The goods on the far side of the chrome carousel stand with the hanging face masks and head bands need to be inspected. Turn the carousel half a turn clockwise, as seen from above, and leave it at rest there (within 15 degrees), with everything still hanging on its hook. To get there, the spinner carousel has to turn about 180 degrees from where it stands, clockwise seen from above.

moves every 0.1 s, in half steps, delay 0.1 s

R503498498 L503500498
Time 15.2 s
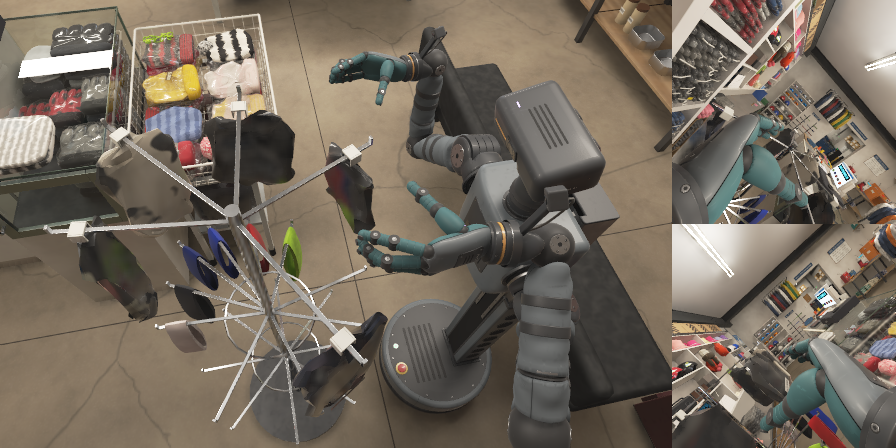C559 R508669445447503415417478551096t515488623i521606624m504606625r487607622l472604602e558740465 L516631338422504563563507577096t515512623i521394624m504394625r487393622l472396602e567666272

R503494498 L503494498
R503480498e500482500 L503480498e498482501
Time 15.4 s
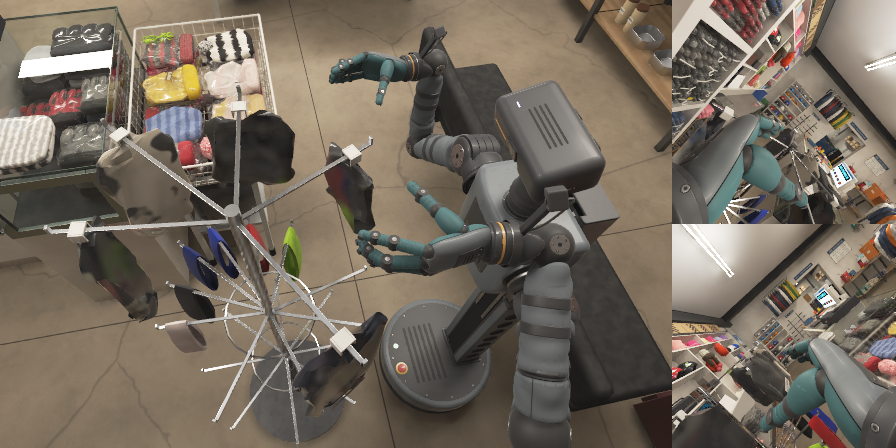C559 R508669445447503415417478551096t515488623i521606624m504606625r487607622l472604602e558740465 L516631338422504563563507577096t515512623i521394624m504394625r487393622l472396602e567666272

R503462500e500464500 L504464499e500464500
R504452499e498454501 L504454499e498456501
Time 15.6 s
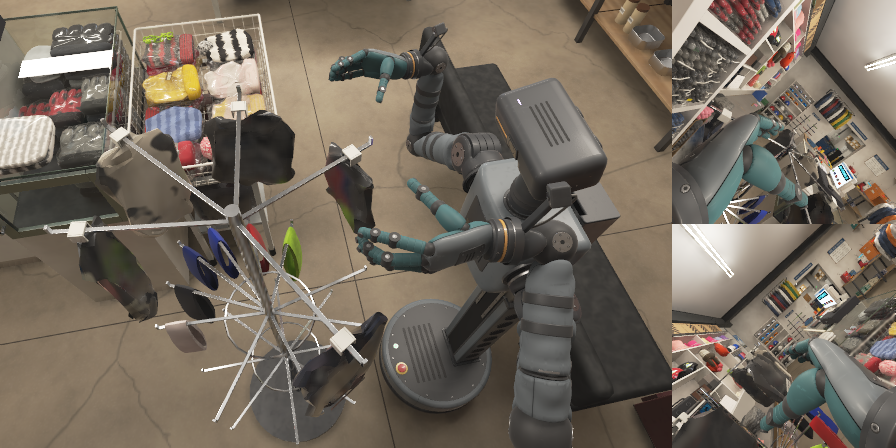C559 R508666445447503415417478551096t515488623i521606624m504606625r487607622l472604602e558738465 L516628338422504563563507577096t515512623i521394624m504394625r487393622l472396602e567665272

R504454499e500456503 L504454499e498458501
R503460498e502462499 L503460498e500462500
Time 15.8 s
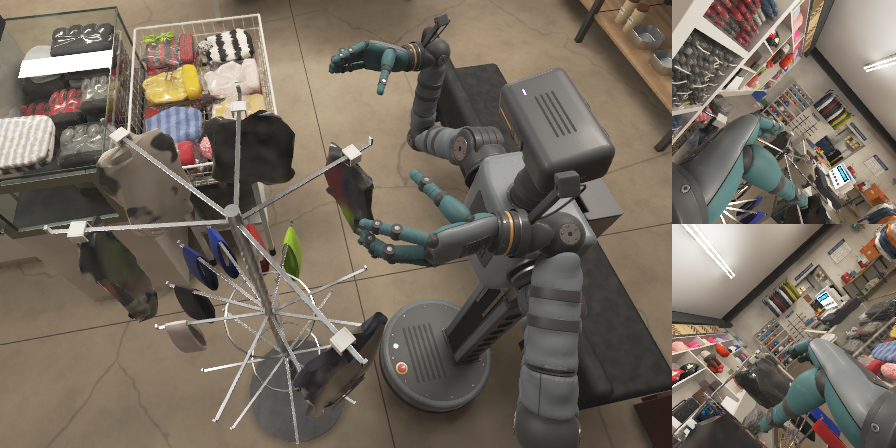C559 R509660445447503415417478551096t515488623i521606624m504606625r487607622l472604602e557733466 L516622338422504563563507577096t515512623i521394624m504394625r487393622l472396602e567660272

R502474499e501474492 L503474498e500470497
hold
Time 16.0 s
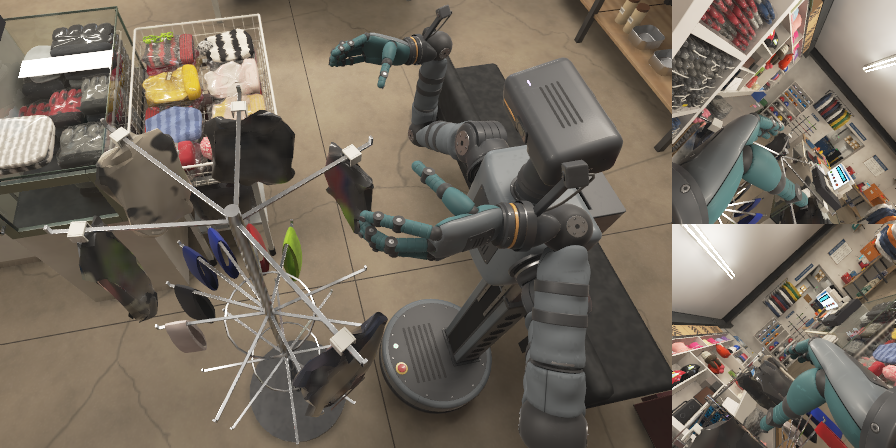C559 R509656445447503415417478551096t515488623i521606624m504606625r487607622l472604602e558728466 L516618338422504563563507577096t515512623i521394624m504394625r487393622l472396602e567655273

hold
hold
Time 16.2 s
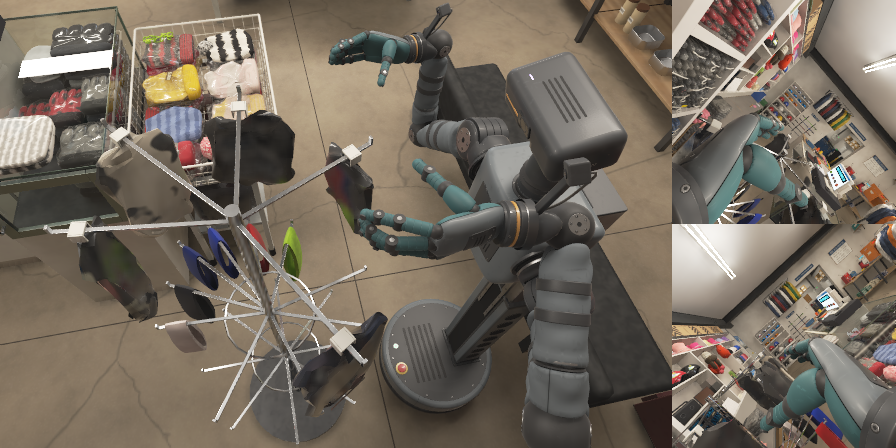C559 R508656445447503415417478551096t515488623i521606624m504606625r487607622l472604602e558727465 L516618338422504563563507577096t515512623i521394624m504394625r487393622l472396602e567654272

hold
hold
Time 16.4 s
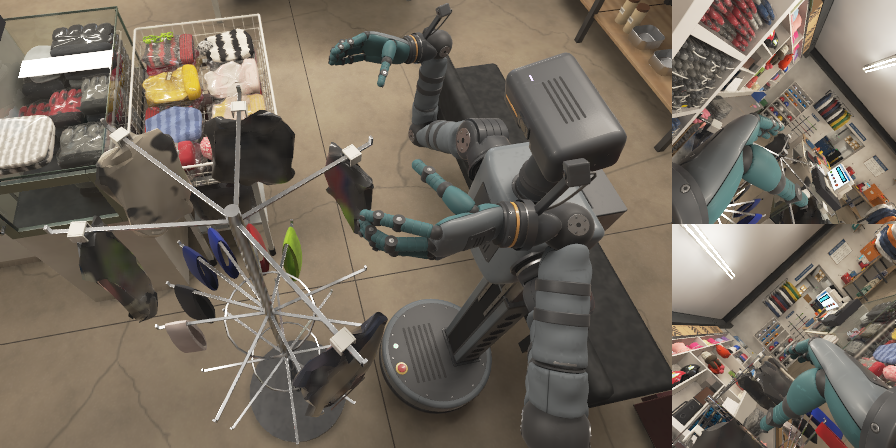C559 R508656445447503415417478551096t515488623i521606624m504606625r487607622l472604602e558727465 L516618338422504563563507577096t515512623i521394624m504394625r487393622l472396602e567654272

L492502519498504494500
L478506540495508486500
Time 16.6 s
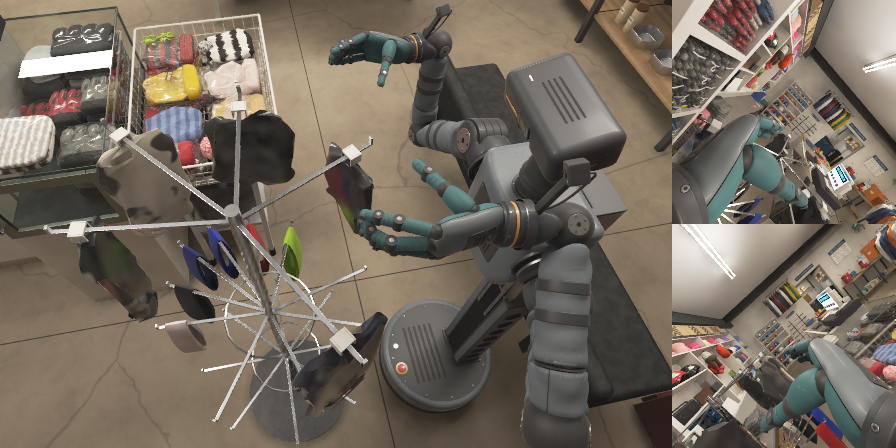C559 R508656445447503415417478551096t515488623i521606624m504606625r487607622l472604602e558727465 L516618339423504563563507577096t515512623i521394624m504394625r487393622l472396602e567654272

L464512558491510479500
L456516570489512476500
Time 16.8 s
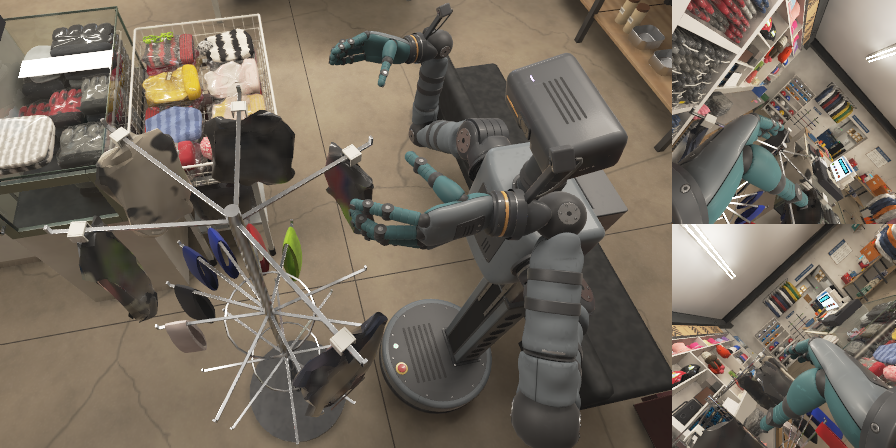C559 R509656445447503415417478551096t515488623i521606624m504606625r487607622l472604602e558727465 L513619344426511566567505575096t515512623i521394624m504394625r487393622l472396602e564652275

L454518574488514474500
L453518572488514474500e460476556
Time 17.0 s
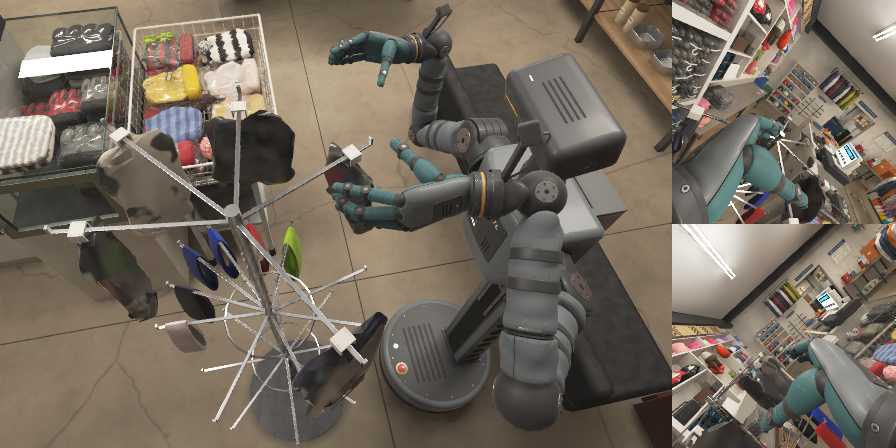C559 R508656445447503415417478551096t515488623i521606624m504606625r487607622l472604602e558727465 L506622355432524569571500570096t515512623i521394624m504394625r487393622l472396602e556647284

L454516571490514475500
L454516571490514475500
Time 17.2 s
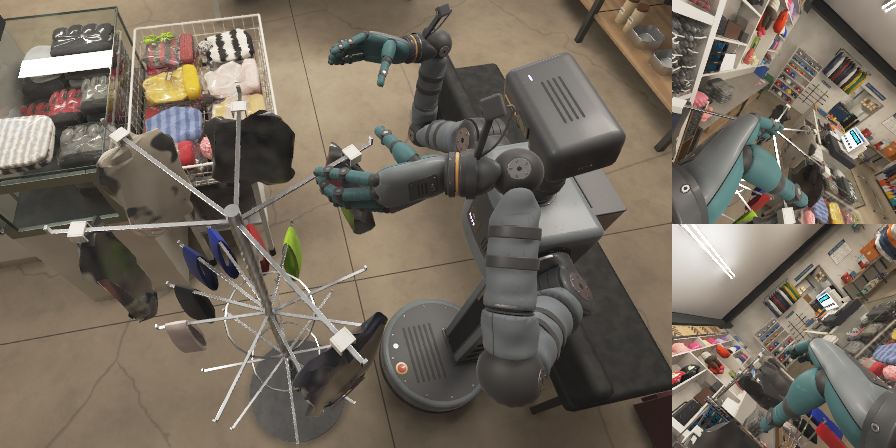C559 R508656445447503415417478551096t515488623i521606624m504606625r487607622l472604602e558727465 L500625363439534572575496566096t515512623i521394624m504394625r487393622l472396602e552645290

L454518571489514473500
L453520572488514474500
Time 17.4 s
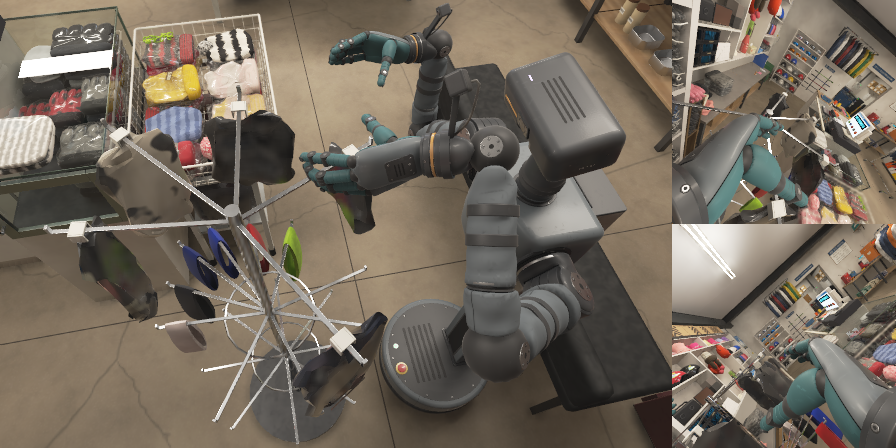C559 R508656445447503415417478551096t515488623i521606624m504606625r487607622l472604602e558727465 L495627371447543573578490562096t515512623i521394624m504394625r487393622l472396602e547643298

L453518572488514474500
L453518572489514473500
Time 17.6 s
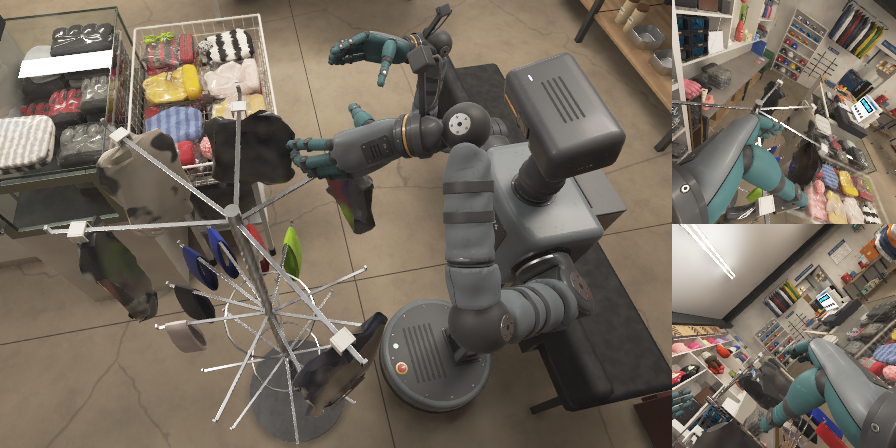C559 R508656445447503415417478551096t515488623i521606624m504606625r487607622l472604602e558727465 L490630380456552573580485558096t515512623i521394624m504394625r487393622l472396602e544642307

L454516568490512475500
L461514561491510479500e498484588
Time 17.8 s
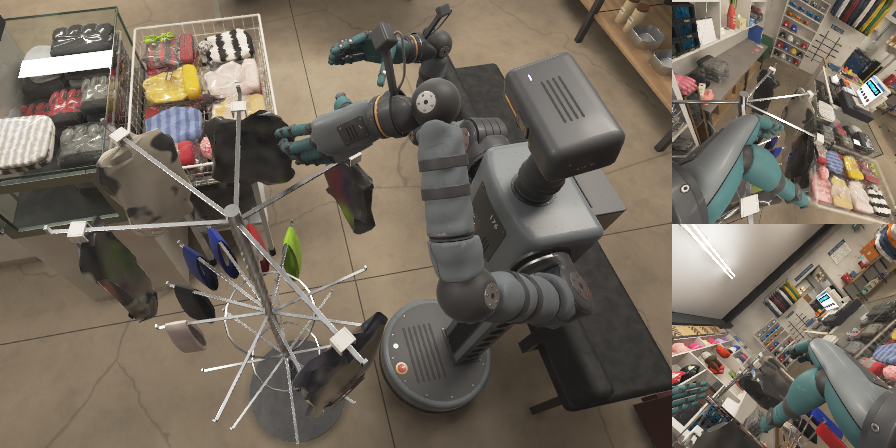C559 R508656445447503415417478551096t515488623i521606624m504606625r487607622l472604602e558727465 L485632388465559573581479555096t515512623i521394624m504394625r487393622l472396602e542641318

R505498496 L473510544493508485500e507482568
L482506526497504492500e510486548
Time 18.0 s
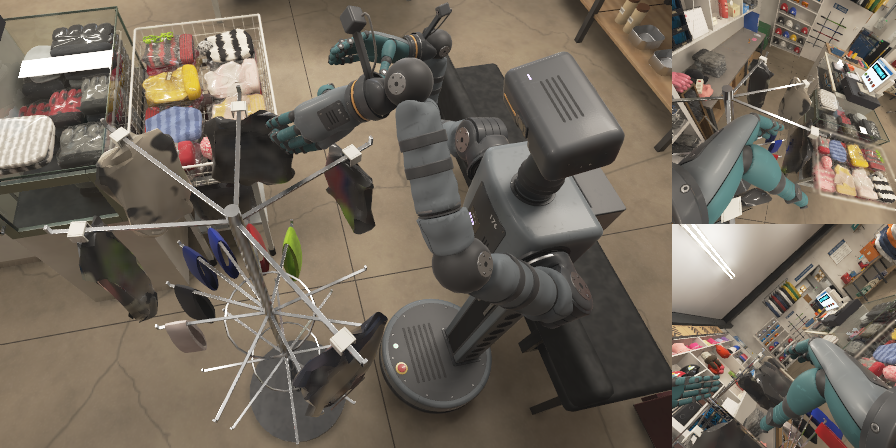C559 R508656445447503415417478551096t515488623i521606624m504606625r487607622l472604602e558727465 L482634393471563572581476553096t515512623i521394624m504394625r487393622l472396602e542640322

L492502509500502497500e505494526
hold
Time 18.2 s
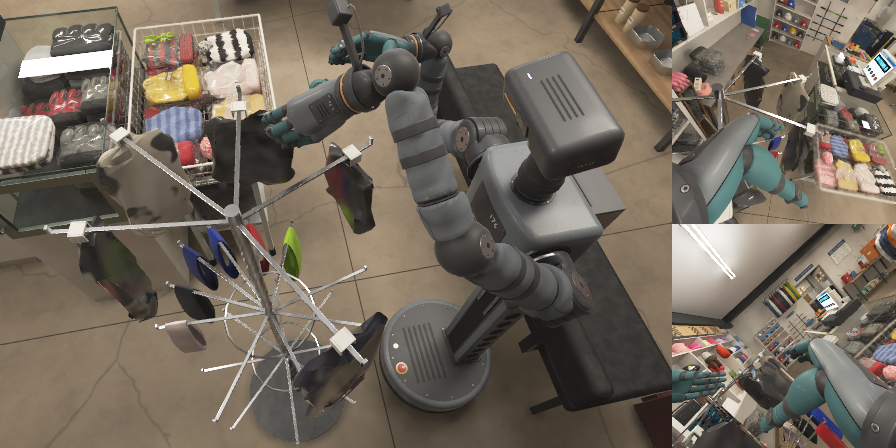C559 R508656445447503415417478551096t515488623i521606624m504606625r487607622l472604602e558727465 L480635396474564572581475552096t515512623i521394624m504394625r487393622l472396602e543638327

hold
hold
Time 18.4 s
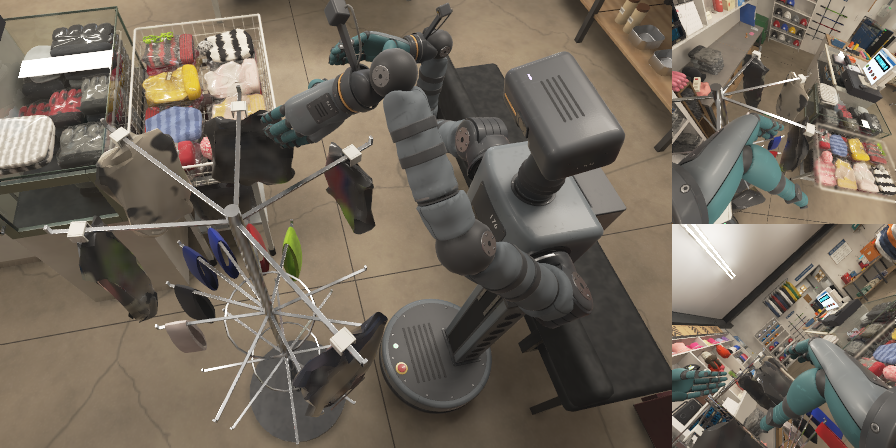C559 R508656445447503415417478551096t515488623i521606624m504606625r487607622l472604602e558727465 L480634395474564573581474552096t515512623i521394624m504394625r487393622l472396602e543638328

hold
hold
L508498497
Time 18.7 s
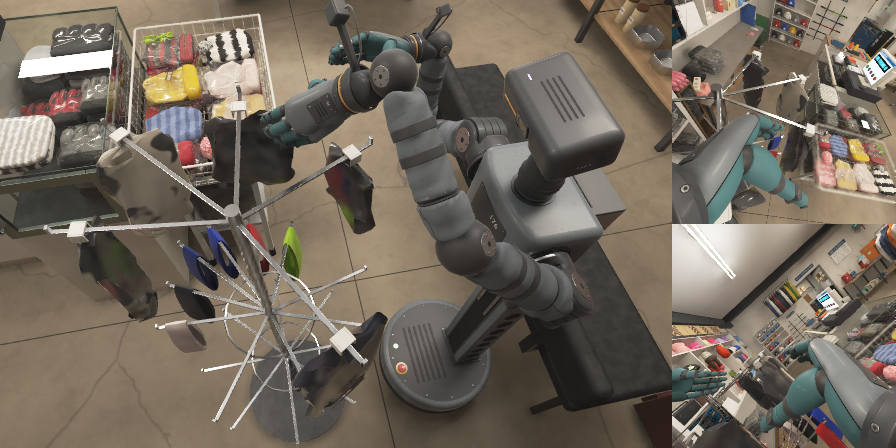C559 R508656445447503415417478551096t515488623i521606624m504606625r487607622l472604602e558727465 L480634395474564573581474552096t515512623i521394624m504394625r487393622l472396602e543638328

hold
L506498495
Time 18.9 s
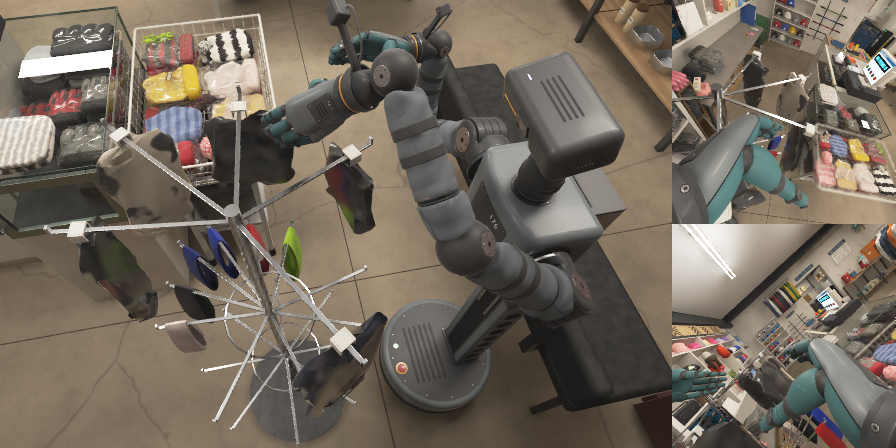C559 R508656445447503415417478551096t515488623i521606624m504606625r487607622l472604602e558727465 L480634395474564573581474552096t515512623i521394624m504394625r487393622l472396602e543638328

L505498496
hold
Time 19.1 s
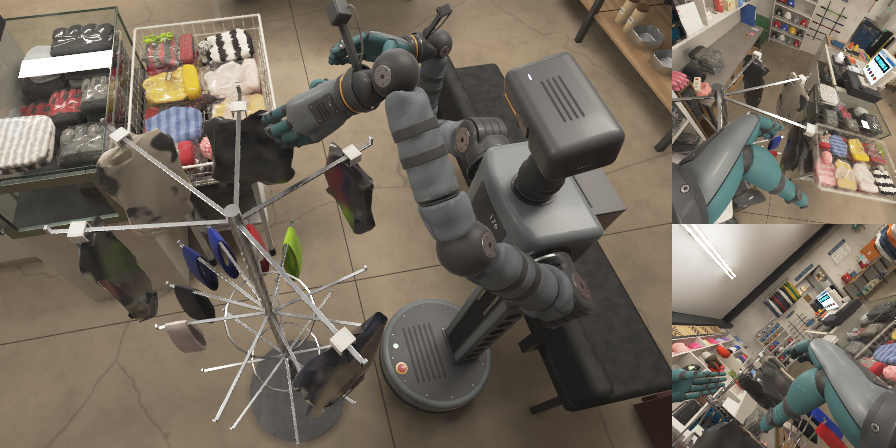C559 R508656445447503415417478551096t515488623i521606624m504606625r487607622l472604602e558727465 L480634395474564573581474552096t515512623i521394624m504394625r487393622l472396602e544638328

hold
L505520496e497500490
L506542495499498498500e495506474
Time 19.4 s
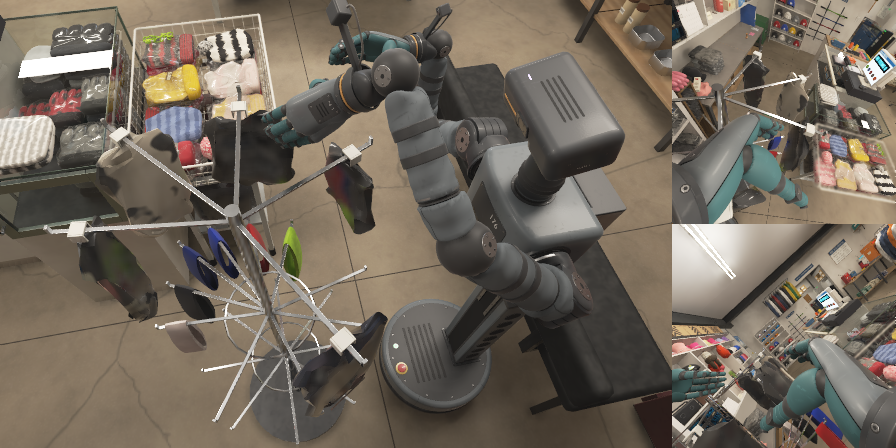C559 R508656445447503415417478551096t515488623i521606624m504606625r487607622l472604602e558727465 L480634395474564573581474552096t515512623i521394624m504394625r487393622l472396602e544638328

L509554488e490514465
L514554482
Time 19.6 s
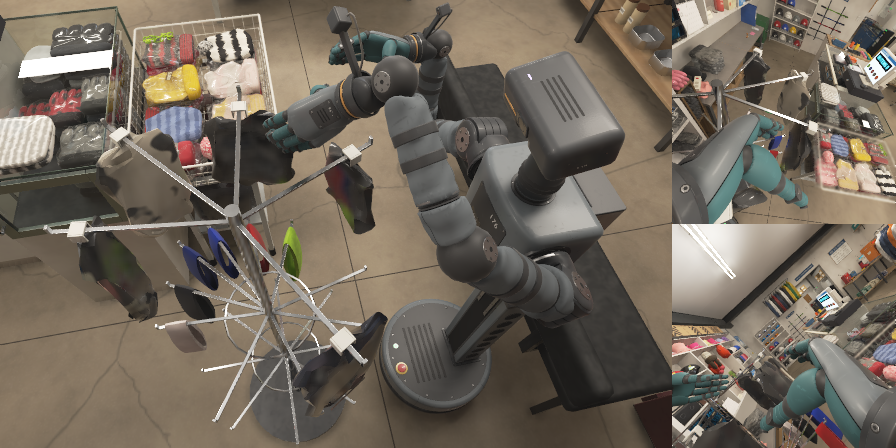C559 R508656445447503415417478551096t515488623i521606624m504606625r487607622l472604602e558727465 L480638395474564572581474553096t515512623i521394624m504394625r487393622l472396602e543638324

L523538474499498498500
L533518467498494497500
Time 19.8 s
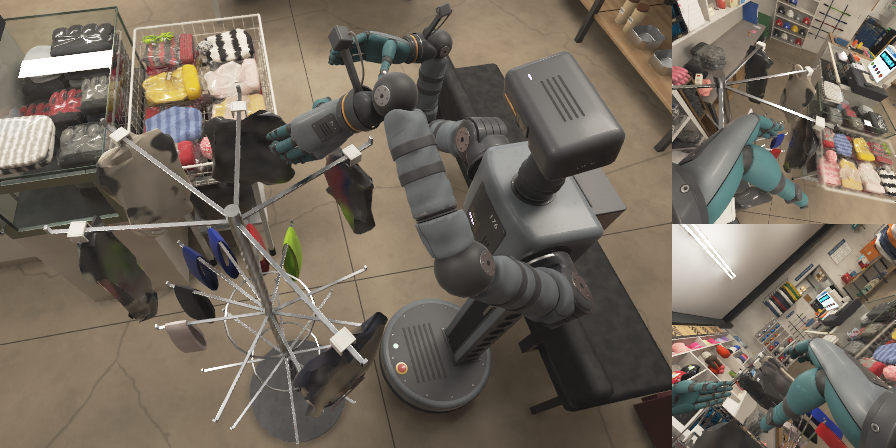C559 R508656445447503415417478551096t515488623i521606624m504606625r487607622l472604602e558727465 L482646393473564572581474553096t515512623i521394624m504394625r487393622l472396602e542641317

L545504460496488495500
L552500452494482492500
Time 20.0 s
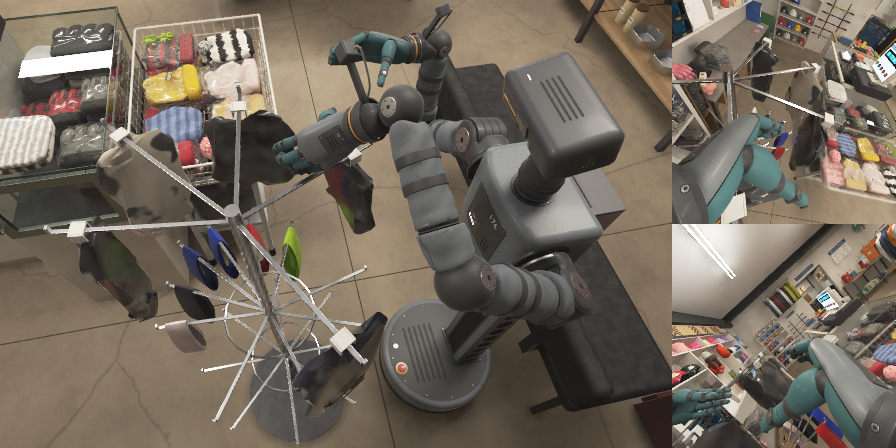C559 R508656445447503415417478551096t515488623i521606624m504606625r487607622l472604602e558727465 L484647390473565571579474555096t515512623i521394624m504394625r487393622l473396602e543640315

L550498441495478491500l498500500
L541498432498476491500
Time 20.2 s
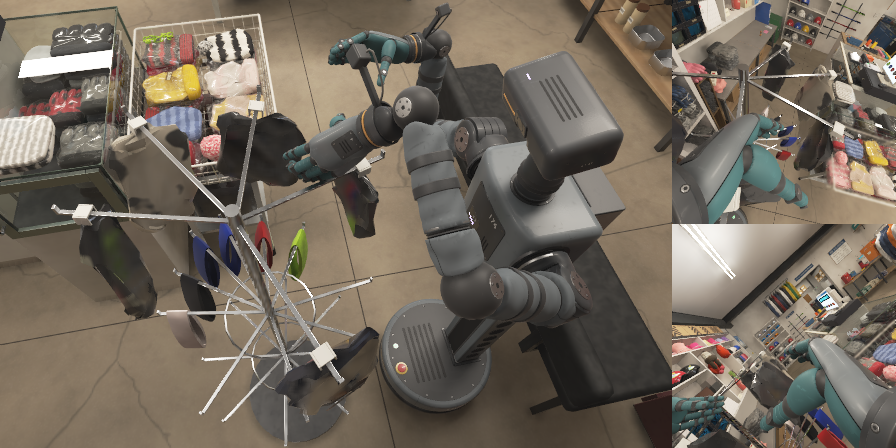C559 R508656445447503415417478551096t515488623i521606624m504606625r487607622l472604602e558727465 L489647386470567568575473560096t515512623i521394624m504394625r488393622l474396602e545639312

L532498427498478494500l497499500
L523500426499480496500e523496462
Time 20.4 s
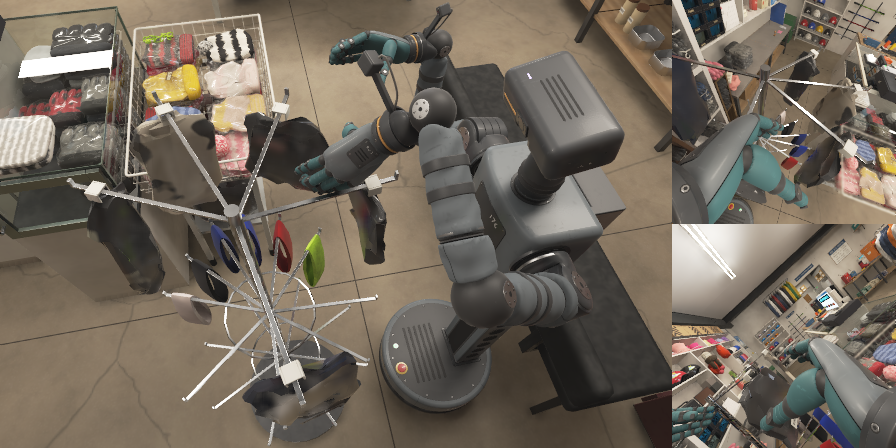C559 R509656445447503415417478551096t515488623i521606624m504606625r487607622l472604602e558727465 L493647379466569564569472567096t515512623i521394624m504394625r488393622l474397603e547638308

L513500426500480500500e522498460
L505500425500480500500e519504462
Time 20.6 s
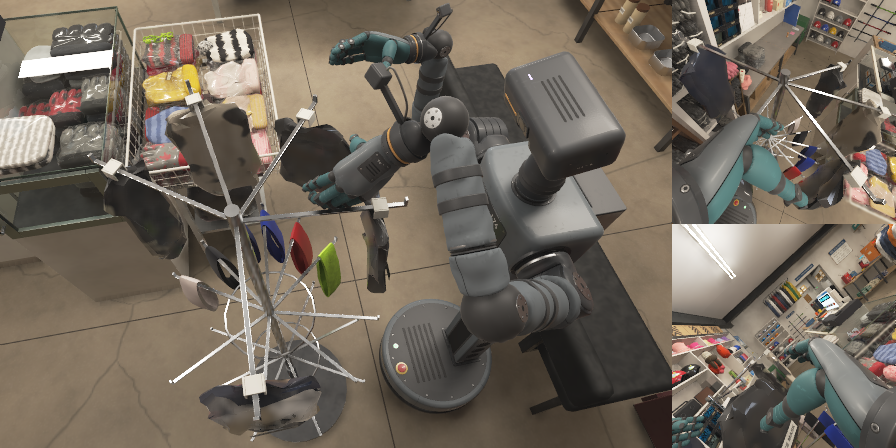C559 R509656445447503415417478551096t515488623i521606624m504606625r487607622l472604602e558727465 L496647370462570561563471572096t515512623i521394624m504394625r488393622l472396603e550637303

L495500425500480500500e514506466
L488500426500480500500l501500500
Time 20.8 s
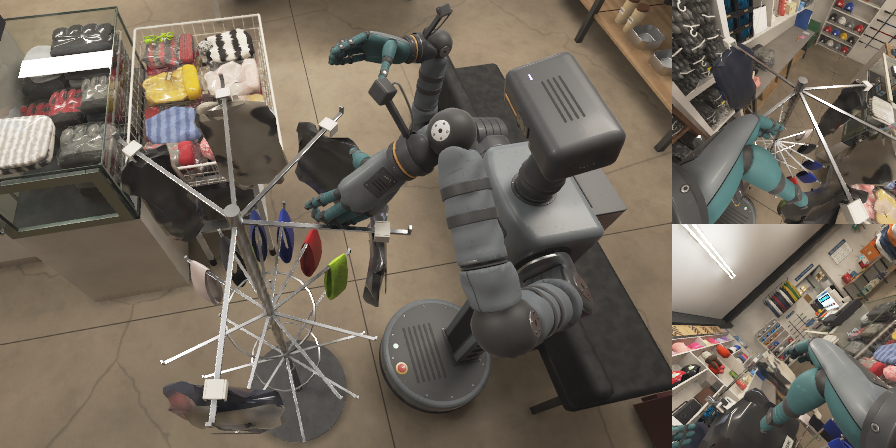C559 R508656445447503415417478551096t515488623i521606624m504606625r487607622l472604602e558727465 L496647361457570557556471578096t515512623i521394624m504394625r488394622l471395602e553638297

L479500428500480500500
L473500427500480500500m499497499
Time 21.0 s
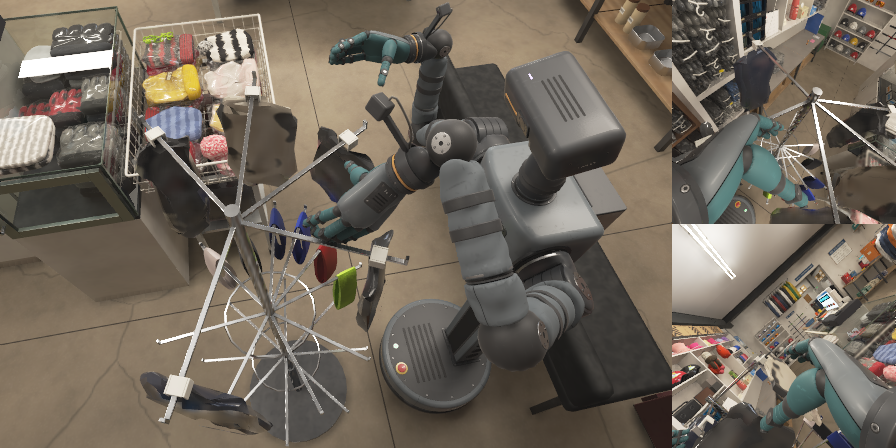C559 R509656445447503415417478551096t515488623i521606624m504606625r487607622l472604602e558727465 L494647355453569555552471581096t515512623i521394624m505396626r488394622l471395602e554638295

L468500429500480500500m499496499
L462500435500482500500m499495499
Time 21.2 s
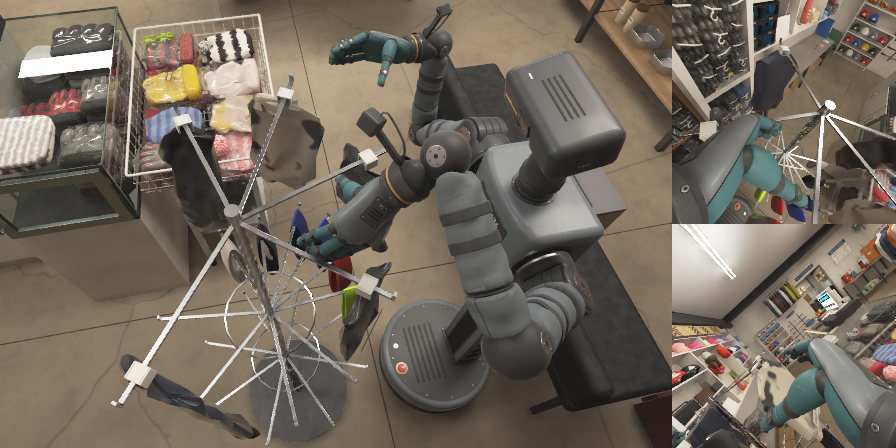C559 R509656445447503415417478551096t515488623i521606624m504606625r487607622l472604602e558727465 L491647347450570551546471584096t515512623i521394624m505397626r488393622l472395602e554640293

L464498447500488500500m499494499
L470498458500490503500
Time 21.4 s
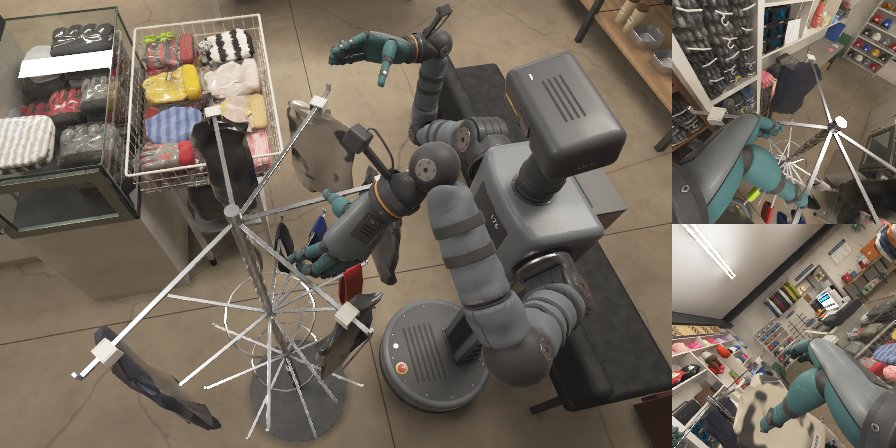C559 R509656445447503415417478551096t515488623i521606624m504606625r487607622l472604602e558727465 L487647340446570548540471587096t515512623i521397625m504395626r488393622l472395602e554641291

L478500469i501495499m501500500
L488496481m501502500
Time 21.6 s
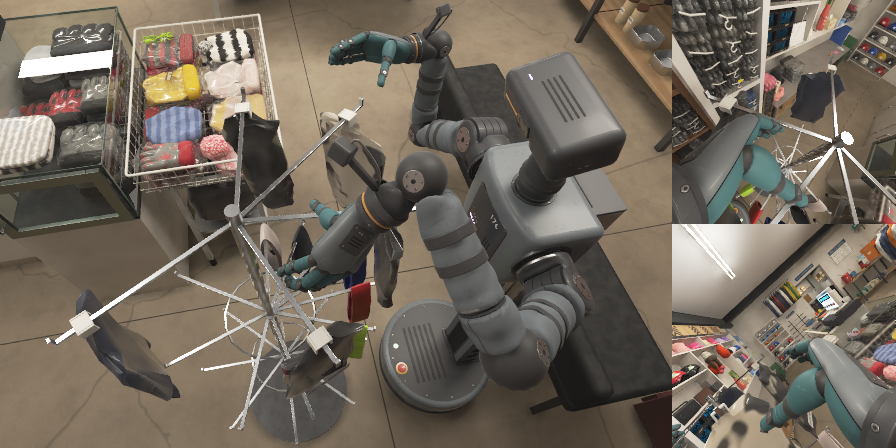C559 R508656445447503415417478551096t515488623i521606624m504606625r487607622l472604602e558727465 L482647334444569545536471589096t515512623i521396625m503392625r488393622l472395602e554642291

L502474496500504503500
L513452510501508502500i500499500
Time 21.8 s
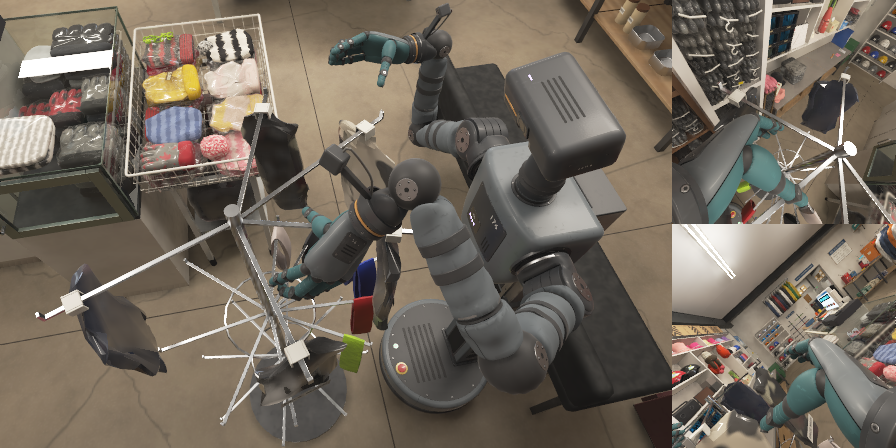C559 R508656445447503415417478551096t515488623i521606624m504606625r487607622l472604602e558727465 L481646333444569545536471589096t515512623i521395624m504393625r488393622l472395602e554642291

L527438528500512500500
L536436546500514500500e511464540
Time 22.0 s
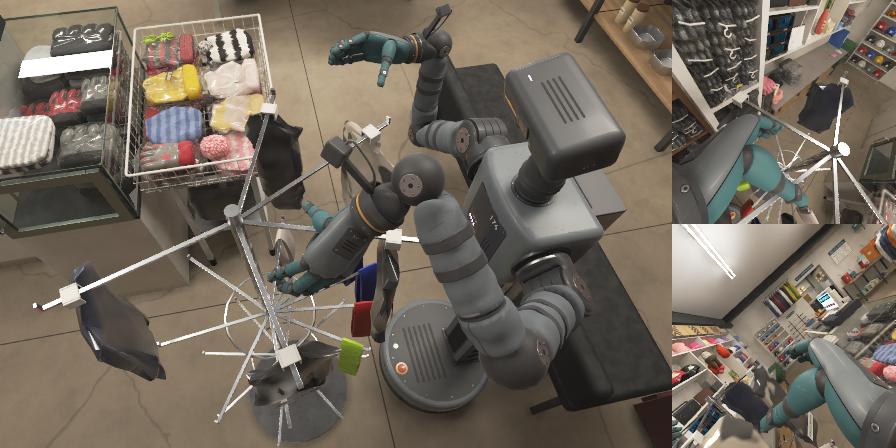C559 R508656445447503415417478551096t515488623i521606624m504606625r487607622l472604602e558727465 L482640335445569548539471587096t515512623i521394624m504393625r488393622l472395602e554639294

L542450561500516500500
L545468571500516500500
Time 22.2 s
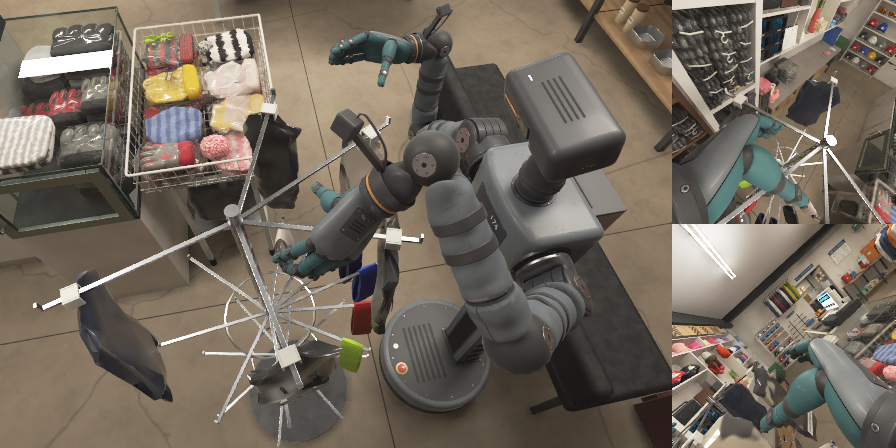C559 R508656445447503415417478551096t515488623i521606624m504606625r487607622l472604602e558727465 L485635339447569550543471586096t515512623i521394624m504393625r488393622l472395602e555636296

L546488578500516500500
L544502580500516500500
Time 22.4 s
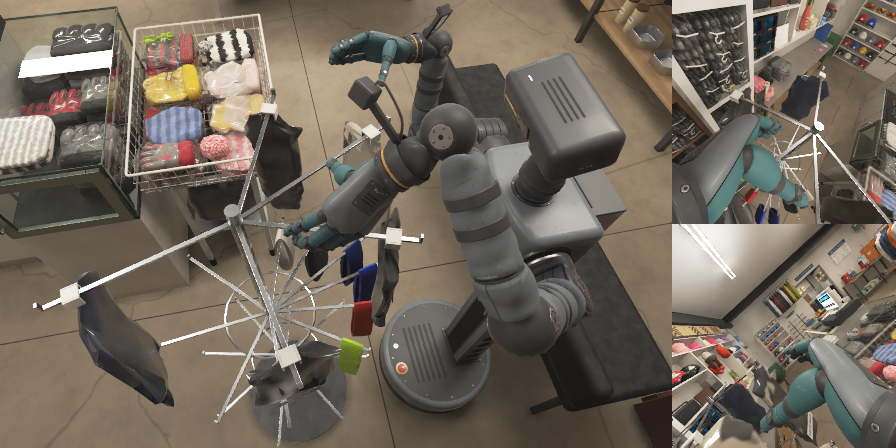C559 R509656445447503415417478551096t515488623i521606624m504606625r487607622l472604602e558727465 L490631347451569553548471583096t515512623i521394624m504393625r488393622l472395602e556633301

L541512575500514500500
L537516567502514499500
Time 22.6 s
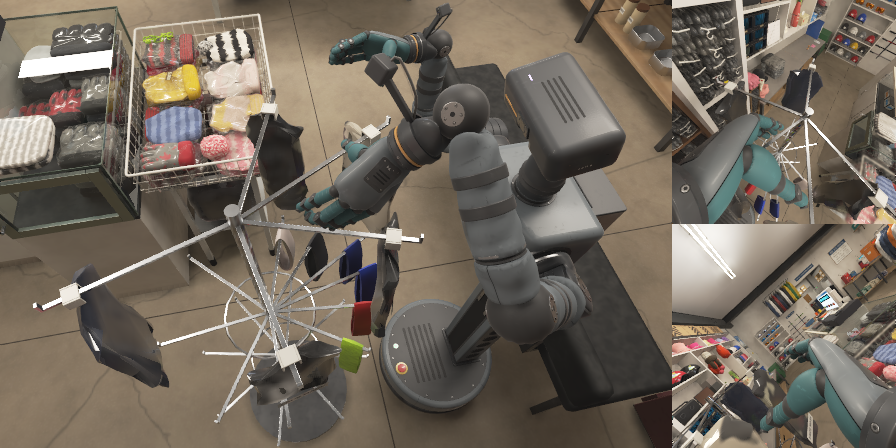C559 R508656445447503415417478551096t515488623i521606624m504606625r487607622l472604602e558727465 L496632359455570556554472579096t515512623i521394624m504393625r488393622l472395602e555632305

L528514552502512499500
L517510532500508500500
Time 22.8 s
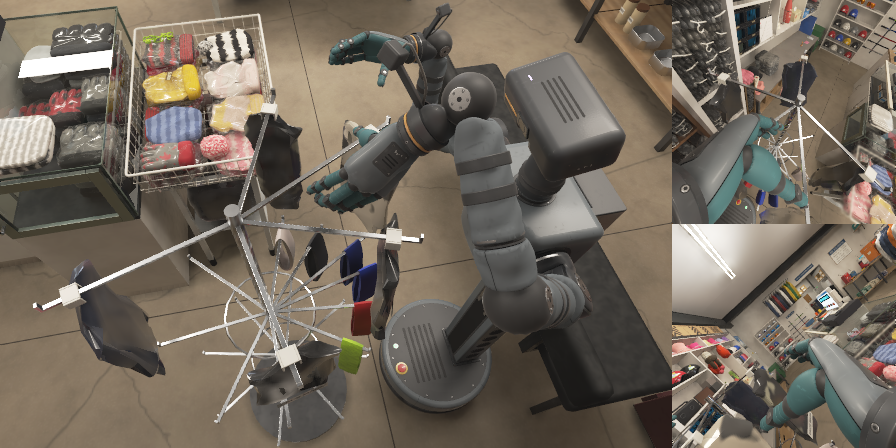C559 R508656445447503415417478551096t515488623i521606624m504606625r487607622l472604602e558727465 L498633364457570558557471577096t515512623i521394624m504393625r488393622l472395602e555632306

L510506513
hold
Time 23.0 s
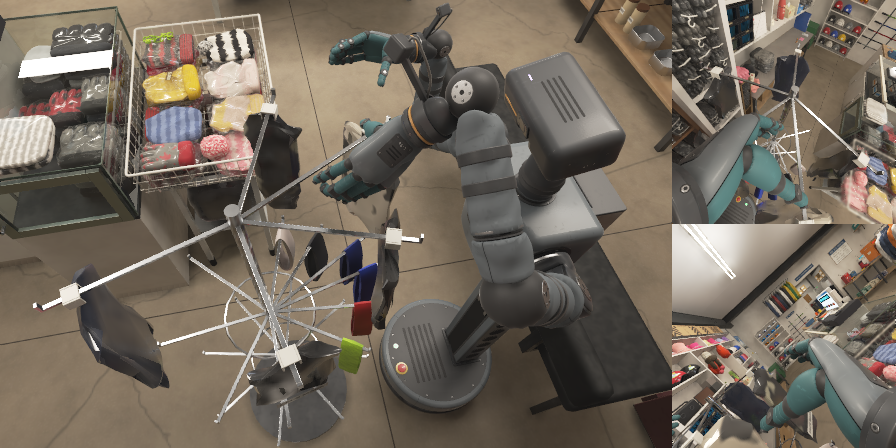C559 R508656445447503415417478551096t515488623i521606624m504606625r487607622l472604602e558727465 L500634369459570559559471575096t515512623i521394624m504393625r488393622l472395602e554632308

hold
hold
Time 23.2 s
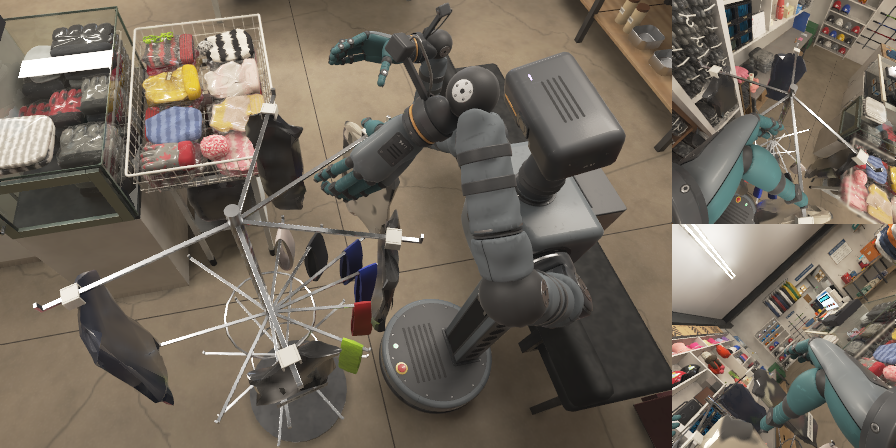C559 R508656445447503415417478551096t515488623i521606624m504606625r487607622l472604602e558727465 L500635369459570559559471575096t515512623i521394624m504393625r488393622l472395602e554632308

hold
hold
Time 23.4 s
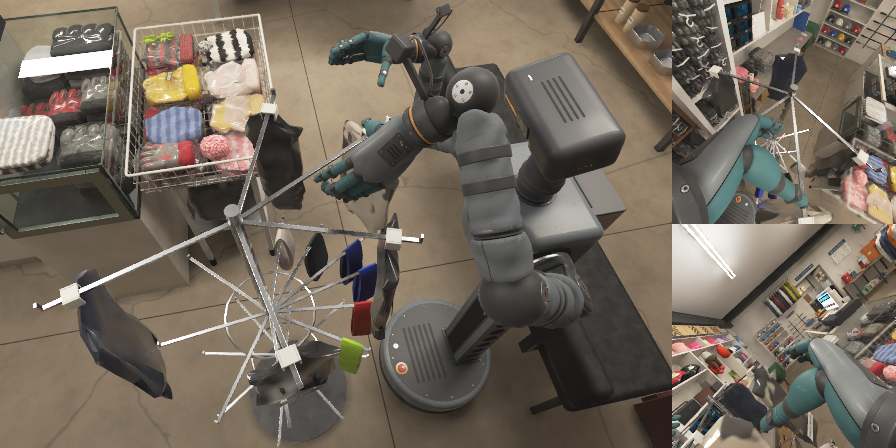C559 R508656445447503415417478551096t515488623i521606624m504606625r487607622l472604602e558727465 L500635369459570559559471575096t515512623i521394624m504393625r488393622l472395602e554632308

L505520496e500504490
L505544496e494512479
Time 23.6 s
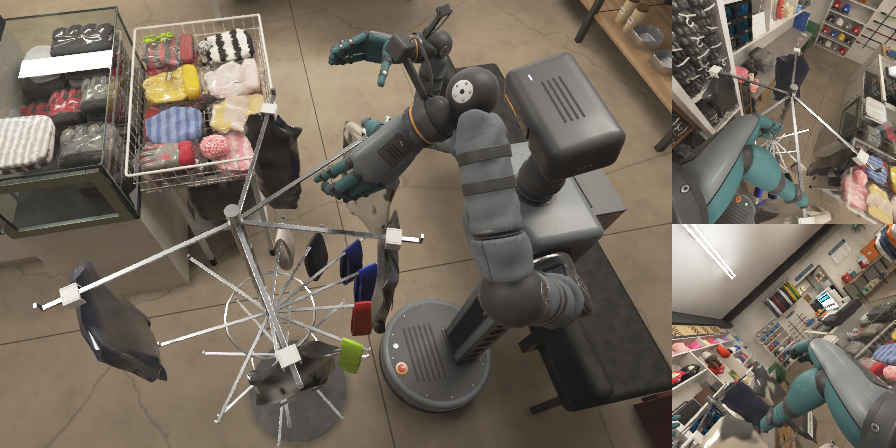C559 R508656445447503415417478551096t515488623i521606624m504606625r487607622l472604602e558727465 L500635369459570559559471575096t515512623i521394624m504393625r488393622l472395602e554632307

L503554488502500499500
L500550477
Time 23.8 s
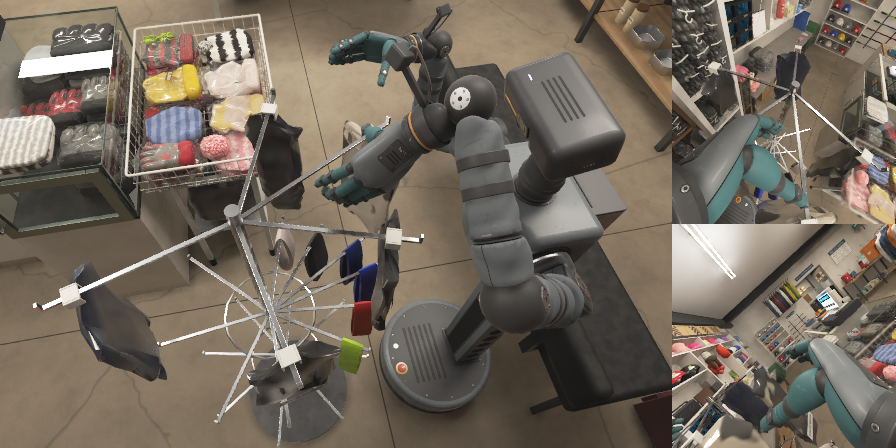C559 R509656445447503415417478551096t515488623i521606624m504606625r487607622l472604602e558727465 L501641369459570559559471575096t515512623i521394624m504393625r488393622l472395602e553634303

L500534464500498500500
L499516453500494500500
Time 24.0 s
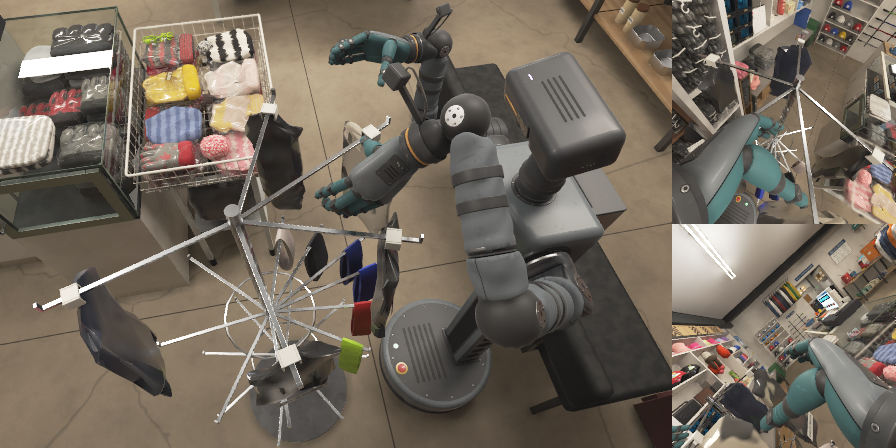C559 R508656445447503415417478551096t515488623i521606624m504606625r487607622l472604602e558727465 L500645367459569559559470575096t515512623i521394624m504393625r488393622l472395602e552636301

L495504438499486498500
L488500426499480498500
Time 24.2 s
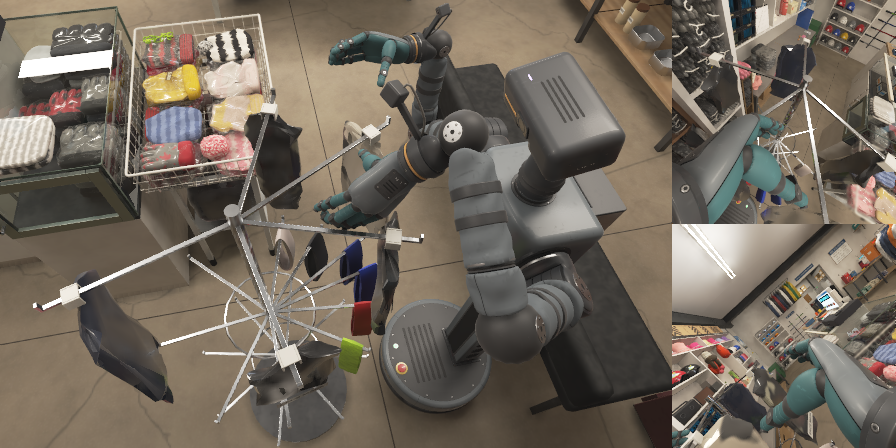C559 R508656445447503415417478551096t515488623i521606624m504606625r487607622l472604602e558727465 L500647362458569559558470576096t515512623i521394624m504393625r488394622l472395602e553638297

L476500417500476500500
L468500413500476500500
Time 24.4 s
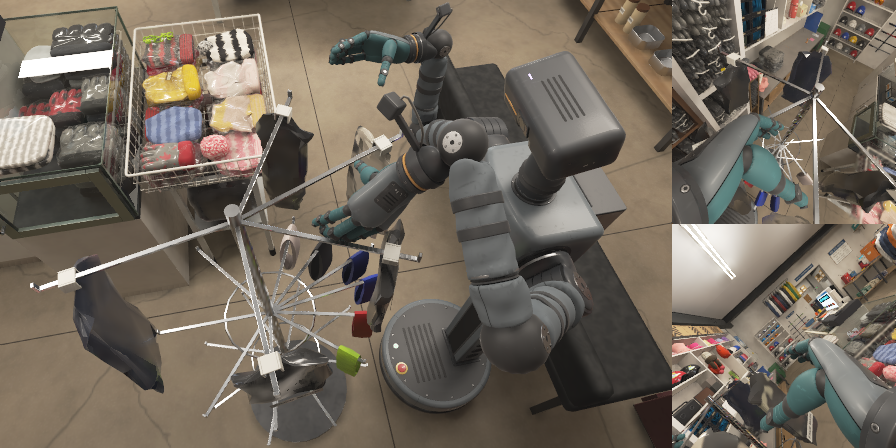C559 R509656446447503415417478551096t515488623i521606624m504606625r487607622l472604602e558727465 L498647355454570555552471580096t515512623i521394624m505396626r488394622l472395602e554639294

L460500417500476500500m498495499e508508484
L454500422500478500500m498494499e503506490
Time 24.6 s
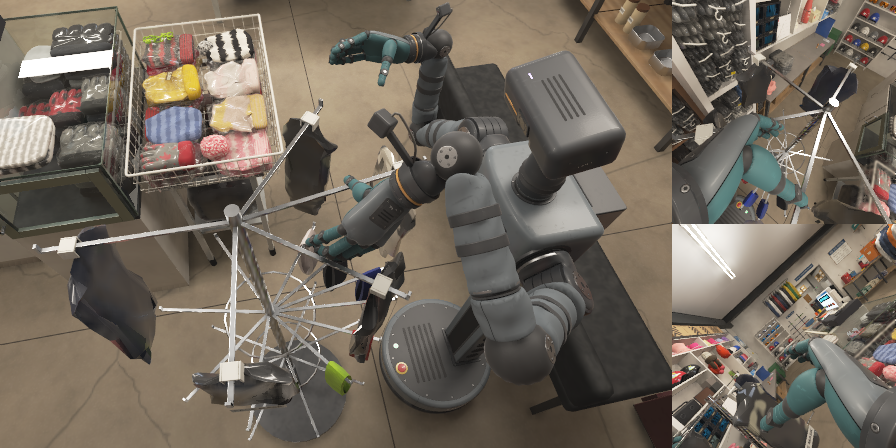C559 R509656445447503415417478551096t515488623i521606624m504606625r487607622l472604602e558727465 L494647347450570551545471584096t515512623i521394624m505398626r488393622l472395602e555640291

L450498432500482500500m498494499e496508495
L448500439501486502500m500499500
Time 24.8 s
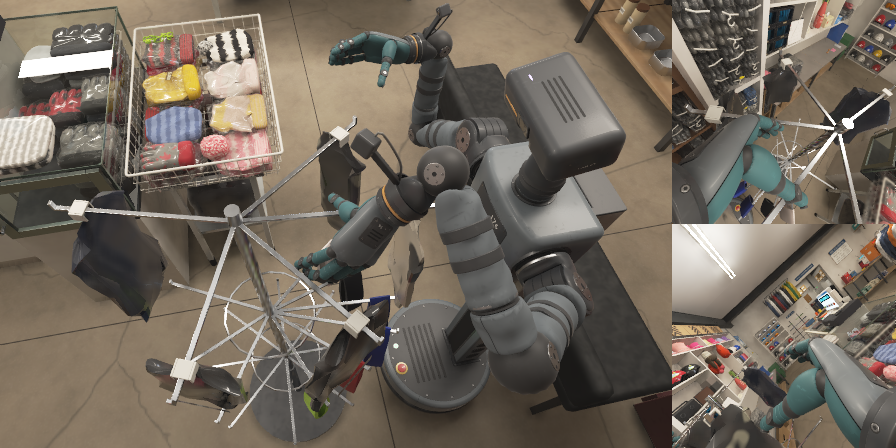C559 R508656445447503415417478551096t515488623i521606624m504606625r487607622l472604602e558727465 L489647338446570547538471588096t515512623i521397625m504394625r488393622l472395602e556641290

L449500451499494506500m501501500
L454500457499500508500i501496499m501502500
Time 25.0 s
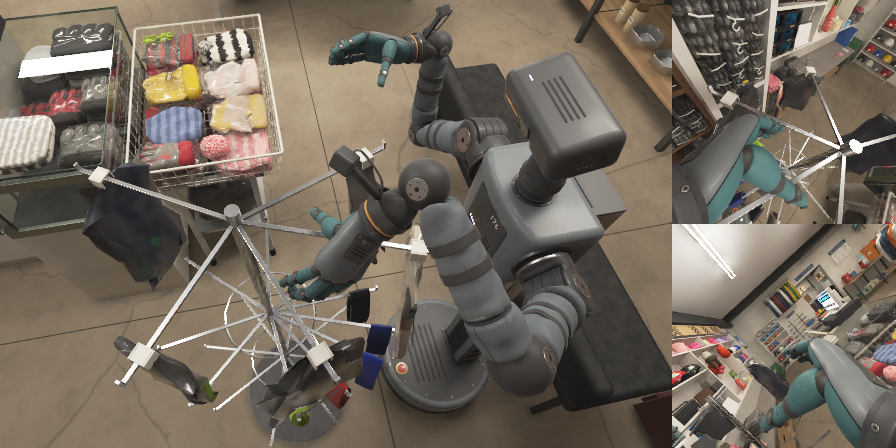C559 R508656445447503415417478551096t515488623i521606624m504606625r487607622l472604602e558727465 L483647331444570544533470589096t515512623i521397625m503392625r488393622l472395602e555642289

L461498467499502508500i501496498
L468498475501502507500i501496498
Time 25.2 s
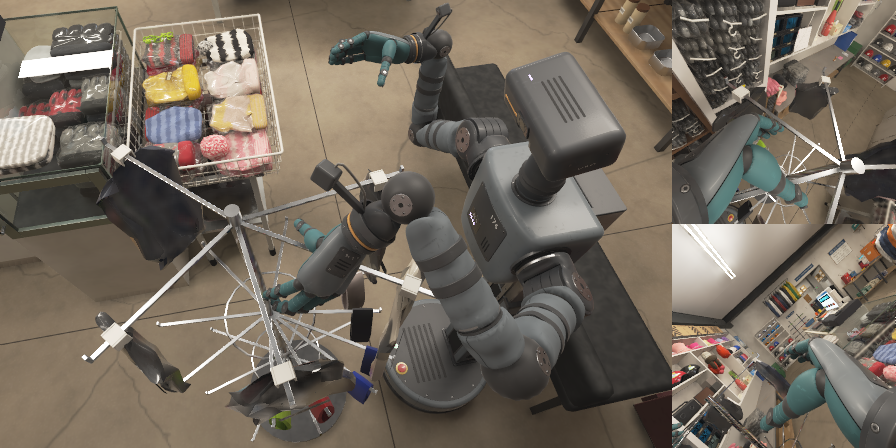C559 R508656445447503415417478551096t515488623i521606624m504606625r487607622l472604602e558727465 L477647327442568544534471590096t515512623i520396625m504393625r488393622l472395602e554644288

L476500486501504504500i501496499
L484500492501504504500
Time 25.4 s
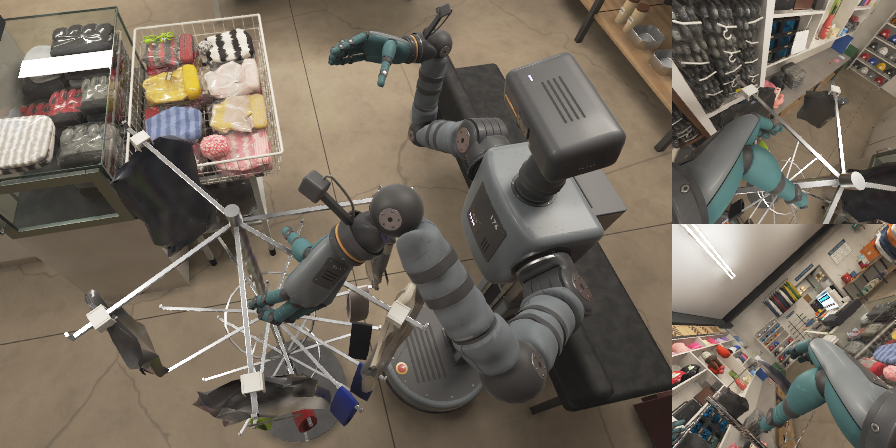C559 R508656445447503415417478551096t515488623i521606624m504606625r487607622l472604602e558727465 L472647323441567545536472589096t515512623i520397625m504394625r488393622l472395602e553646288

L494500495i502495498
hold
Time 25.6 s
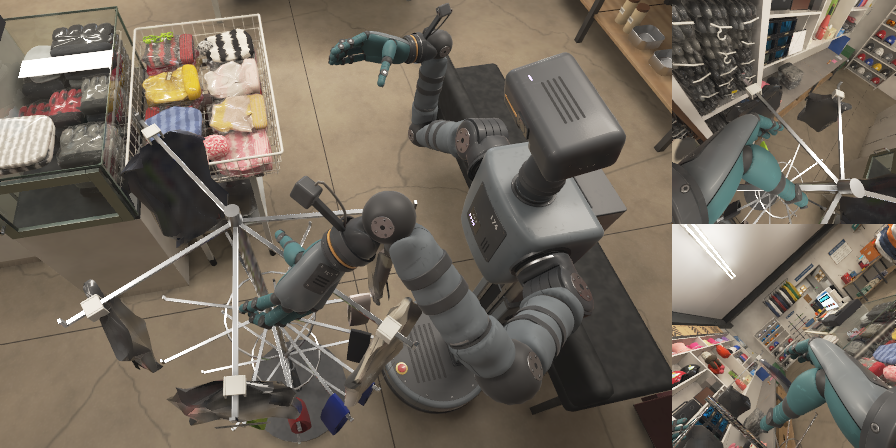C559 R508656445447503415417478551096t515488623i521606624m504606625r487607622l472604602e558727465 L471647323441566546537472589096t515512623i521393624m504394625r488393622l472395602e553646288

hold
Li501500500
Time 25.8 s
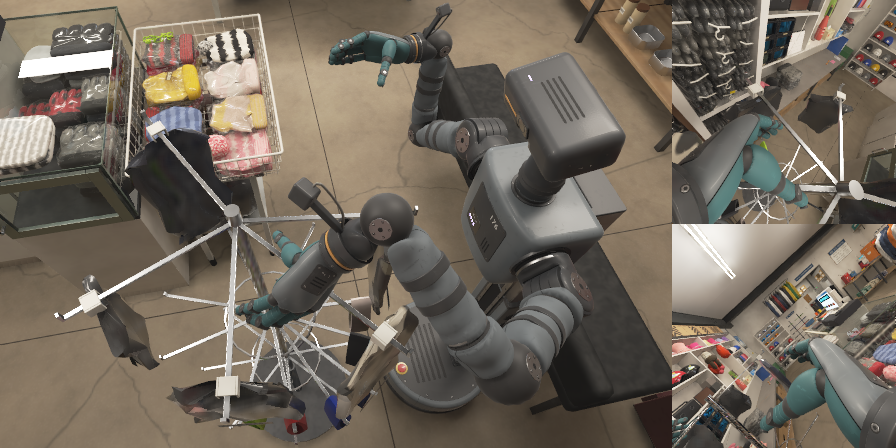C559 R508656445447503415417478551096t515488623i521606624m504606625r487607622l472604602e558727465 L470647323440566546537472588096t515512623i522392623m504394625r488393622l472395602e553646288

hold
L504498499i500501500
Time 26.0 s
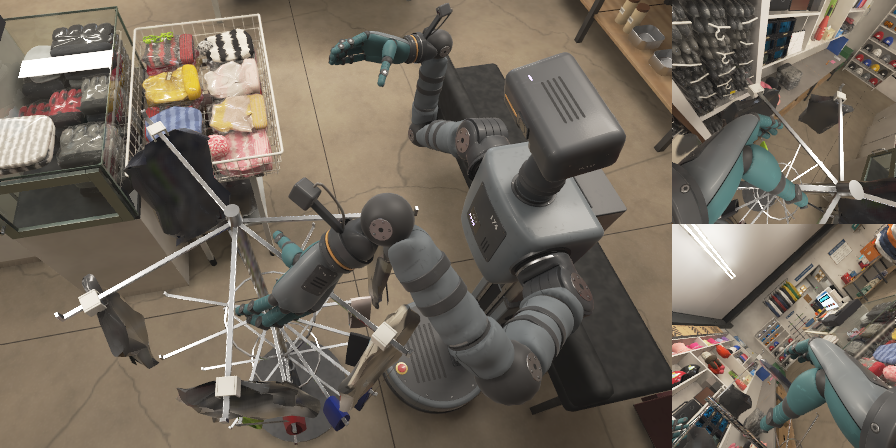C559 R508656445447503415417478551096t515488623i521606624m504606625r487607622l472604602e558727465 L470647323440566546537472588096t515512623i522391623m504394625r488393622l472395602e553646288

L509482498500500503500i500502500
L519458498498500504500i499502501
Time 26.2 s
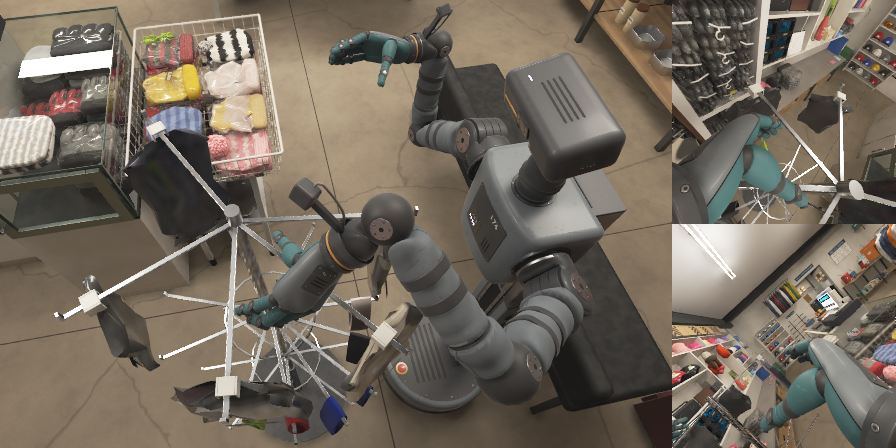C559 R508656445447503415417478551096t515488623i521606624m504606625r487607622l472604602e558727465 L470647323440566546537472589096t515512623i522392623m504394625r488393622l472395602e553646288

L538440493498500507500
L556430487499502508500e532472495
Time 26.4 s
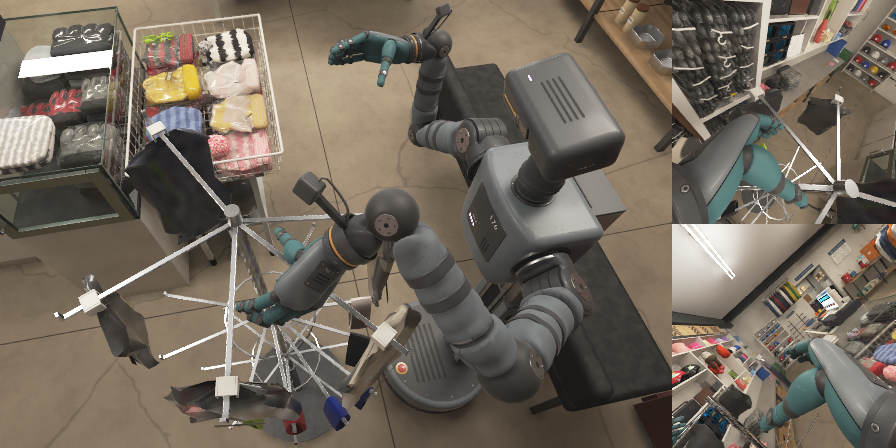C559 R508656445447503415417478551096t515488623i521606624m504606625r487607622l472604602e558727465 L473641323439565545538474589096t515512623i522393624m504394625r488393622l472395602e555643289

L572434479500502510500
L583446473500500510500
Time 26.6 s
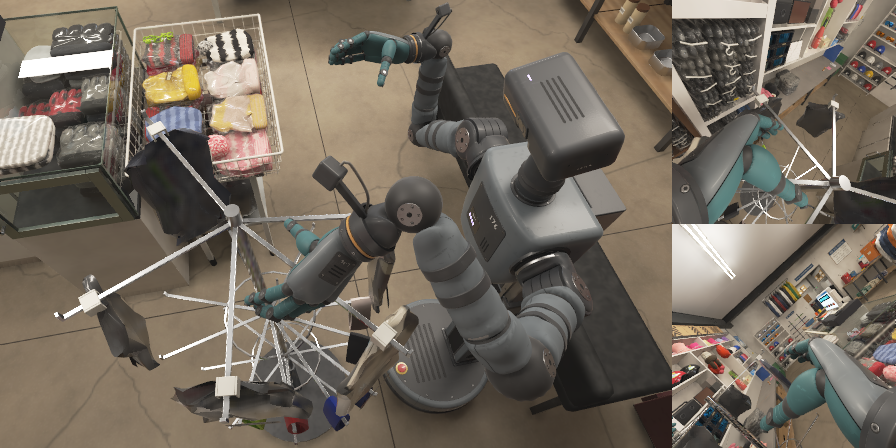C559 R508656445447503415417478551096t515488623i521606624m504606625r487607622l472604602e558727465 L477635322437563545539475589096t515512623i521394624m504394625r488393622l472395602e557641288

L589460471500500510500
L592470469499502508500
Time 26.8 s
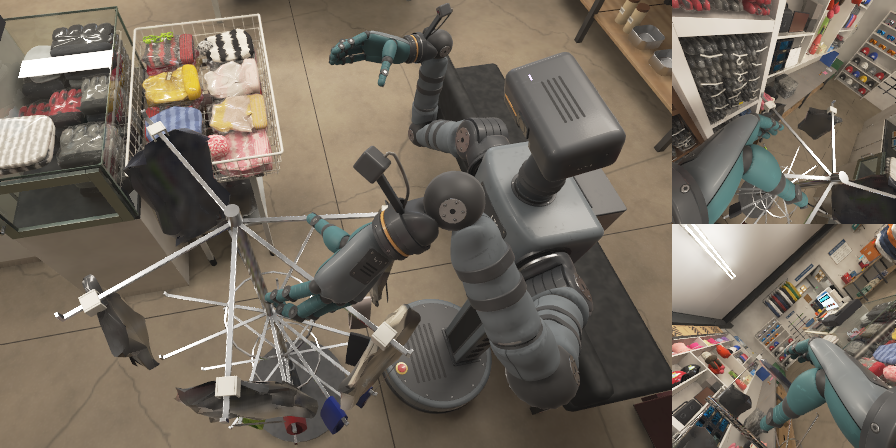C559 R509656445447503415417478551096t515488623i521606624m504606625r487607622l472604602e558727465 L488628318434560545540477589096t515512623i521394624m504394625r488393622l472395602e565640283

L595480469499502508500
L595486469499502508500e558514460
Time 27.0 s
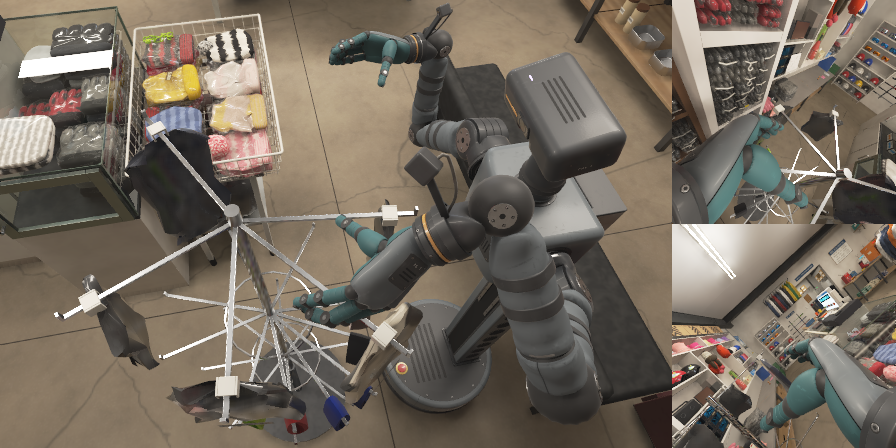C559 R509656445447503415417478551096t515488623i521606624m504606625r487607622l472604602e558727465 L496626316433559545541479589096t515512623i521394624m504394625r488393622l472395602e568641281

L593492470499502508500
L589496471501502507500
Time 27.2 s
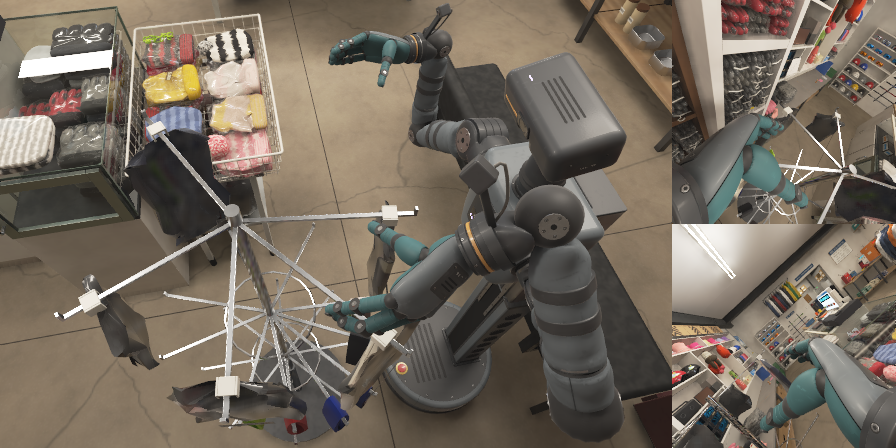C559 R508656445447503415417478551096t515488623i521606624m504606625r487607622l472604602e558727465 L506624313431556546542481588096t515512623i521394624m504394625r488393622l472395602e574642276

L570498476499502506500
L551500483500502503500
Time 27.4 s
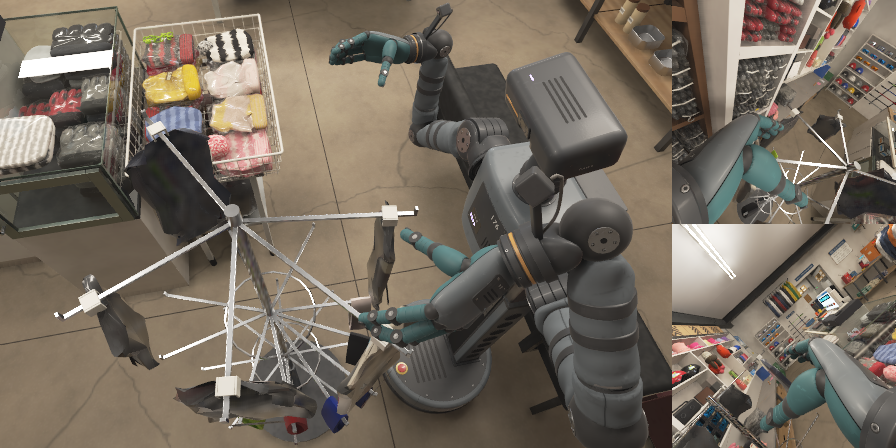C559 R509656445447503415417478551096t515488623i521606624m504606625r487607622l472604602e558727465 L516623310430554546544482588096t515512623i521394624m504394625r488393622l472395602e580645273

L527502492
L510500497500500500500
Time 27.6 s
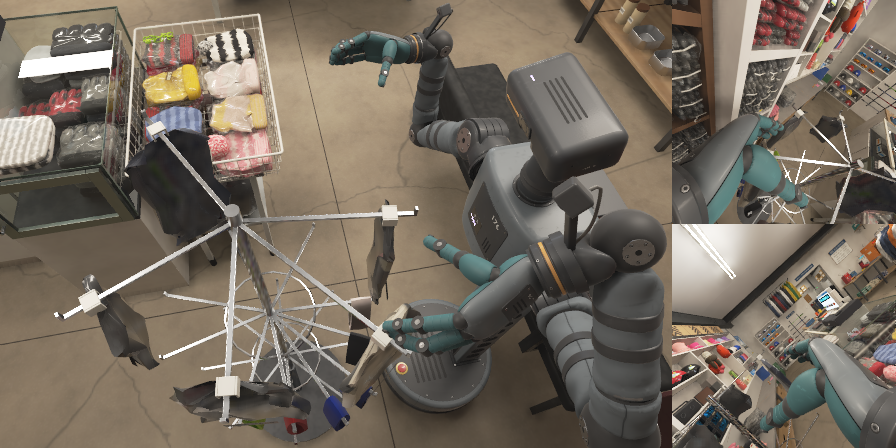C559 R509656445447503415417478551096t515488623i521606624m504606625r487607622l472604602e558727465 L521623308429553546544483588096t515512623i521394624m504394625r488393622l472395602e583646271

hold
hold
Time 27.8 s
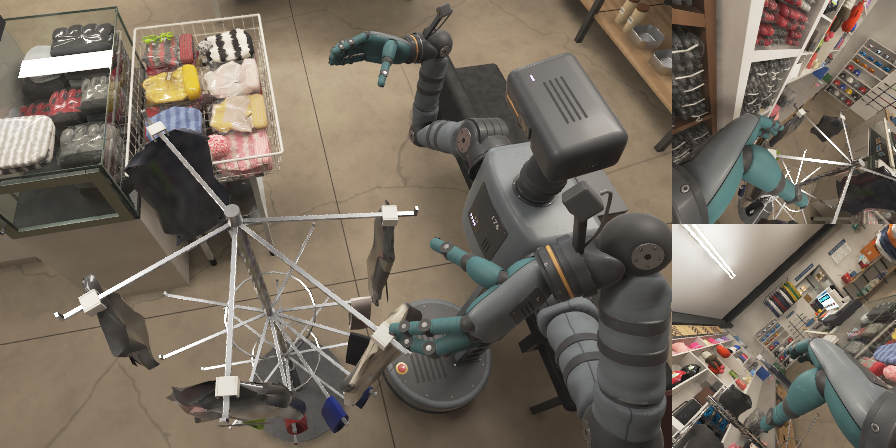C559 R508656445447503415417478551096t515488623i521606624m504606625r487607622l472604602e558727465 L522623307429553546544483588096t515512623i521394624m504394625r488393622l472395602e583647270

hold
hold
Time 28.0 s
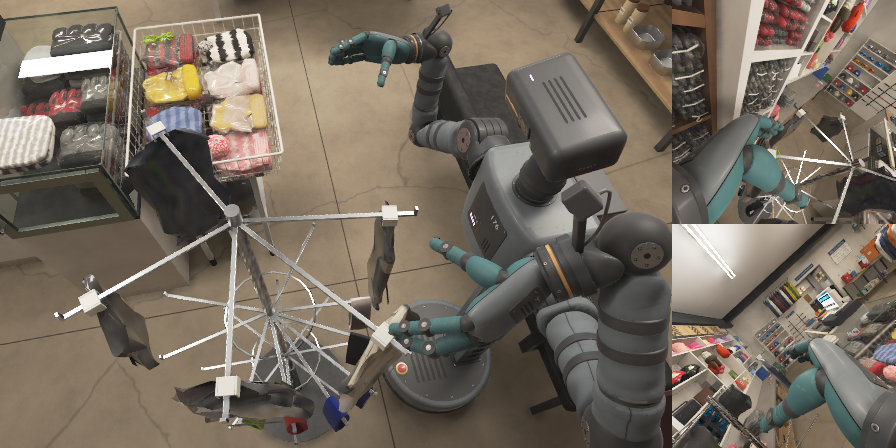C559 R508656445447503415417478551096t515488623i521606624m504606625r487607622l472604602e558727465 L522623307429553546544483588096t515512623i521394624m504394625r488393622l472395602e583647270

hold
hold
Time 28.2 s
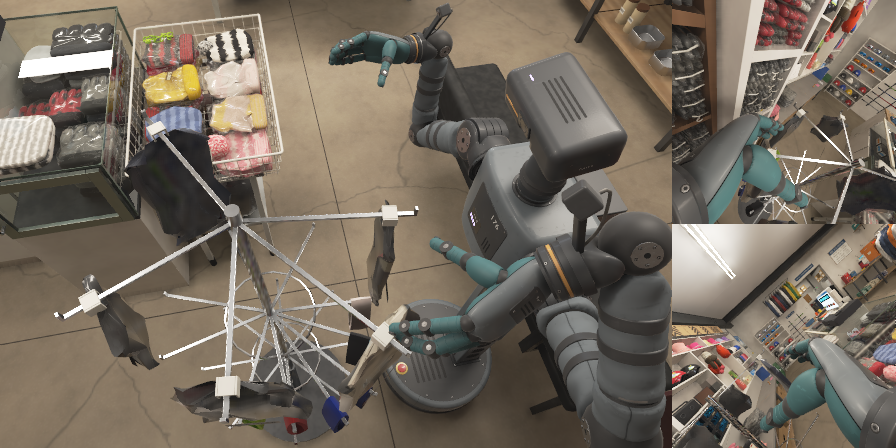C559 R508656445447503415417478551096t515488623i521606624m504606625r487607622l472604602e558727465 L522623307429553546544483588096t515512623i521394624m504394625r488393622l472395602e583647270

hold
L503500500
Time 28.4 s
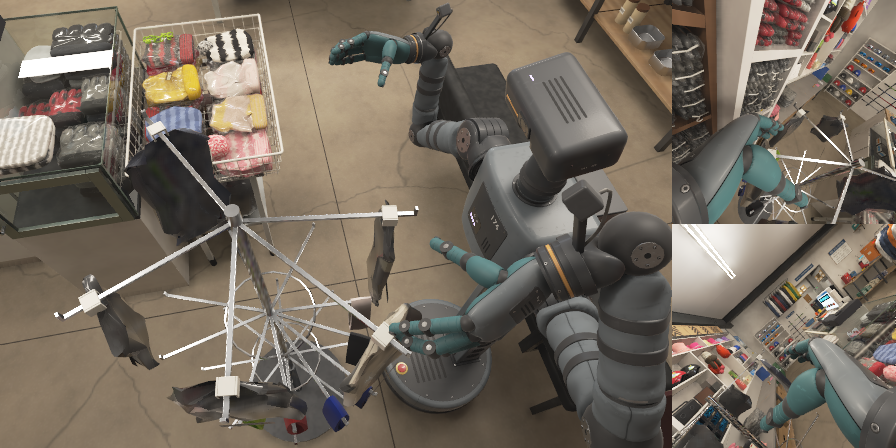C559 R509656445447503415417478551096t515488623i521606624m504606625r487607622l472604602e558727465 L522623307429553546544483588096t515512623i521394624m504394625r488393622l472395602e583647270

hold
hold
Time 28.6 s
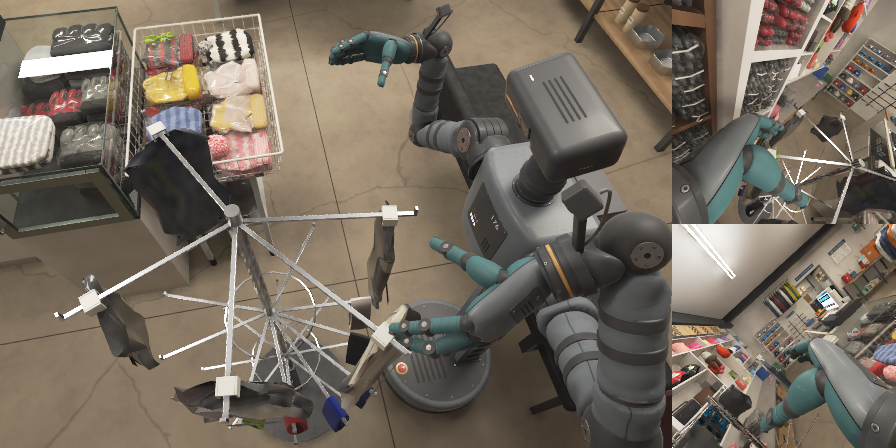C559 R508656445447503415417478551096t515488623i521606624m504606625r487607622l472604602e558727465 L522623308429553546544483588096t515512623i521394624m504394625r488393622l472395602e583646270

hold
hold
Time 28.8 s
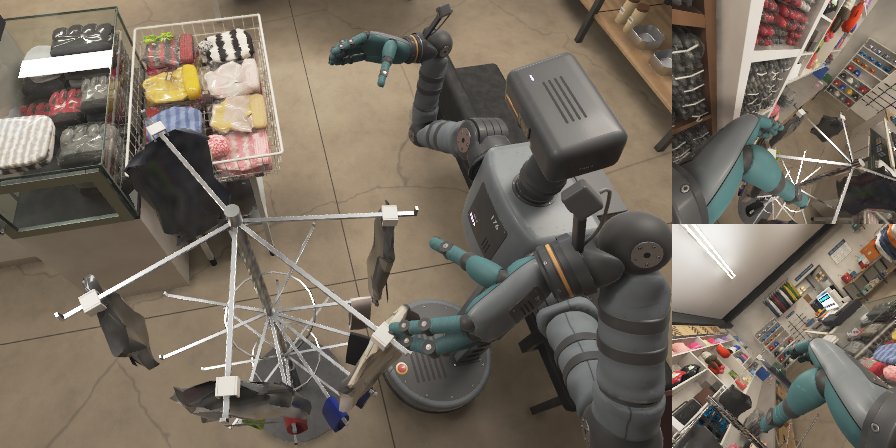C559 R508656445447503415417478551096t515488623i521606624m504606625r487607622l472604602e558727465 L522623308429553546544483588096t515512623i521394624m504394625r488393622l472395602e583646270

hold
hold
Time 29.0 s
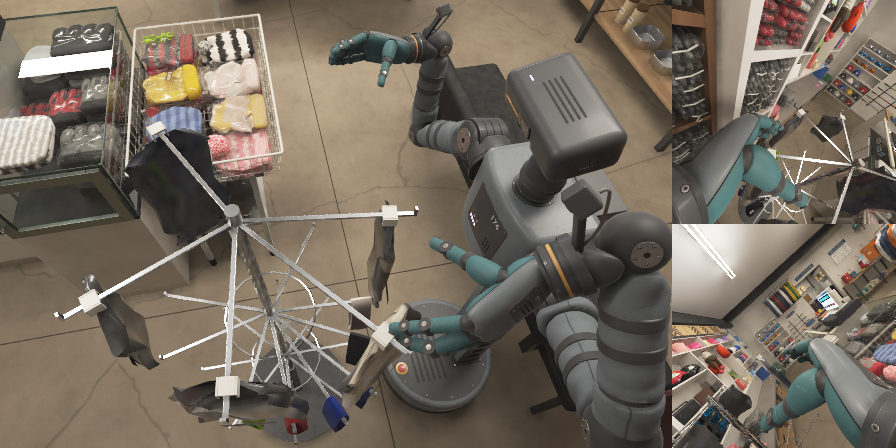C559 R508656445447503415417478551096t515488623i521606624m504606625r487607622l472604602e558727465 L522623308429553546544483588096t515512623i521394624m504394625r488393622l472395602e583646270

hold
hold
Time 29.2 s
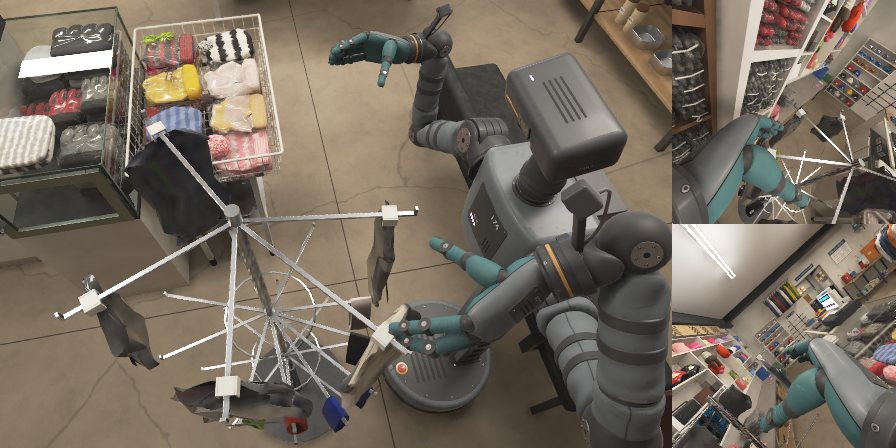C559 R508656445447503415417478551096t515488623i521606624m504606625r487607622l472604602e558727465 L522623308429553546544483588096t515512623i521394624m504394625r488393622l472395602e583646270

hold
hold
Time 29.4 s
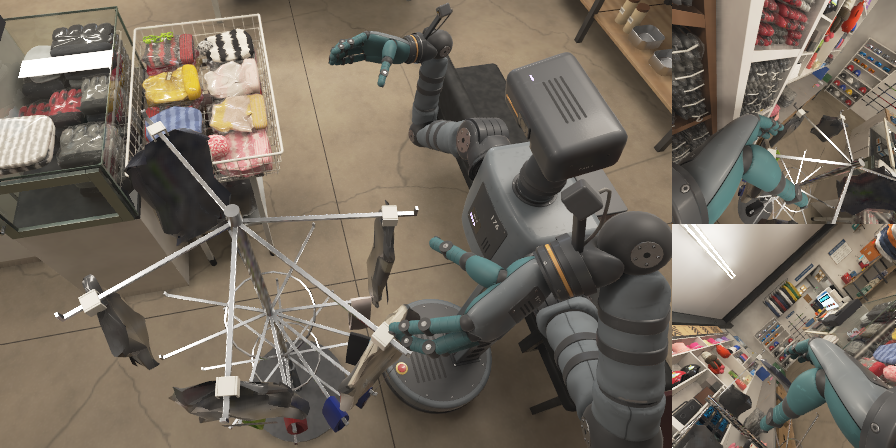C559 R508656445447503415417478551096t515488623i521606624m504606625r487607622l472604602e558727465 L522623308429553546544483588096t515512623i521394624m504394625r488393622l472395602e583646270

hold
hold
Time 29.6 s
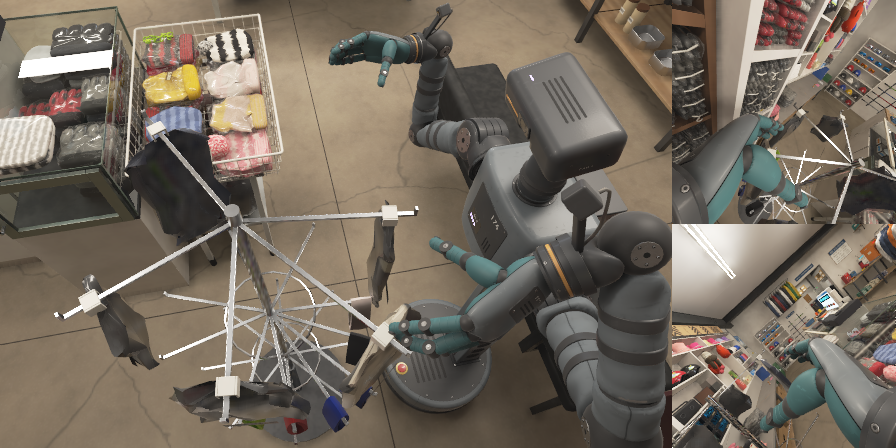C559 R508656445447503415417478551096t515488623i521606624m504606625r487607622l472604602e558727465 L522623308429553546544483588096t515512623i521394624m504394625r488393622l472395602e583646270

hold
hold
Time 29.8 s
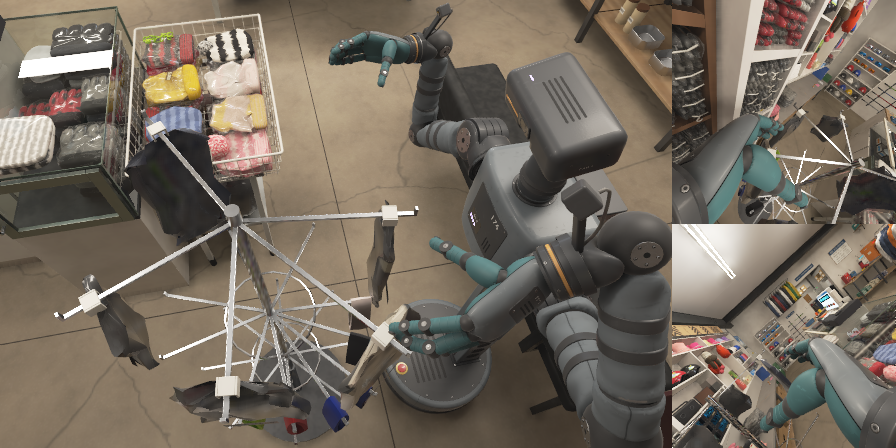C559 R508656445447503415417478551096t515488623i521606624m504606625r487607622l472604602e558727465 L522623308429553546544483588096t515512623i521394624m504394625r488393622l472395602e583646270

hold
hold
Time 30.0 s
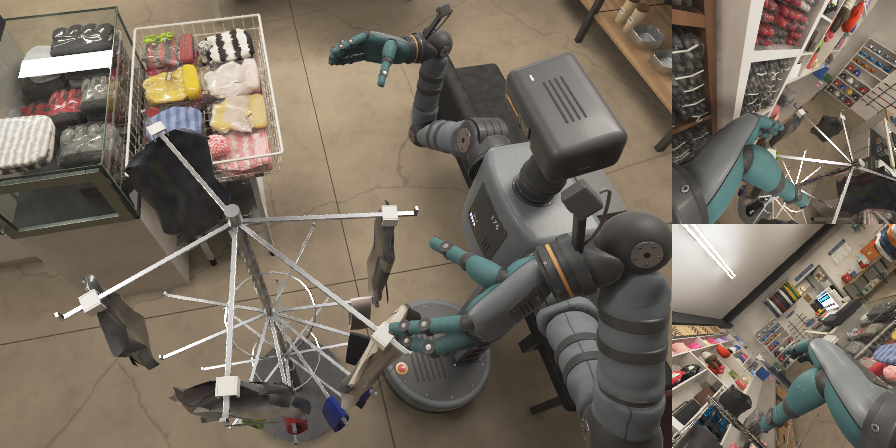C559 R508656445447503415417478551096t515488623i521606624m504606625r487607622l472604602e558727465 L522623308429553546544483588096t515512623i521394624m504394625r488393622l472395602e583646270

hold
hold
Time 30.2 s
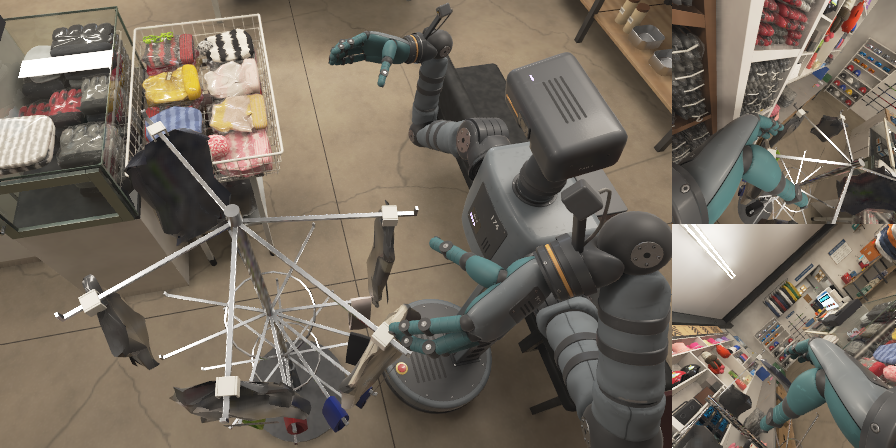C559 R508656445447503415417478551096t515488623i521606624m504606625r487607622l472604602e558727465 L522623308429553546544483588096t515512623i521394624m504394625r488393622l472395602e583646270

hold
hold
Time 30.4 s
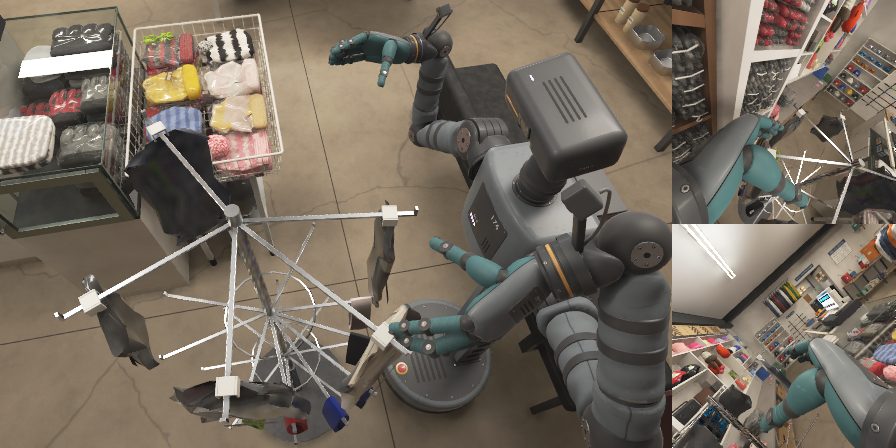C559 R508656445447503415417478551096t515488623i521606624m504606625r487607622l472604602e558727465 L522623308429553546544483588096t515512623i521394624m504394625r488393622l472395602e583646270

hold
hold
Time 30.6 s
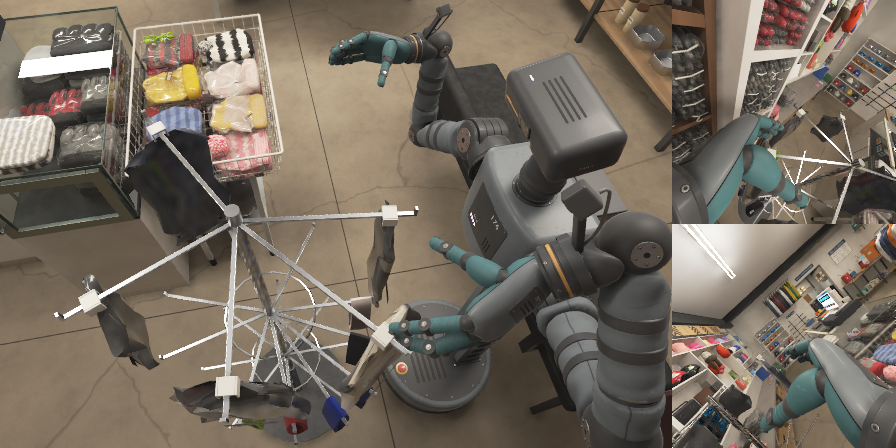C559 R508656445447503415417478551096t515488623i521606624m504606625r487607622l472604602e558727465 L522623308429553546544483588096t515512623i521394624m504394625r488393622l472395602e583646270

hold
hold
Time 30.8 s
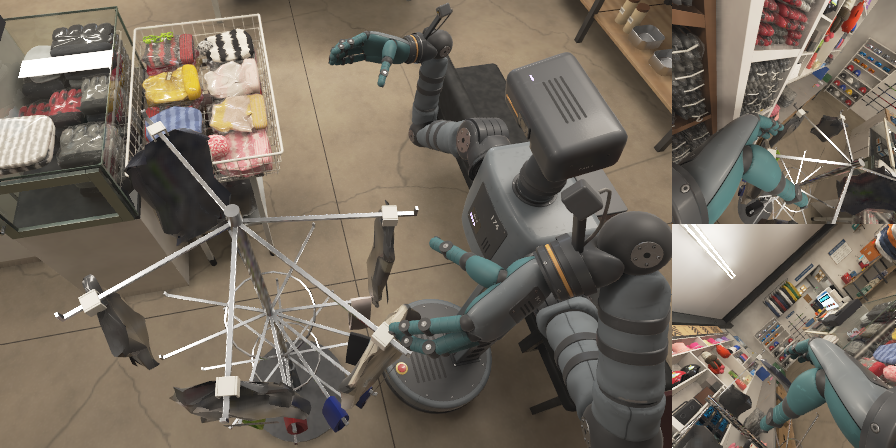C559 R508656445447503415417478551096t515488623i521606624m504606625r487607622l472604602e558727465 L522623308429553546544483588096t515512623i521394624m504394625r488393622l472395602e583646270

done
